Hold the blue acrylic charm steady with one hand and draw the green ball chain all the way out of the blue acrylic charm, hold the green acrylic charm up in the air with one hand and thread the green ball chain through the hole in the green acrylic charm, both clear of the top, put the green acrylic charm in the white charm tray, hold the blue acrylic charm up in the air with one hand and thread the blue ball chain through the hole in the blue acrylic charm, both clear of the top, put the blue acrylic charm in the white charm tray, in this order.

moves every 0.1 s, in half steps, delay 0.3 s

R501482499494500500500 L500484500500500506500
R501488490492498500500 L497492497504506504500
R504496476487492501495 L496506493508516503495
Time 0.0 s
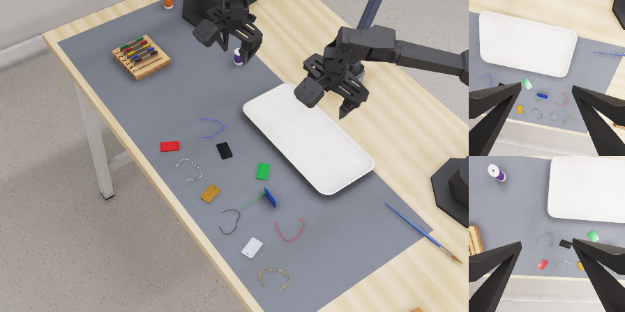C553 R507775537500600502570501429066 L560765486502600500569498428066

R507506456482488504500 L490520484516534502500
R512518438479482507495 L486532474521548502495
R516526420473480510500 L483540469528560503500
R519530403467476512495 L480546466534566509496
R521532390463474514500 L478548466538570513500
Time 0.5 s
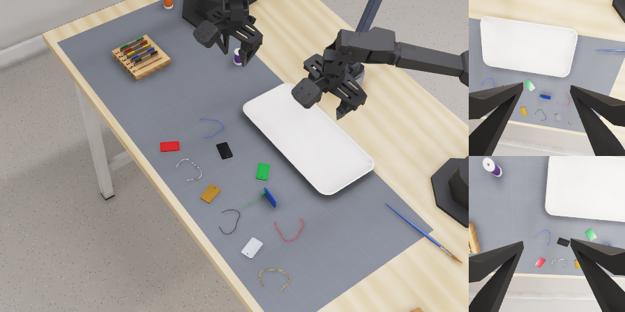C553 R507776533499600497572499431057 L559767485502600504560502420058

R519532383460470514495 L475548466538570519496
R521532381460468514500 L473548464538568524500
R521530381460468517495 L472550463538566530496
R522530380460468517500 L471552464538562538500
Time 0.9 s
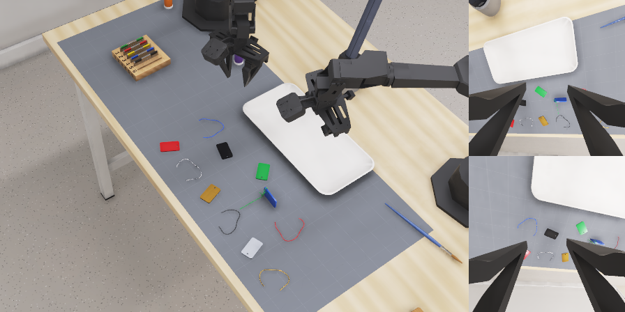C553 R509784519493598483580495441047 L556775480504598521524519405050

R524528379460468517495 L469554463538560544495
R524528379462466518500 L469554463535556550500
R521526379460466519495 L469556463532552555496
R522524380460466519500 L466556463526548561500
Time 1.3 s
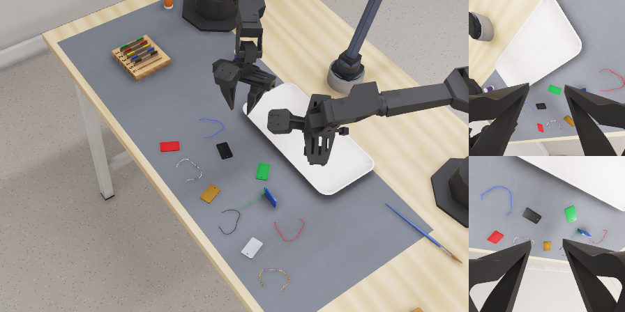C553 R511793502490593464590493456037 L551784474500592540481539410042

R524520381460466519495 L465556462522542565495
R521520381462466521500 L464554460516538571500
R515520384463468520497 L462554459512532575495
R508524397469474517500 L461558460505526574500
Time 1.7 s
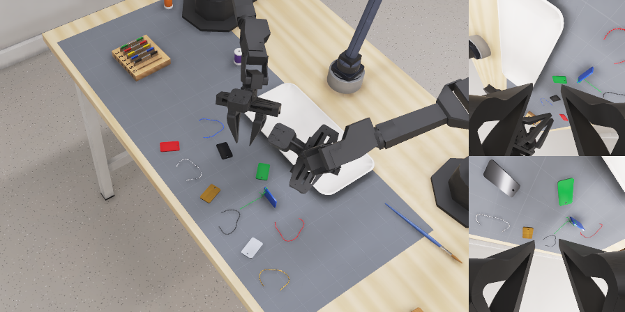C553 R513802484489584447597497474027 L547795469490582556442541429033

R501524418474484511500 L462562467499520568497
R492520441483492506500 L466558486498514552500
R489510457 L472552508498508533500
R490496467 L480536520
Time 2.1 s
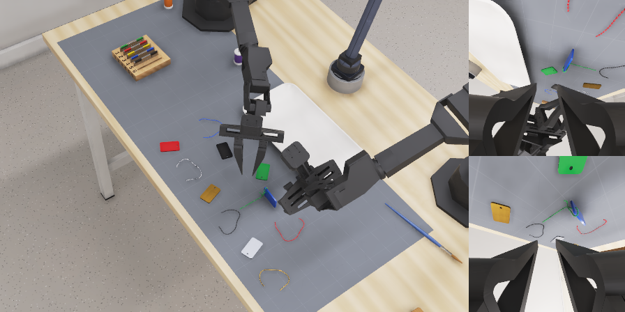C553 R516811468491574433599504491023 L541805463471571565417515446024

hold
L491502517
hold
L496492504501500504500
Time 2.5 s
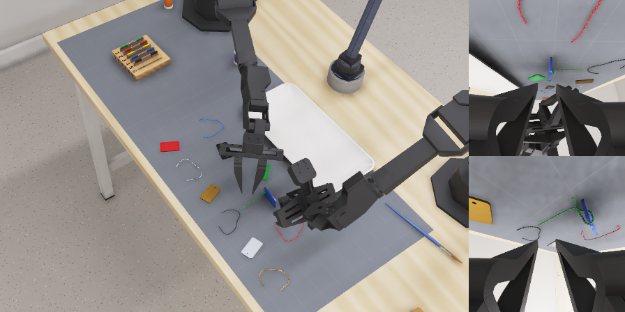C553 R515818463491572431600506493023 L538814462463566565413500450024

hold
hold
R494468489493500499497 L493490504500500503496
R493484479493504496500 L476490513503502503500
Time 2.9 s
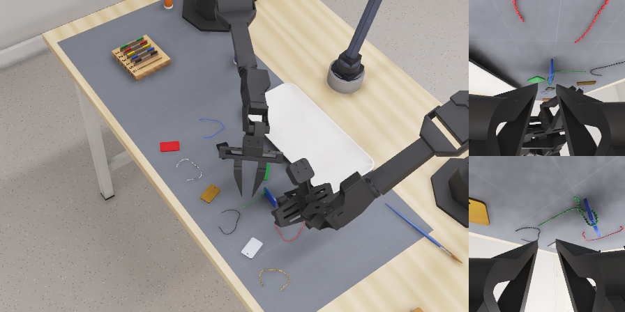C553 R516818463491572431600506493023 L537815463462566565413500450024

R490500470493506496500 L462492521504502504500
R489514469493508496500 L462504524
R486516474 L473520518501502504500
R489516483493504499500 L484528510
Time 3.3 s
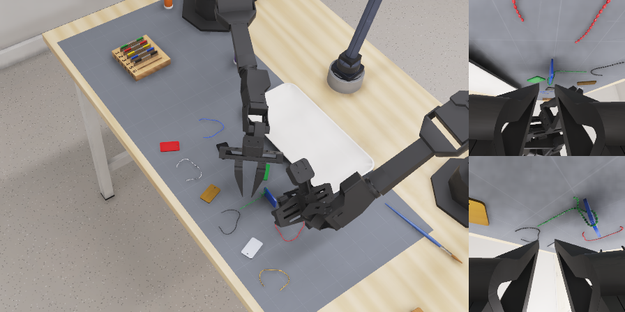C553 R516819462491572431600505493020 L537816464463565566413501451020

R490512487494502500497 L489526503500502506500
R492500489494502500497
L490500501
hold
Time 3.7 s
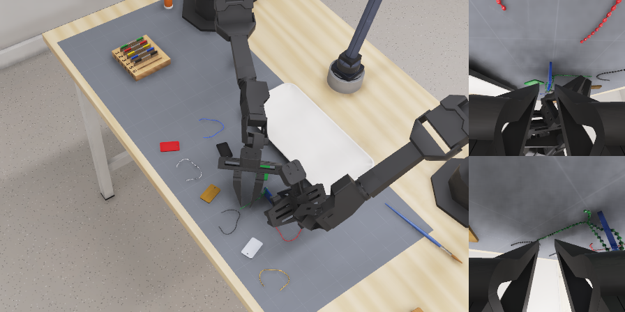C553 R515826459490572431599504490017 L534822467464564567412501452020

R490500496497502500483 L490488499499500504480
hold
hold
hold
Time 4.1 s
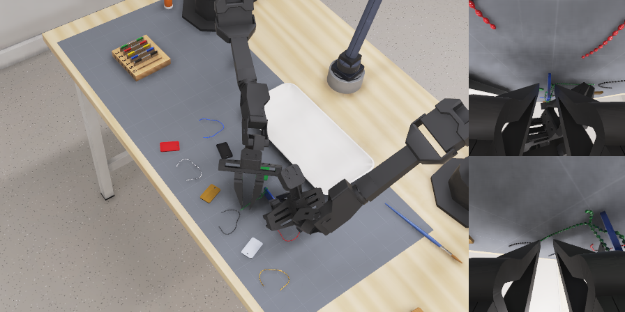C553 R516826459490571430599504490013 L534823467464564568412501452020

hold
hold
hold
hold
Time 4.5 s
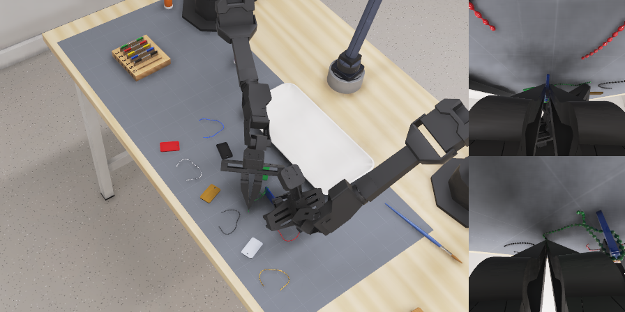C553 R517826459491570429600504491000 L534824467464564568412501452003

R482448496496502499500
R482402496490500499500
R467374501
R448354504
R432354508490502499500
R419364512
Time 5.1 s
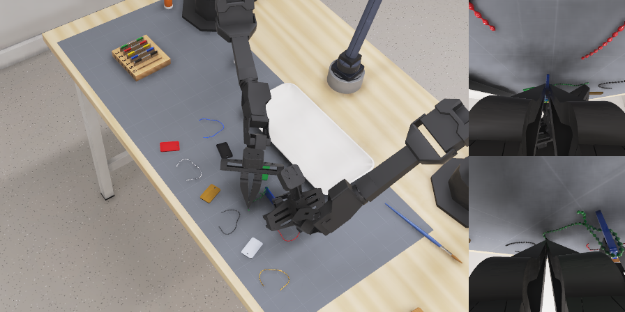C553 R516823460491571430600504492000 L534824467464564568412501452002

R414374515493504499500
R414380518493504499500
R422388518
R438396516492502500500
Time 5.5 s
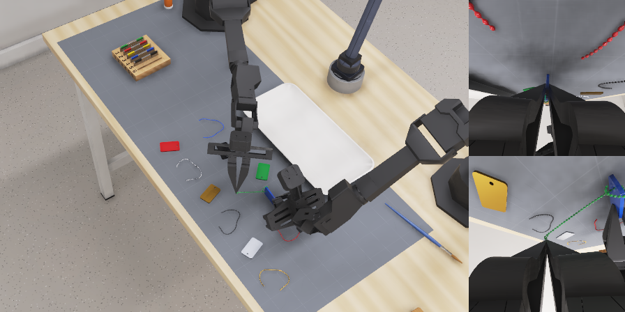C553 R506811462491571430600504491000 L534824467464564568412501452002

R459412510
R482426504492500500500
hold
hold
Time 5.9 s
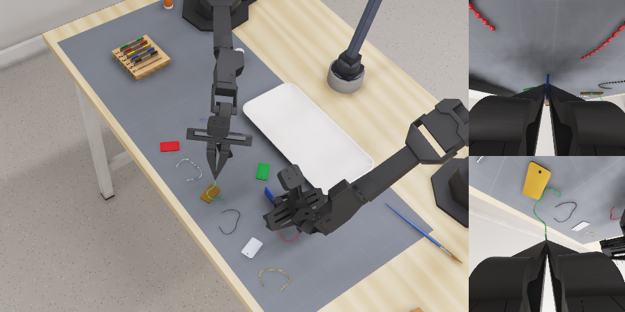C553 R495803465490572431599504490000 L534824467464564568412501452002

hold
hold
hold
hold
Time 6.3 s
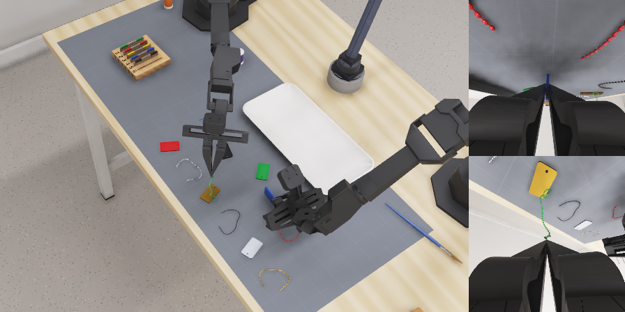C553 R495803466490572432599504490000 L534824467464564568412501452002

hold
hold
hold
hold
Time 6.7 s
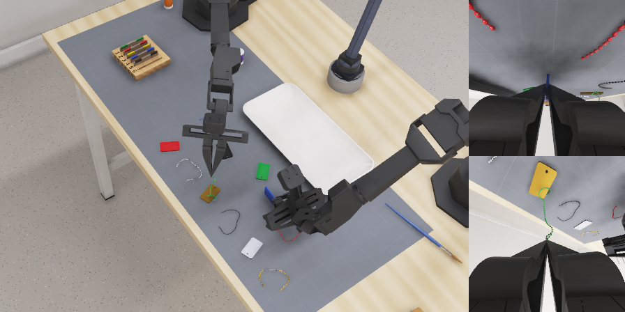C553 R495803466490572432599504490000 L534824467464564568412501452002

hold
hold
hold
hold
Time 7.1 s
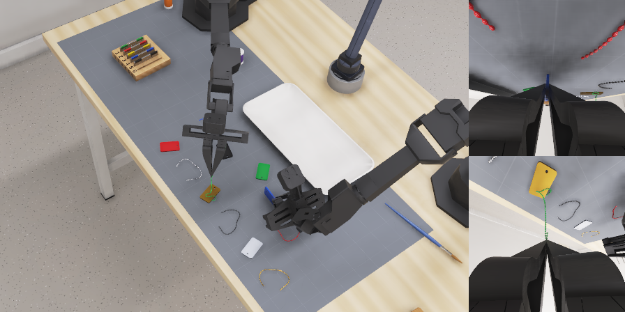C553 R495803466490572432599504490000 L534824467464564568412501452002

hold
hold
hold
R499440496
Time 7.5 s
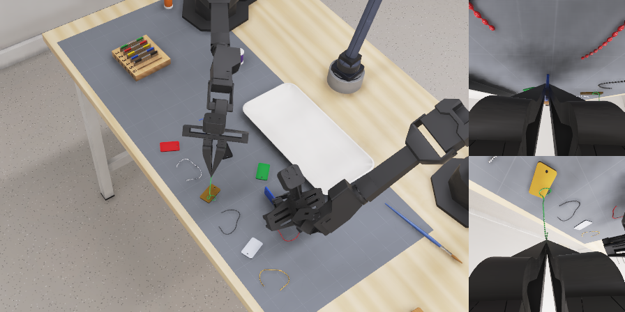C553 R495803466490572432599504490000 L534824467464564568412501452002

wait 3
R499438499 L492486500499500504516
R494428514494498500500
R491416534497496500500 L492484500
R485394565503492500500 L492468494500500506500
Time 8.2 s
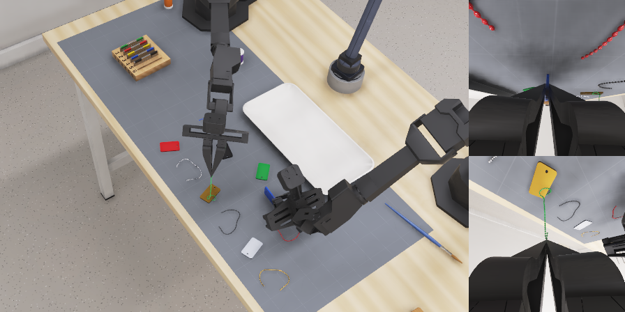C553 R495803466490572432599504490000 L534824467464564568412501452002

R479378593507490499500 L493450487499498507500
R474376619511488500500 L495434480
R473384636514486500500 L493416473497496508503
R473410650514482500500 L495404469496498510500
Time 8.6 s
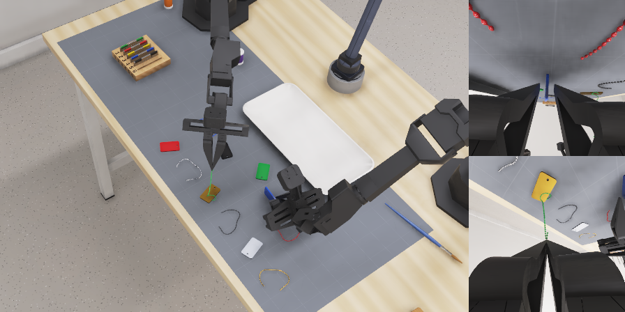C553 R494797474493576436600505495000 L534823467464564568412502452018

R476438658513478502500 L496400470493500510503
R479460667513476502500 L493412484487510504500
R479476672514474503500 L492430500480518497500
R480480674514474503500 L490452515476526493500
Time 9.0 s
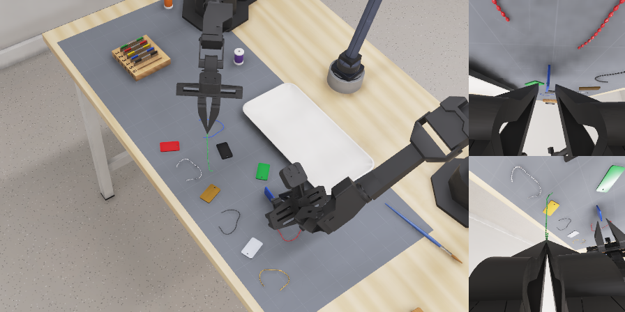C553 R491787496498583445600506506000 L535816464464564568412502452024

R479480672514474503500 L490466527472532491500
R477482671514476503500 L488474531470534490500
R479486670514476503500 L488482528470532487504
R480490671516476504500 L487486527469530488500
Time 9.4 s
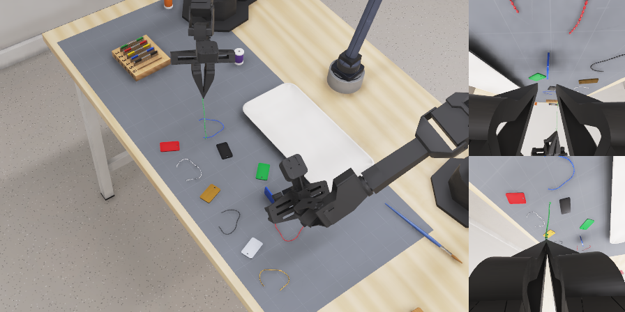C553 R488788524504589455597507522000 L536811465476573564408503461024

R480494671517476503500 L486484525468528490505
R482494672517476503500 L484482527465526493500
R486502665517474503500 L484482527465526493506
R503530626516472504500 L483480528463526494500
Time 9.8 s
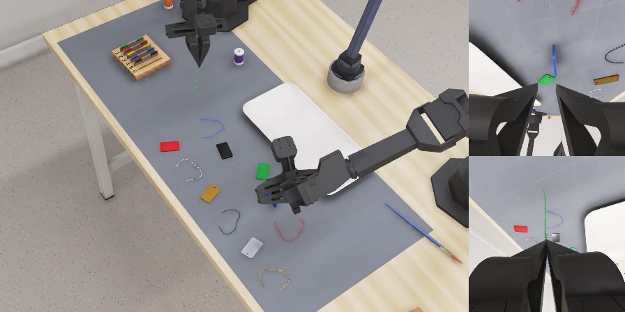C553 R485788547508593464593506535000 L535811468491583556403506475024

R523568575517468506500 L483478528463524494500
R545602515515466507500 L483478528462524498500
R560622469511464509500 L483476528460522500503
R567628440507462507500 L483476528459522501500
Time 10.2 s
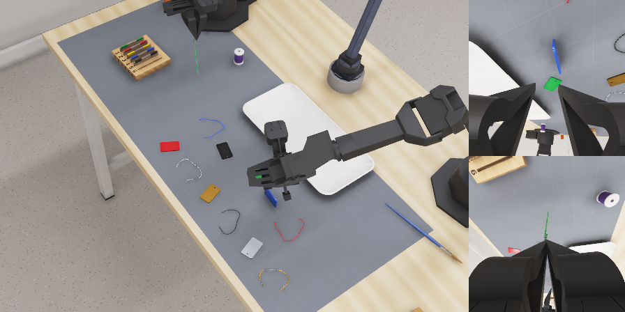C553 R484791571510596476587503549000 L534811472504592540401510487030

R567624426504464507500 L481476527460520503500
R570600420503474506500 L480476528459518504500
R576572412499484504500 L480476528459518507500
R583544402 L479476530459516510500
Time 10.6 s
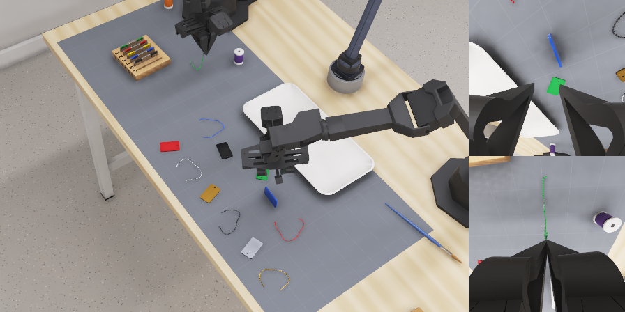C553 R492810568510598485576502565000 L533810476511598519401511497033

R584526403 L479476532459516512504
R574514416 L477474534459516515500
R560504433494498500516 L477472534457516517500
R539498454 L479466532460514519500
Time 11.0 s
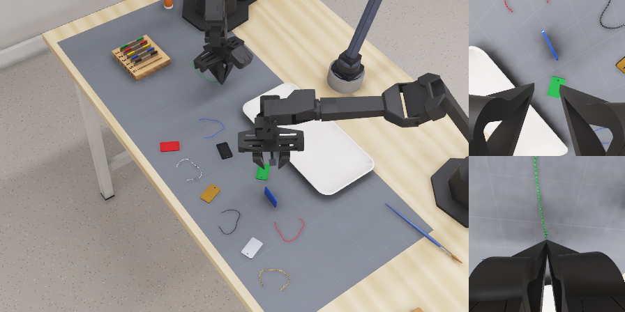C553 R504823556509599489570502571000 L531809480511599496401511505033

R520488472494500500516 L481458532460514522503
R502466487 L481462532462512524500
R487446501494500500503 L484470532462512524500
R467432524 L486488531466512520500
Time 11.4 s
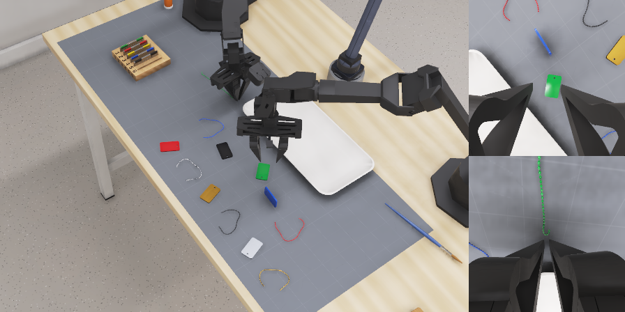C553 R512826548509599488569502572015 L529808485504596473401507511039

R444430546 L487506527472510517504
R424450569 L491522517480508511500
R420466576496504499503 L494532508487504507500
R432478565 L494524503
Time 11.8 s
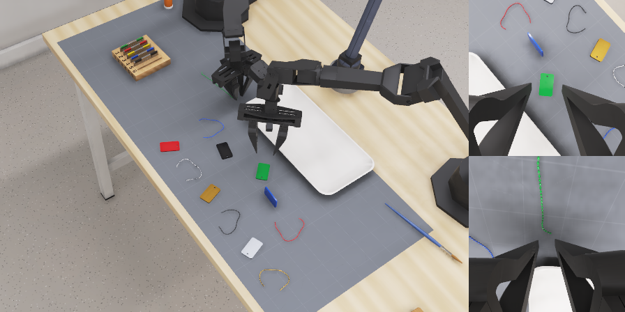C553 R509820551509599488569502573021 L527807490491588453401499517044

R449484548 L496516501
R471486528
L497496503
R494488503
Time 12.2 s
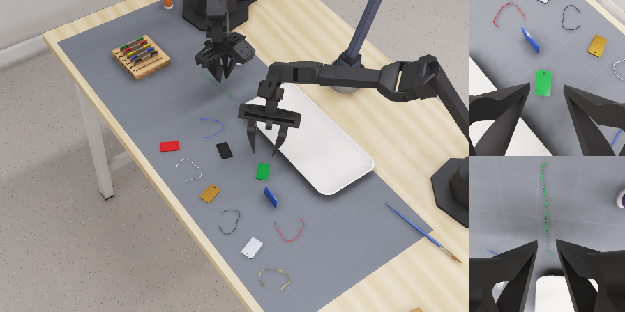C553 R499817562509599488570502572024 L526813491489585449402499519044

hold
hold
hold
hold
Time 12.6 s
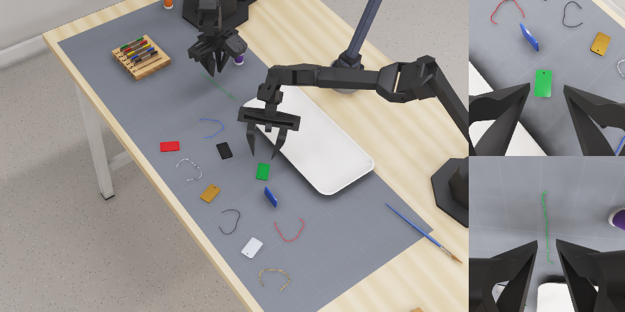C553 R496817565509599488570502572024 L526814491489585449402499519044

R483492508500494506497 L499502499
R469498522504490510494 L499514496
R457516536510486513500 L500530489
R453532541513486513500 L500538486
R464538529 L499538484
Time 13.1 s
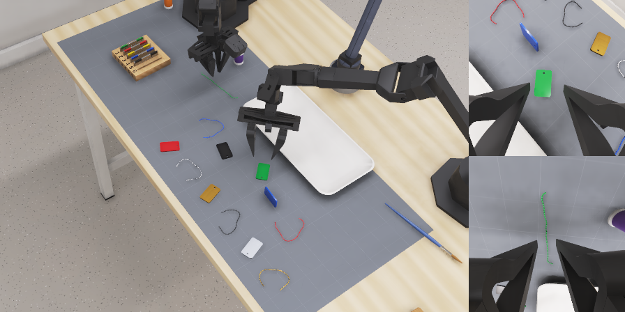C553 R496818565509599489569502573018 L526815491489585449402499519044

R479542518506494506497 L497530486500500503497
R491536506 L497522489
R497530500 L497514491
R497512494497500500500 L496490496
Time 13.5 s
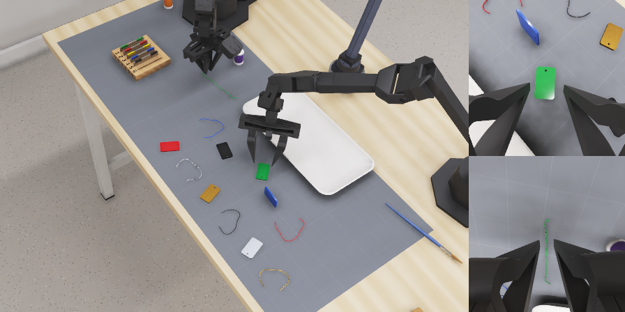C553 R490823571503600496563501577015 L527822490489585449402499520044

R499494490494500500500 L493470496501498507500
R499492490494500500490 L493466496501498507460
L492466497
hold
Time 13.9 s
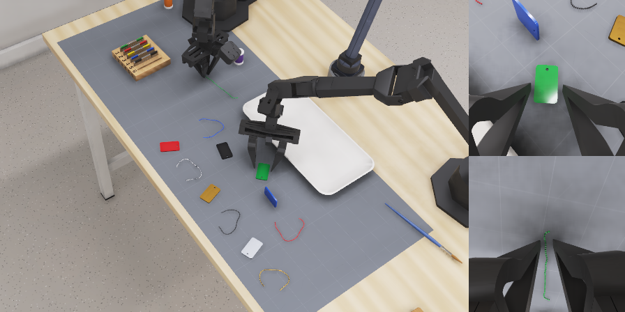C553 R489826572502600497563501578016 L527825490488585449402499520041

R497492491494500500497
hold
R497492494497500500505
R497492494497500500500
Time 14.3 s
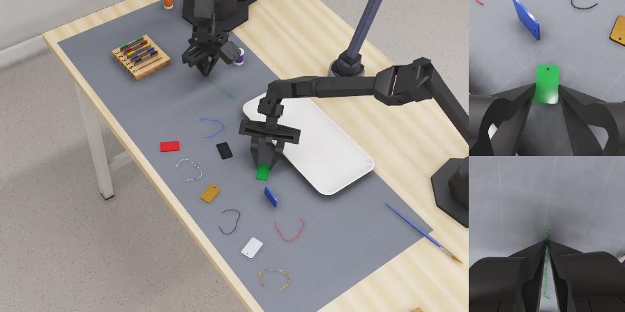C553 R489826571503600496563502578001 L527825489488585449402499520029

R497492494497500500497
hold
hold
R497492494497500500505
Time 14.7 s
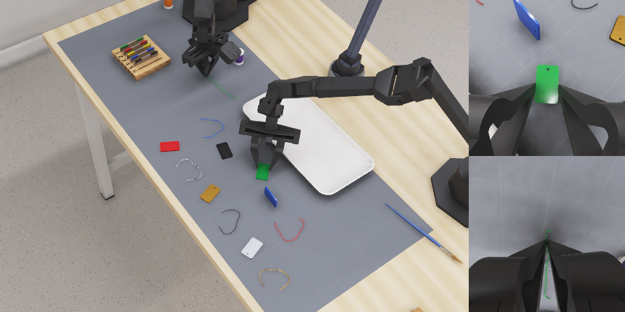C553 R489826571503600496563502578002 L527825489488585449402499520029

hold
R496492493497502500497
hold
R496492493494502500505
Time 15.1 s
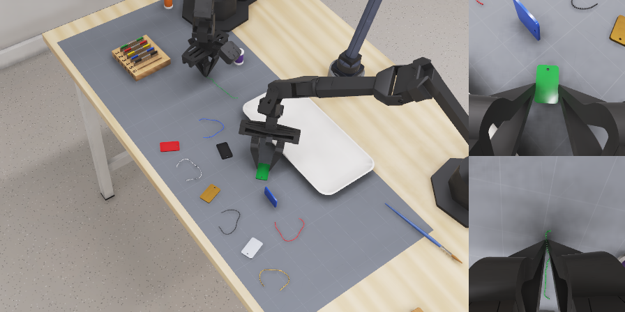C553 R489826571503600496563502578002 L527825489488585449402499520029

hold
hold
R497492494497500500500
hold
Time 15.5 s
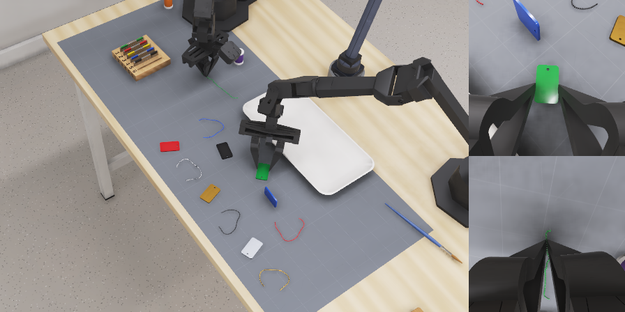C553 R489826571503600495563502578003 L527825489488585449402499520029

R499490493
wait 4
R499490490496500501507
hold
hold
hold
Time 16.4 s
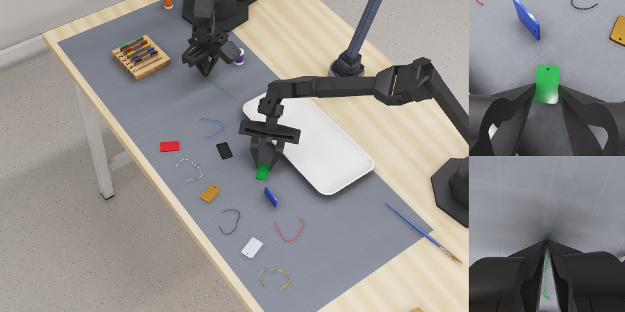C553 R489826571503600496563502578005 L527825489488585449402499520029

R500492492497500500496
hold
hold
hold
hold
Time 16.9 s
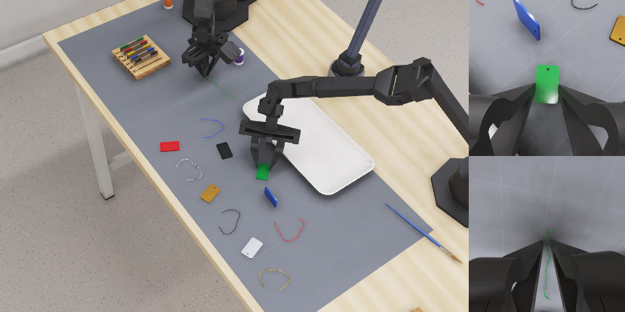C553 R489826571503600496563502578002 L527825489488585449402499520029

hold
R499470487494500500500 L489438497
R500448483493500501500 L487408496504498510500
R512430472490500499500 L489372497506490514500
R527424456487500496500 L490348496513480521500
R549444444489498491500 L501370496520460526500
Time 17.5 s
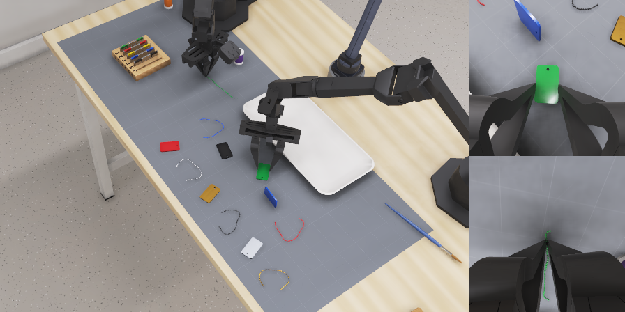C553 R489825572503600497562501578002 L528824489490585448402501520029

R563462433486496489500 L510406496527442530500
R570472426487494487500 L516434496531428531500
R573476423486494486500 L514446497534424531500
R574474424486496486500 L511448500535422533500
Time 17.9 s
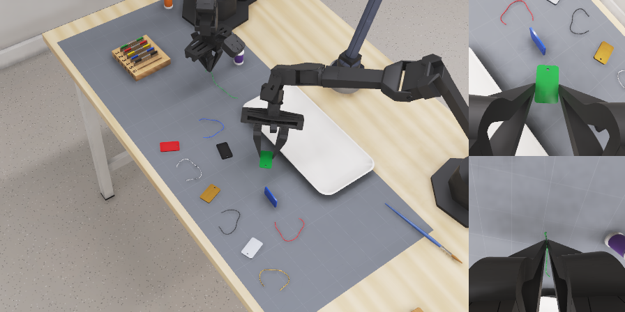C553 R494817566506600493562502578002 L529810489492588453400492502030

R576474426485496484500 L513450502534422531500
R577474424485496484500 L513456502534420529500
R578474423485494484500 L516458502532420524500
R578472423485492484500 L516458502531420523500
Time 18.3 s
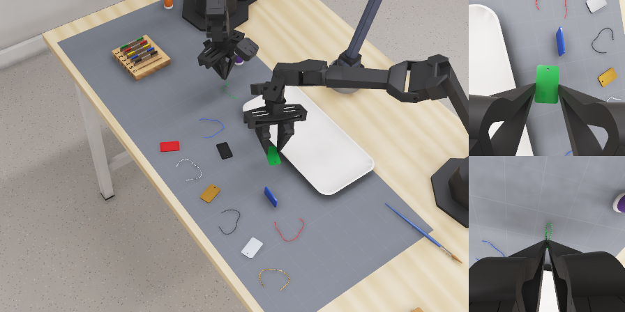C553 R505815556514598488560501580002 L532808489497594466411482458029

R578472423485492484500 L517456500531418520500
R578470423483492486500 L518456502530418519500
R578468423483494486500 L518456502530418516500
R580468421485494484500 L517458500527418513500
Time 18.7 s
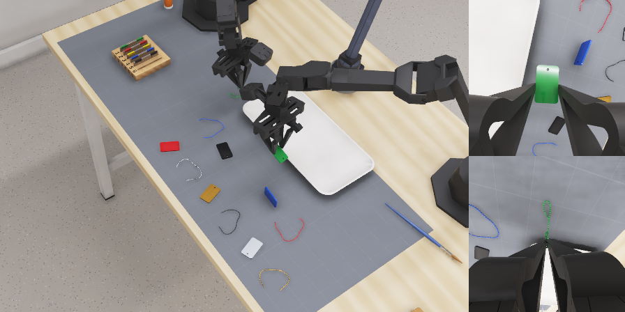C553 R518813545523596483557501582002 L536806490501598482446485417029

R581466420485494484500 L517458500528416512500
R580468421485494484500 L517460500528416509500
R581468423485492484500 L518458502527416507500
R581466423483492483500 L518460502527416504500
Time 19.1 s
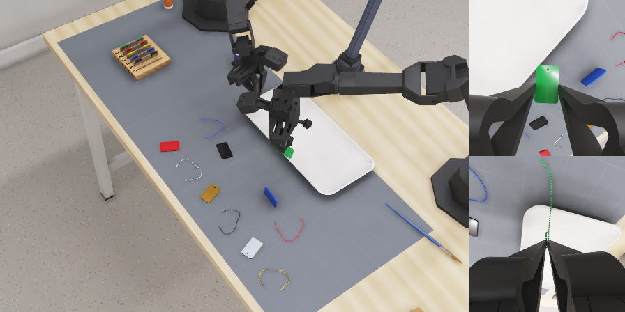C553 R528811535529593479555501583002 L539805491503600495484495401029

R581464426483494483500 L517460503525416503500
R581462426483494483500 L516460504527418502500
R581460429485494484500 L514460503527418499500
R578460431485494484500 L514460503527418499500
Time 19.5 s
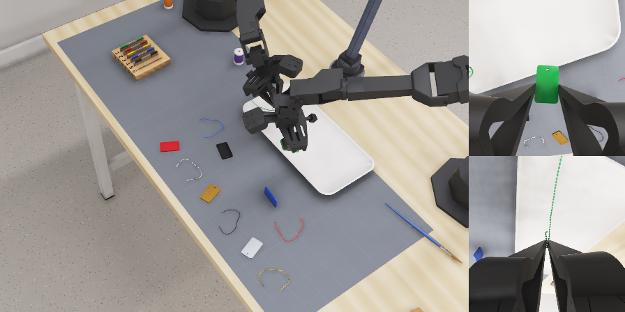C553 R539809525537589475553502585002 L542804491502600509531508405029

R570454440486494486500 L514460503527416496500
R553436454486496489500 L514460503527416493500
R533416468486498491500 L516462504528418492500
R519414479 L516462504530418490500
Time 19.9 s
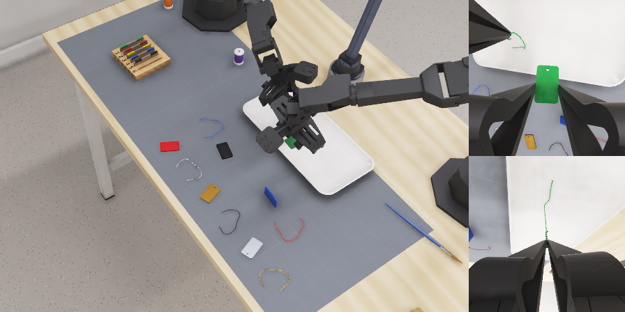C553 R551806514545585471551502586002 L545802492499597524575517436029

R510426487 L514462503528420489500
R506432492 L514462503528420486500
R504434493 L516462504530422485500
R504430493 L527464516528430486500
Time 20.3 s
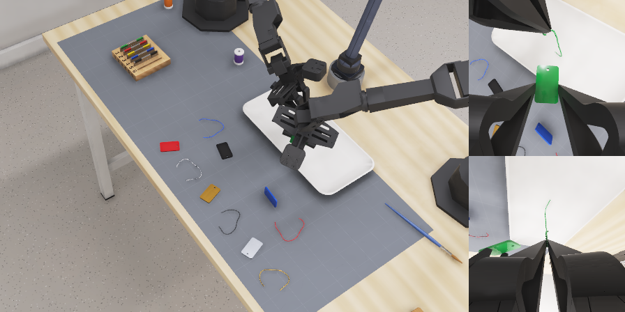C553 R553800512546584470550503586002 L548800493495593537596514478029

R506428492 L538466527526440489500
R506426492 L546468536517460494500
R504422493 L546472536
R504406493 L534474531
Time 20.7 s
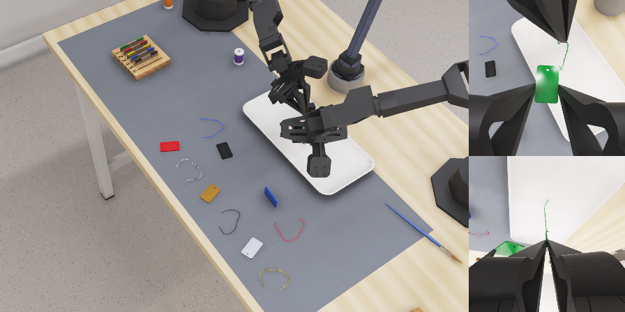C553 R553798512546584471550502587002 L552799495490589545599505514029

R504386493 L518476521503498506500
R501358493489502497500
R500340494
R499346496490502499500 L499478504
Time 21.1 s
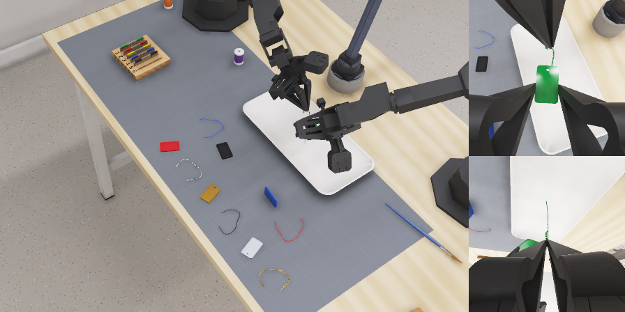C553 R553792512546584471550502586002 L558798499488587547597502522029

R499364496493502499500
R500384497
R501404499
R501434499
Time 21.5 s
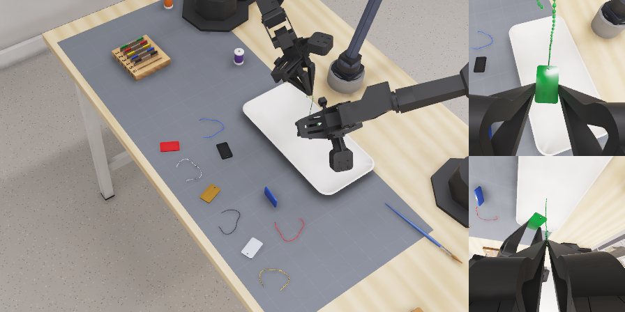C553 R553776511546584470551502586002 L558798499488587548597501523029

R503456497
hold
hold
hold
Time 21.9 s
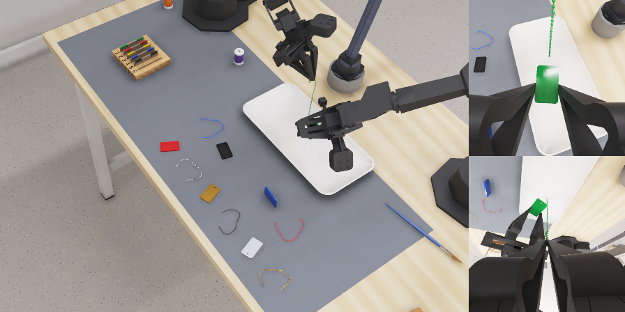C553 R553767512546584470552503586002 L558798499488587548597501523029

hold
hold
hold
hold
hold
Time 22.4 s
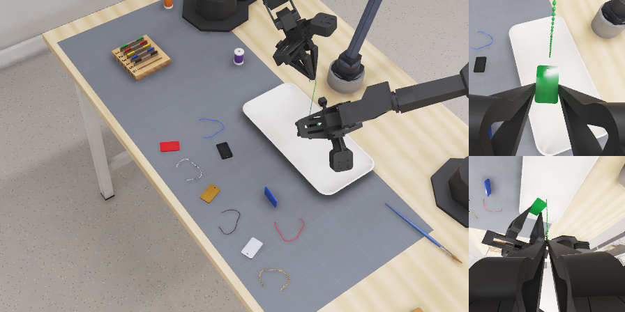C553 R553767511546584470551503586002 L558798499488587548597501523029

hold
hold
hold
hold
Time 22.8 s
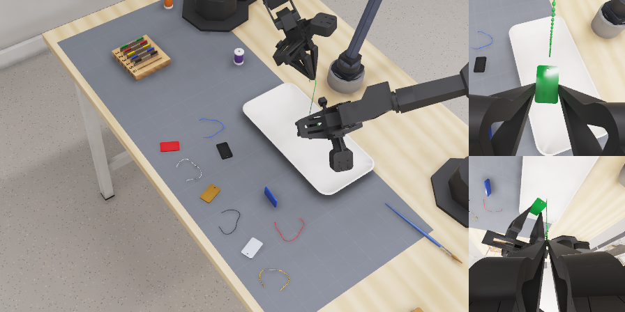C553 R553767511546584470551503586002 L558798499488587548597501523029

L491484514
L486490523499500504500
L483492531
L483490534
hold
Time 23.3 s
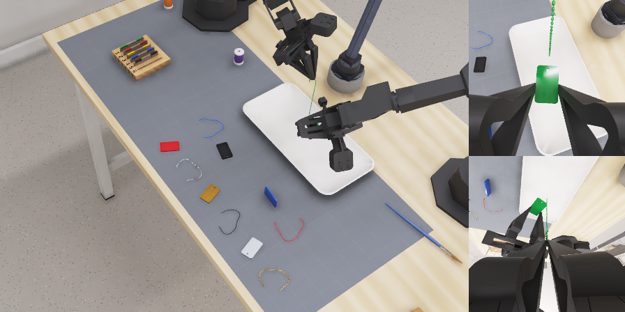C553 R553767511546584470551503586002 L558798499487587548597502523029

L486484514
L489484508
L489484506
hold
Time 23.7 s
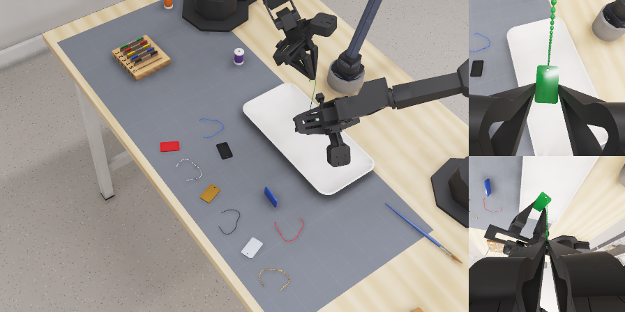C553 R553767511546584470551503586002 L557799503488588547597501522029

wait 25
L494484503
L497484500499500504500
hold
L497484500
hold
L494482503501500504500
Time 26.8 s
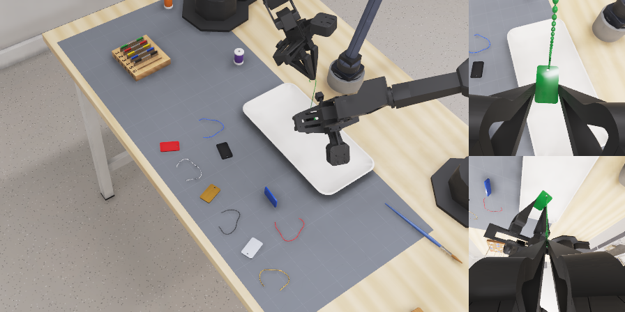C553 R553767511546584470551503586002 L557799503488588546597501522029

hold
hold
hold
L494484503501500504500
L496484501
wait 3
L494482503
hold
hold
L494474503501500507500
L494466503501500510500
L494460503
L494456503501500513500
L494456503501500513500
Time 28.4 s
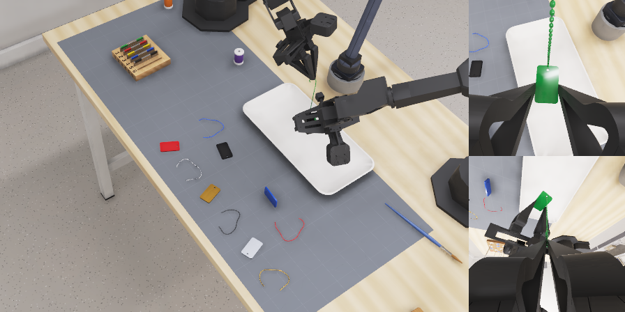C553 R553767511546584470551503586002 L558799503489588546598501522029

L493456501501500513500
L494456503501500513500
L494456503
hold
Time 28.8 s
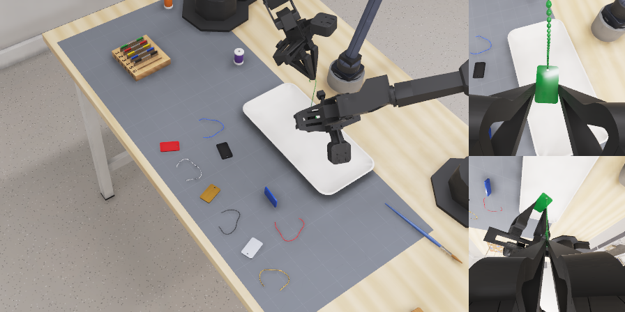C553 R553767511546584470551503586002 L558797503487588546598503522029

L493470501
hold
hold
hold
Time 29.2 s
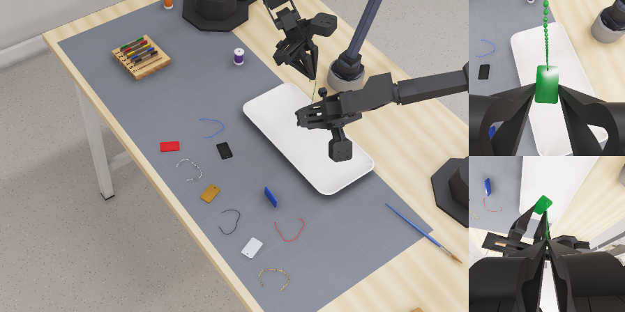C553 R553767511546584470551503586002 L558795503486587546597505522029

R503476503493500496500
R503476506492498497500
R504490507
R504498507
R504506507490498496500
R506510506
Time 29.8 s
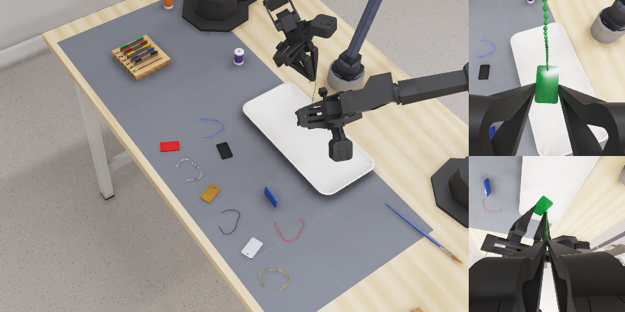C553 R553769511546584470551503586002 L558795503485587546597505522029

R506510506
R504502504
R504488504
hold
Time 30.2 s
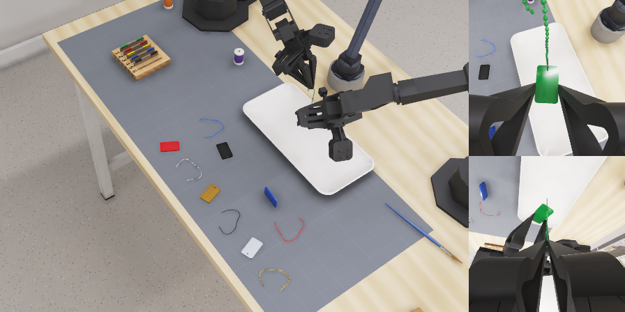C553 R553776511546584470551503586002 L558795503485587546597505522029

hold
hold
hold
R500478508 L494498500503500506500
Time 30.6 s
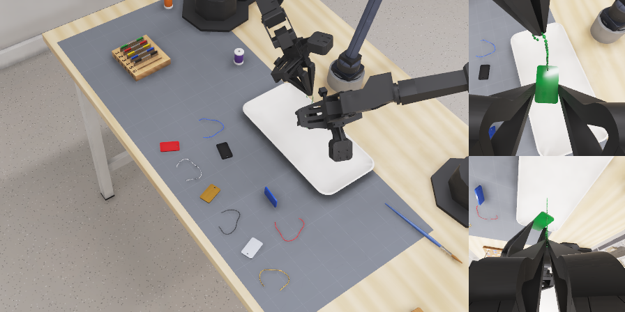C553 R553780511546583470551503586002 L558795503485587546597505522029

R496502516490498493500 L497524497504500501500
R497536523490496490500 L503556494506502500500
R503566525492496489500 L510582490506500497500
R518592519494498489500 L521588479507500499500
R538606505496498490500 L537586469509498497500
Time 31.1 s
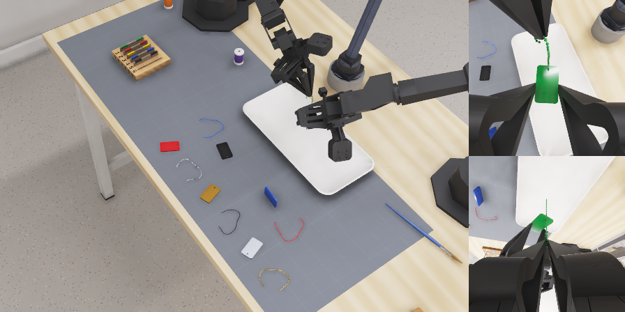C553 R553784513547583470550503587002 L558797503485587547598505521029

R557608489496500493500 L547578462509498497500
R567606479496500496500 L550572459509496497500
R560584481 L543560466
R544566482494502497500 L531550478
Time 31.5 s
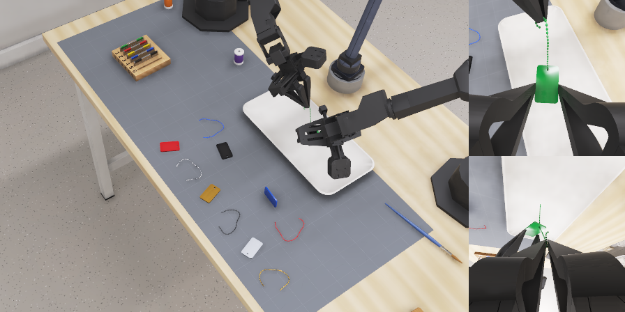C553 R555800515551580469548502588002 L562811500488586550598503519029

R527548485 L517538486503498500500
R517536489496504499500 L509530492
R511520494 L501518493
hold
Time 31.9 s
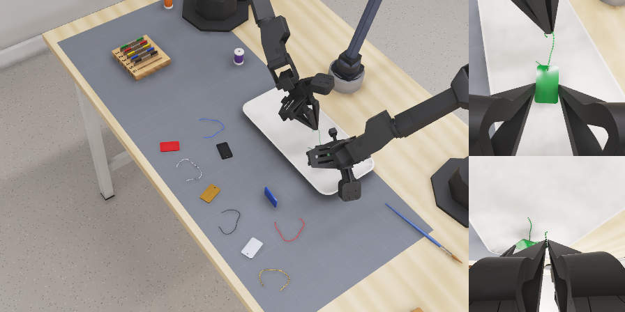C553 R563817514551580470549502587002 L569822495489584552598501520029

L497500497501498501500
hold
hold
R507488499496498499514 L499496496501498501514
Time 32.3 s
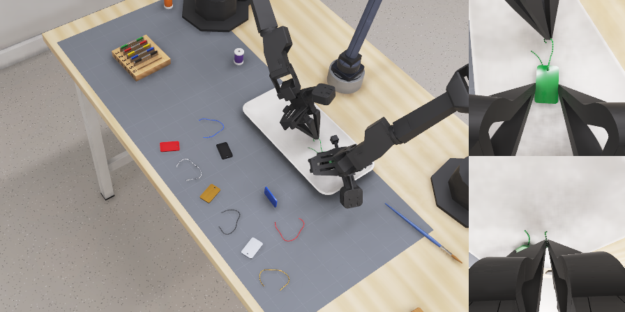C553 R564823513551580469550502587002 L569825495489584553598500520029

R506480497496498499516 L497490494500498503500
R503446492494500497500 L492470494499498504500
R493408490492502497500 L486442491499498507500
R465378501490502499500 L486414483
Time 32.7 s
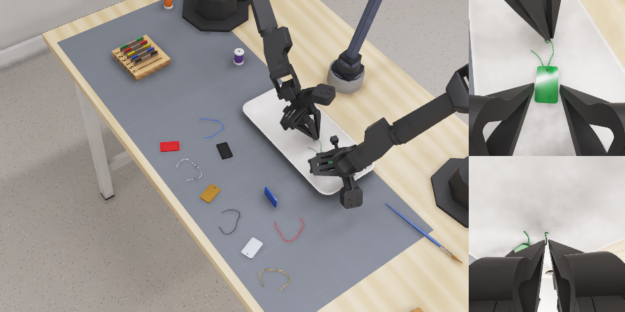C553 R564823513551580469550502587013 L570825495489584553598500520042

R431360512491498503500 L482396470499498510496
R384390525497490514500 L466404446497492506500
R350432533504482527500 L445422427497484503494
R330462535505476537500 L417440416496478504500
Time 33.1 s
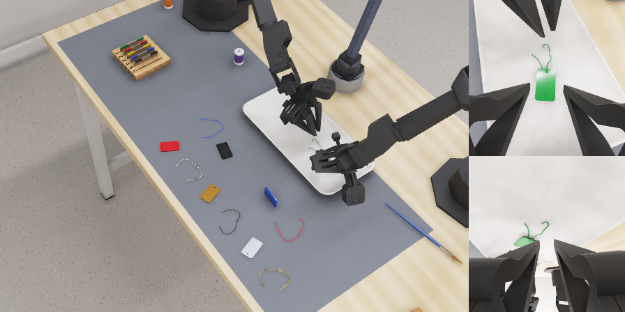C553 R561813515551581469549503587018 L570818493489584553598500521041

R323474537507474541500 L397456410496474504495
R324474535507472541500 L385468411494474503500
R326470531507472541500 L380472413494472503495
R324470527507472541500 L379472414493472504500
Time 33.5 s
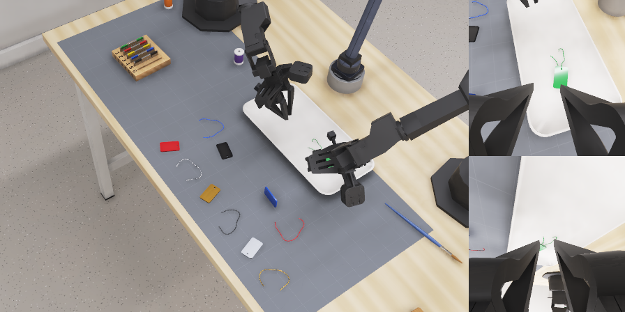C553 R537809521539590480537505593018 L561809482485585550595499530030

R327472524507474541503 L383476418493474504500
R337486526508474540500 L397492427494478506500
R354504526510478535500 L417510441496482507500
R397518518505484526500 L448526461
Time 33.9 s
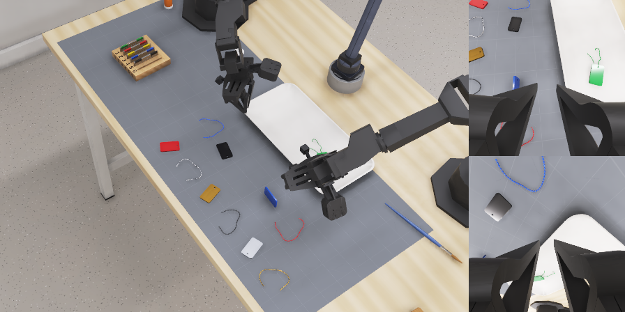C553 R510810527520598493520503598018 L543807470479587545590500544025

R438532511503490514500 L472530477499494504497
R473530504 L486518489
hold
R494502497
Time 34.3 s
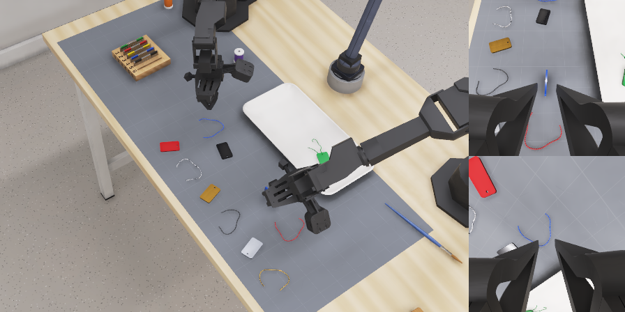C553 R491814531505600499510500599021 L535813463475587542586500550024

hold
hold
hold
R496506499499500499497 L494498503500502506500
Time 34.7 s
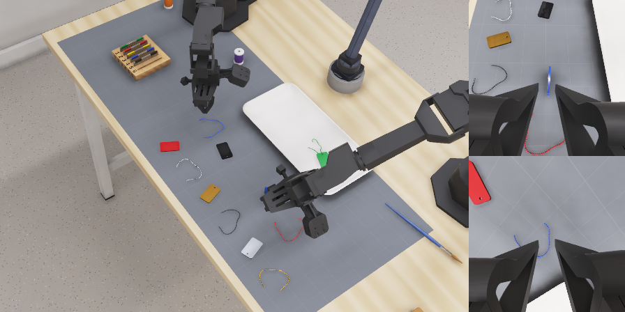C553 R490817531504600499509500600021 L534815463475587542587500550022

R497522500 L496510510500502506497
R497538503500498497500 L498520513
R496544504 L500522514500502503500
R496540504501498499500 L498520513500504503500
R493532501500500500497 L497516511
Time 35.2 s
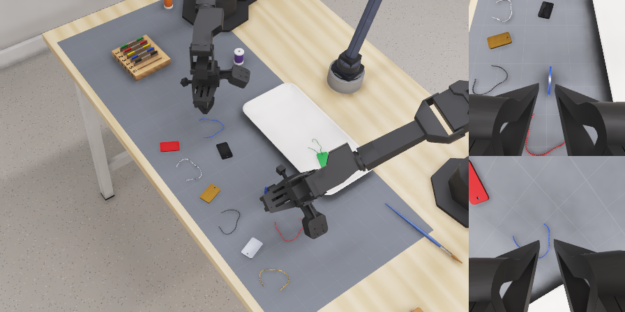C553 R490819531504600500509500600018 L534816463474587542587502550019

R496524499 L496514507
R496516496 L496514507
R496502493494500500500
R496490490493500499500
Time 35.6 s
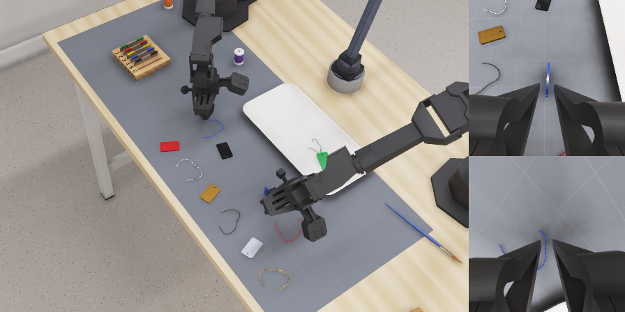C553 R490826532505600502507498600015 L534821464475587542587502549019

R497488489
hold
R497486489493500501489 L496492507500502503481
hold
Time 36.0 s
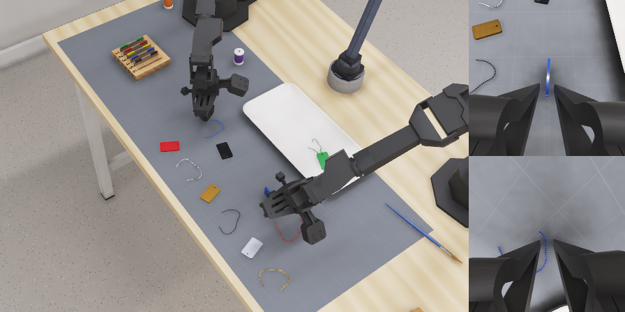C553 R490826532505600501507499600017 L534823464475587542587502549019

hold
hold
R499486493496502499497
hold
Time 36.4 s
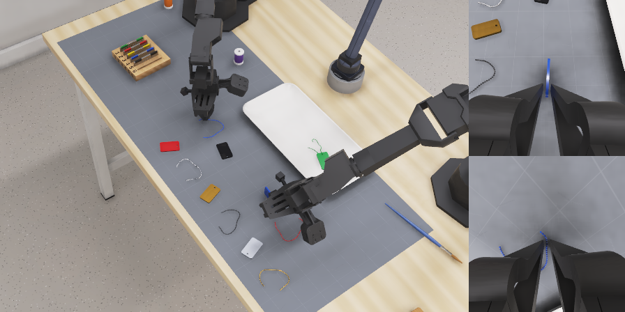C553 R490826531505600500507500600002 L534823464475587542587502549003

R497486494497502500505
hold
R496486493496500501500
hold
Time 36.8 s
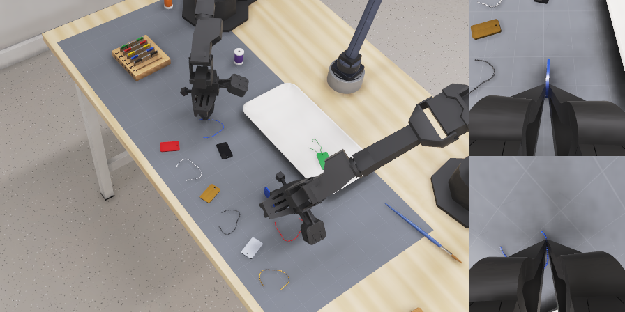C553 R490826531506600500508500600003 L534823464475587542587502549003

R497486491494500500497
hold
R499486493494500500504
hold
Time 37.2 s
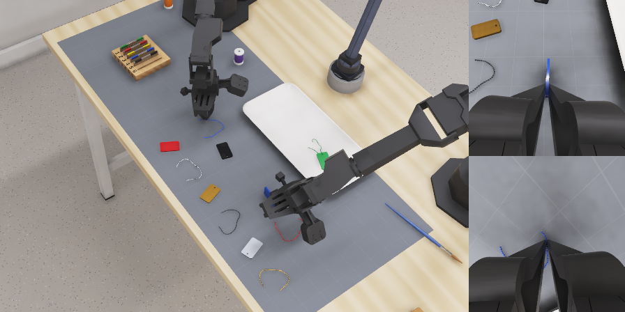C553 R490826531505600500507500600001 L534823464475587542587502549003

R497486494
R497486494497500500500
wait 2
R499460490493502501500 L490462504500500506500
R500434483490504499500 L486432503497500508500
R513408470486506486500 L484398501
R529390452483510469500 L482368501497498511500
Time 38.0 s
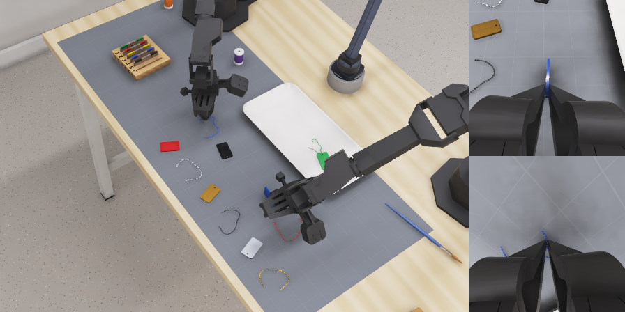C553 R490826531505600499507500600002 L534823464475587542587502549003

R544396440482516448500 L482360510506494509500
R554408433484520435500 L483372520516488502500
R556418431484520432500 L486406531528484492500
R553426437486518438500 L486438539537478486500
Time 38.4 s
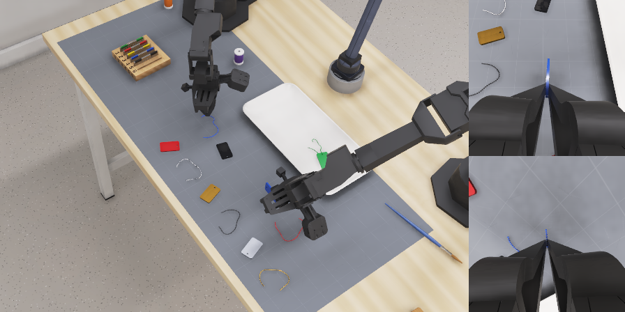C553 R495817528518598497512501599002 L534813465475587543586500551003

R541420451486514455500 L485456545541476482500
R526410463486510472500 L484472547544476479500
R513416476487506484500 L481472549544476479500
R502424484 L481468552545476481500
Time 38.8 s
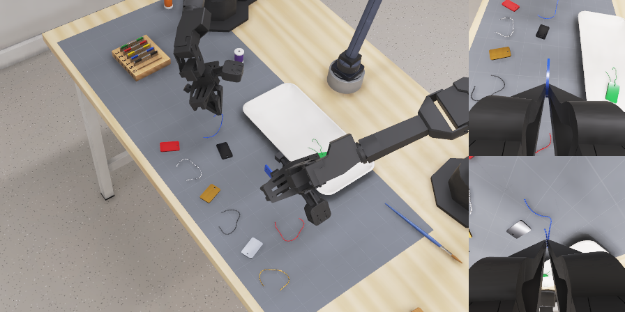C553 R502808520546588489521500598002 L534804470478582553581486557003

R494430489490504499500 L480466554544476479500
R490434490 L480466554544478479500
R492438491 L481468555544480476500
R492440491 L483468556544482476500
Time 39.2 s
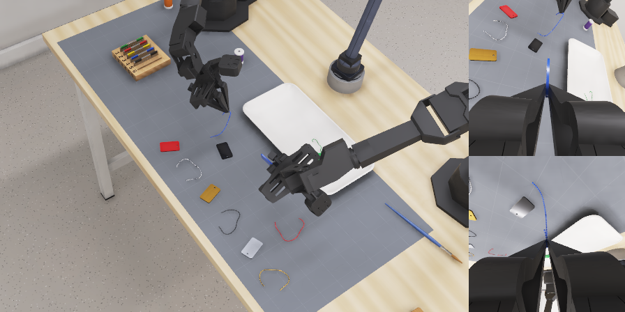C553 R505801518554583487524499597002 L532803478481569570567457561003

R494438491 L485470556544482473500
R494436491 L488472556545482472500
R494426491 L488472556545482472500
R494414494 L488472556546484469500
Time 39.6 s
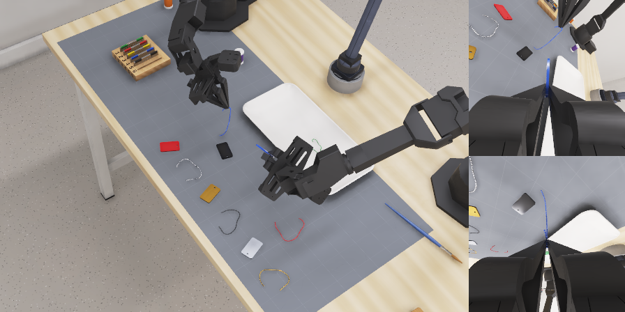C553 R505799518554583487524499597002 L531801485482556581553436556003

R493390496 L490474555546486469500
R493366499 L488472556546488469500
R493344499 L488472556546488469500
R493336501490504501500 L487472555546488469500
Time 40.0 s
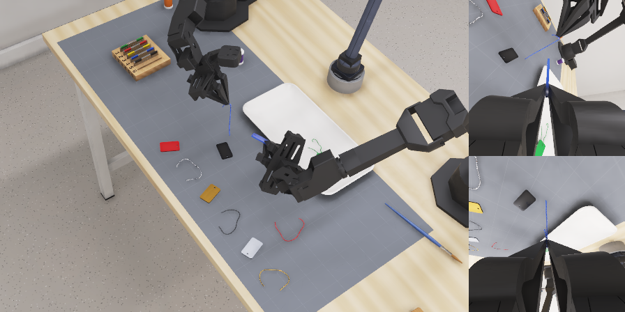C553 R505794518554583487525499597002 L529799492481539590534417543003

R494348500 L488472556547490468500
R496368499494502500500 L487470558546490469500
R496392499 L481470566537492478500
R497418500 L475470575527492487500
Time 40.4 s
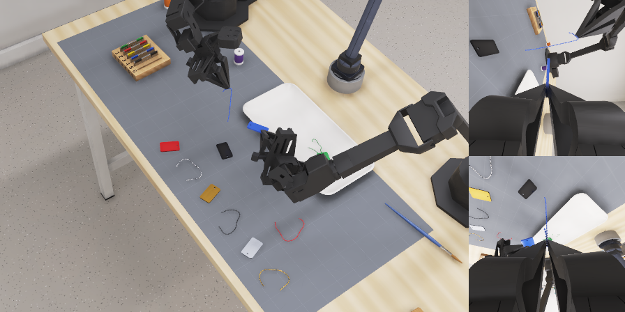C553 R505777518554583487526499597002 L527797500480520596515404524003

R497448500 L477474571
R497464500494502500500 L483478559
R497474497 L488482537
R497478497
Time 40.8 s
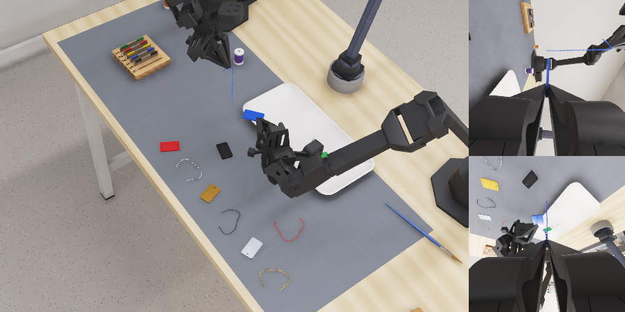C553 R505763518554583486526499597002 L525795510477505597502400506003

hold
hold
L493478501
hold
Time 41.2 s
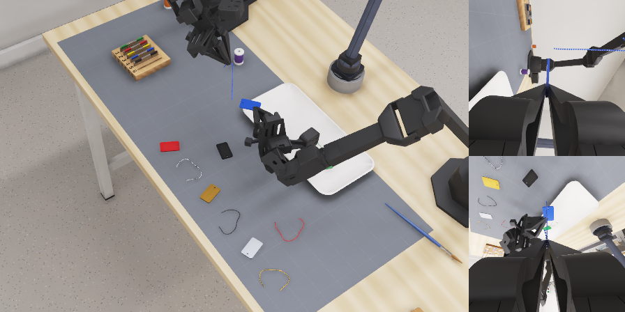C553 R505762518554583486526499597002 L524795516476504597500400504003

hold
L483478503
L473478504
L466478505
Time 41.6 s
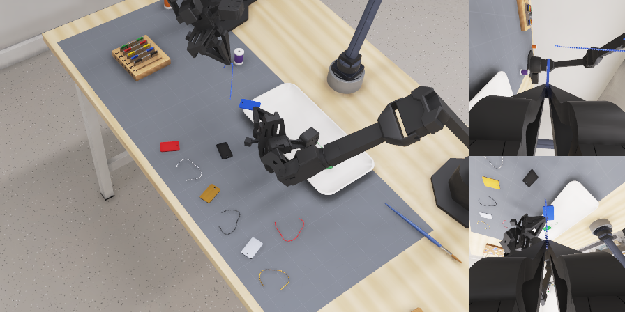C553 R505762518554583486526499597002 L524795516476504597500400504003

L463478508
L465478510
L467478510
L476478507
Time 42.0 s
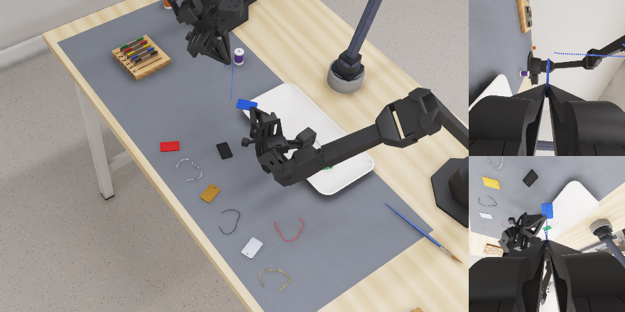C553 R505762518554583486526499597002 L520795515476504597500400504003

hold
hold
hold
hold
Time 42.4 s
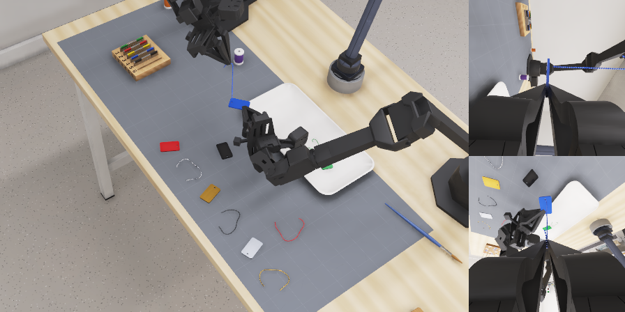C553 R505762518554583486526499597002 L516795516476504597500400504003

hold
hold
hold
hold
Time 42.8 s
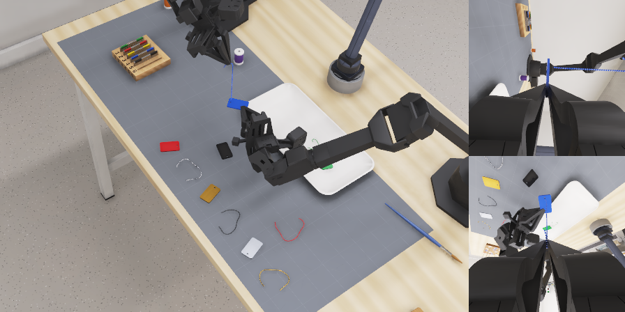C553 R505762518554583486526499597002 L516795516476504597500400504003

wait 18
L496472504497502508500
L497470503494504511500
L497468503494504511500
hold
hold
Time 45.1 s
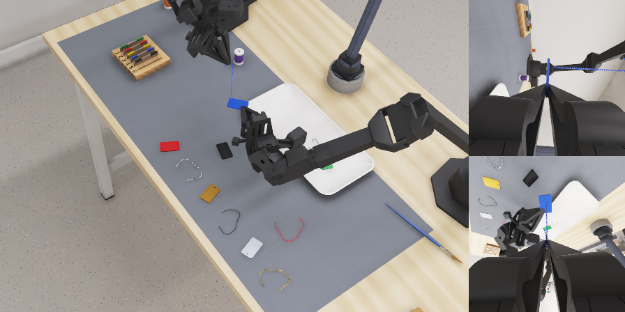C553 R505762518554583486526499597002 L516795516476505597500400505003

L497468503
hold
hold
L496456501501500510500
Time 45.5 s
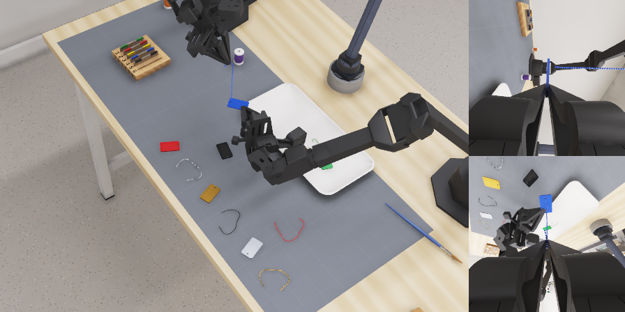C553 R505762518554583486526499597002 L516795516477507597501400507003

L496444501501500513500
L496438501500500514500
L496432501
L499428501
L499426501501500516500
L499428501501500516500
L500432500
L499440501
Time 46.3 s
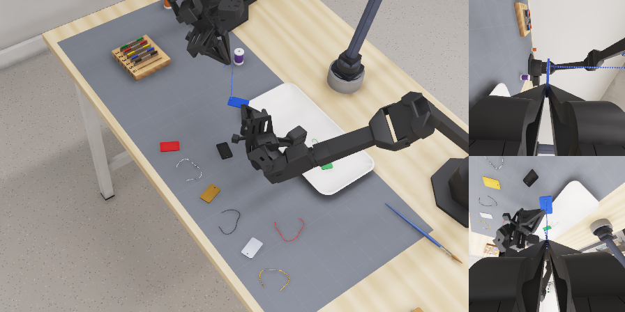C553 R505762518554583486526499597002 L516793516477506597503400507003

L499448501
hold
L499454501501500510500
hold
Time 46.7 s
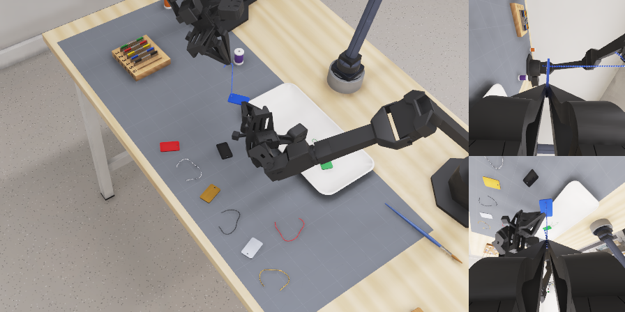C553 R505762518554583486526499597002 L516791516477506597504400507003

hold
R499482501492502500500
R499486504492500500500
R500498506
R499506507
R497516506490500501500
R497524503
R497520503
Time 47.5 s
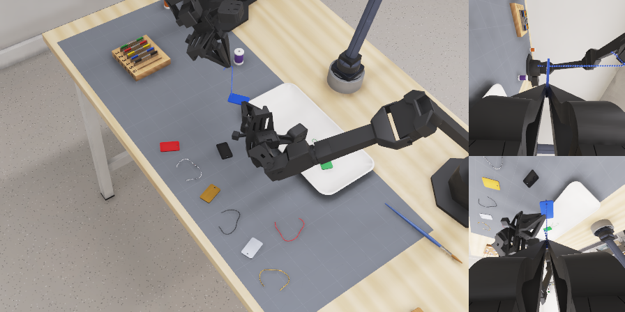C553 R505765518554583486526499597002 L516791516477506597504400507003

R499510504
R499494504
hold
hold
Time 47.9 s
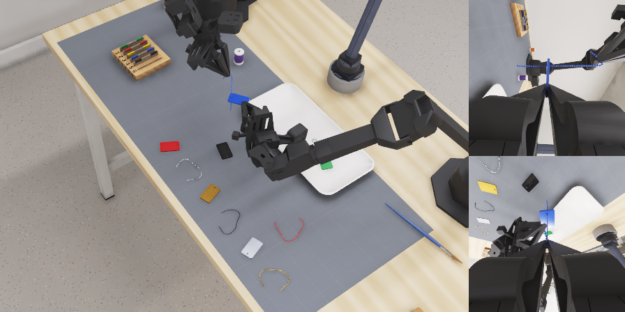C553 R504773518554583486526500597002 L516791516477506597504400507003

hold
hold
R506476511492498497500 L508458506491504508500
R513484521489496494500 L517462509480506505500
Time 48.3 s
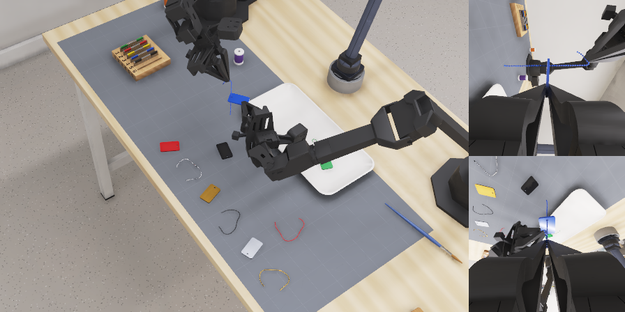C553 R504775518554583486526500597002 L516791516477506597504400507003

R525496534489494491500 L525464514466510503500
R534504543487494490500 L532468519453512501500
R542512546489494489500 L539476523446514502500
R548518546490494490500 L542482523442516504500
R551520543492496491500 L542484520442514507500
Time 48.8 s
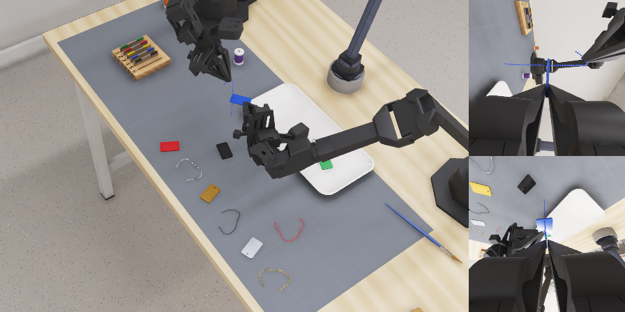C553 R506778521556582486524500597002 L519792516480517596503402518003

R552520541492496491500 L542484517439512509500
R551520537490498493500 L541482516439512515500
R551518534 L541480519440512519500
R552518530492500494500 L541480519442510524500
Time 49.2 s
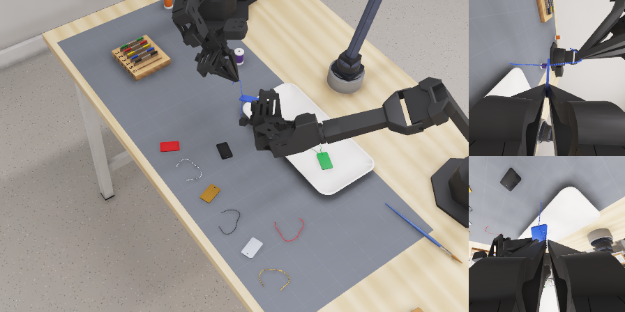C553 R512785528560578486521501598002 L525795519489547588503412547003

R555516527 L539480517445510526500
R555516524 L539480517446510531500
R554514520493500499500 L537480517447510535500
R552512519494502500500 L537482520449510539500
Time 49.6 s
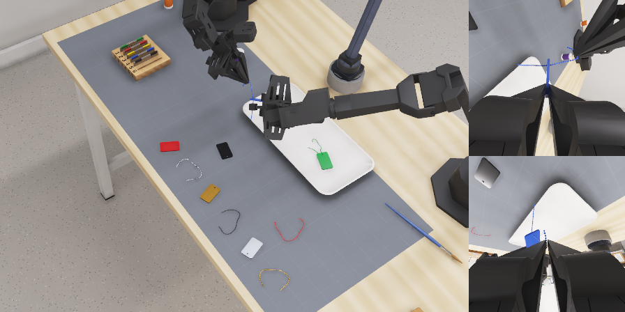C553 R520793534563576486521501598002 L532798521489575566513436575003

R554516517496504501500 L537486523452512542500
R562538520497502503500 L542504526457520545500
R572562525500502503500 L548524526463528548500
R579576529500500503500 L554540526468534548500
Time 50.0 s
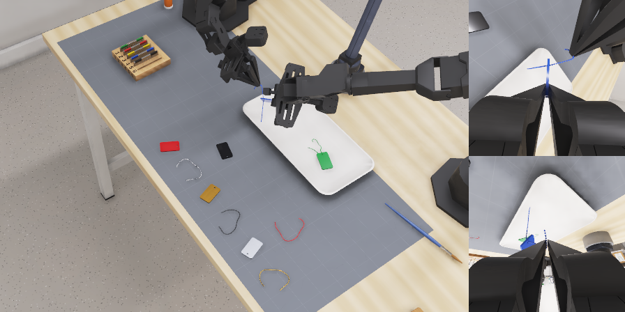C553 R527799537563576485522501598002 L538801523481587545524459588003

R580584530500500503500 L554550526471534548500
R569572525499500504500 L548552526477528539500
R554558517499502504500 L539550523483522528500
R534542509 L525538517490514518500
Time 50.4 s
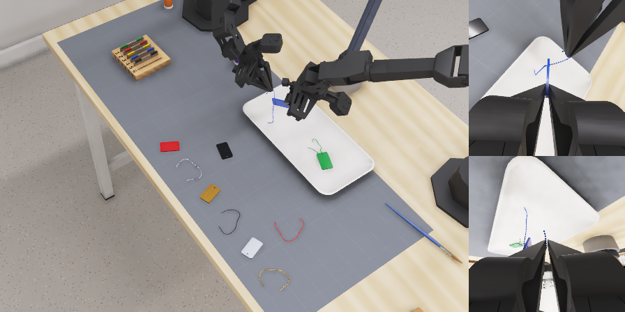C553 R537809541561578485523500597002 L546809527467590530544486589003

R517532503 L513526510496508513500
R508518500 L504516504
hold
L499498504500502503500
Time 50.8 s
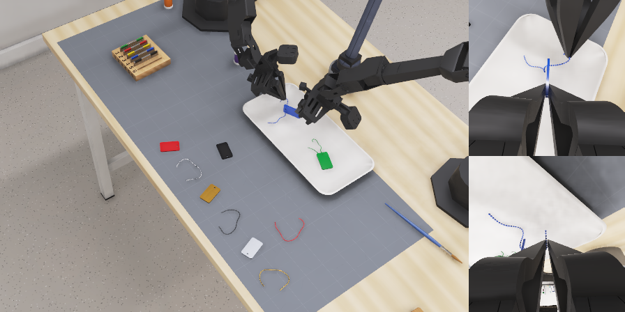C553 R545820544559580485523501597002 L552819530459587526555501584003

hold
hold
hold
hold
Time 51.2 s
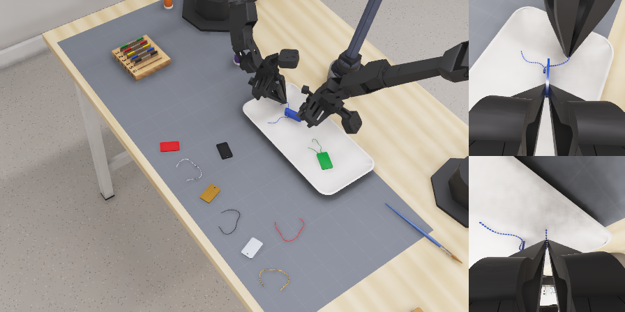C553 R545822544559580485524501597002 L553821530458587525555502583003

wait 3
R504498499 L499496507
R504502499 L499498507
R504504499 L499500507
hold
R506498497
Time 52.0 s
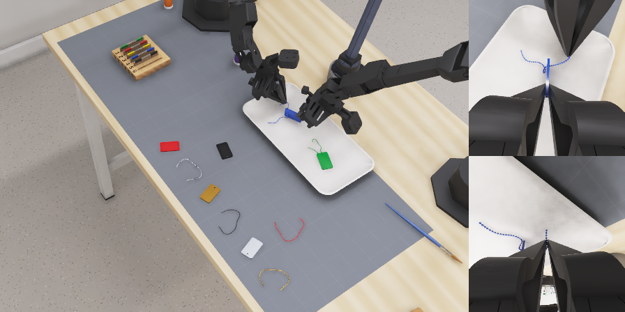C553 R545823544559580485524501597002 L553822530458587525555503583003

R506496497499500499514 L501496504501502501518
hold
hold
L499494504
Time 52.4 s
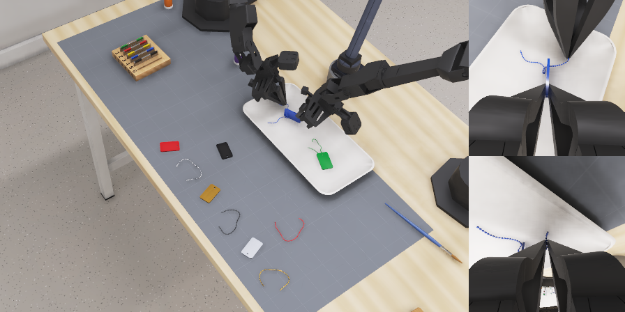C553 R545823544559580485524500597007 L552822530457587526555503583005

R506486497 L497488506
R501460490494500497500 L491458506503500506500
R494428486492500497500 L487424504503500509500
R476402493492502497503 L499392493503498509500
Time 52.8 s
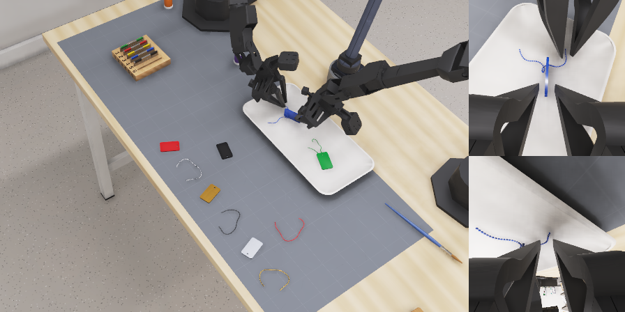C553 R545824544559580485524500597016 L553822530458587526556502583021

R453384504492502500512 L514368480504496510513
R432380525 L539364459503496509500
R422382546494502500510 L556372440501498507525
R422392560 L564388428501498504500
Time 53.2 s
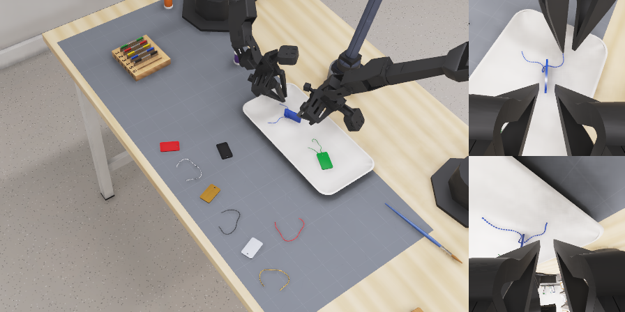C553 R543815545559579486524500597026 L554814529458587525555503583021

R429402562497502500504 L561402428501498504530
R444422552 L551422441
R460440539 L539440456
R477460522497502500500 L521458473
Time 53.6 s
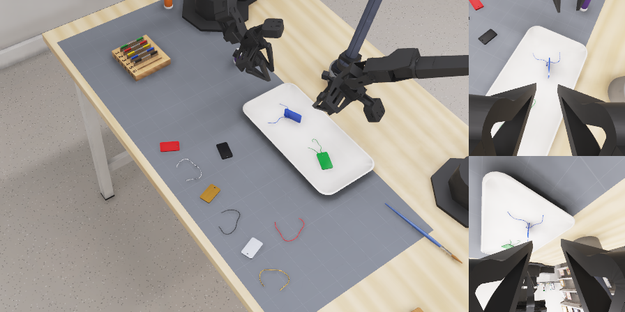C553 R531800553559579485524501597040 L564798519457587525555504584036

R489474511
hold
hold
hold
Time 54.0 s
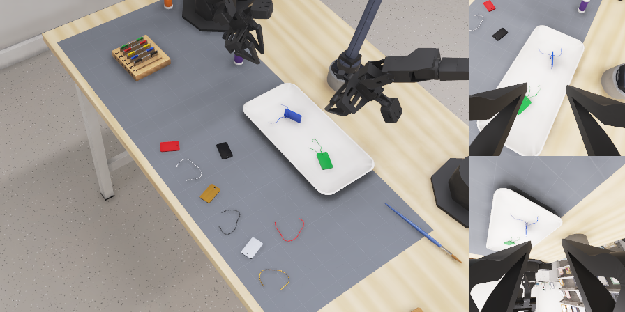C553 R526794558558580485524500597040 L569792514457587524554503584051

hold
hold
hold
hold
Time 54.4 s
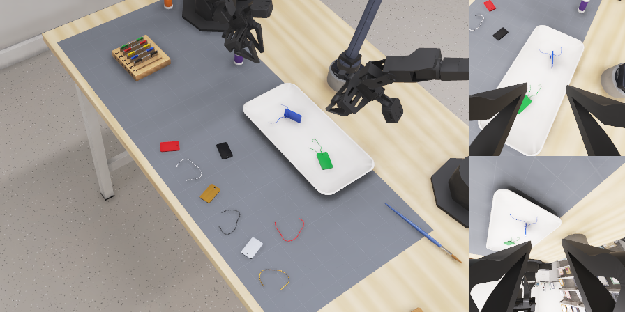C553 R526794558558580485524500597040 L569792514457587524554503584051

hold
hold
hold
hold
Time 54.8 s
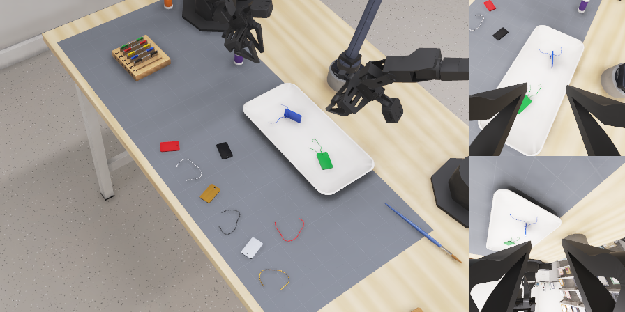C553 R526794559558580485524500597040 L569792514457587524554503584051

done
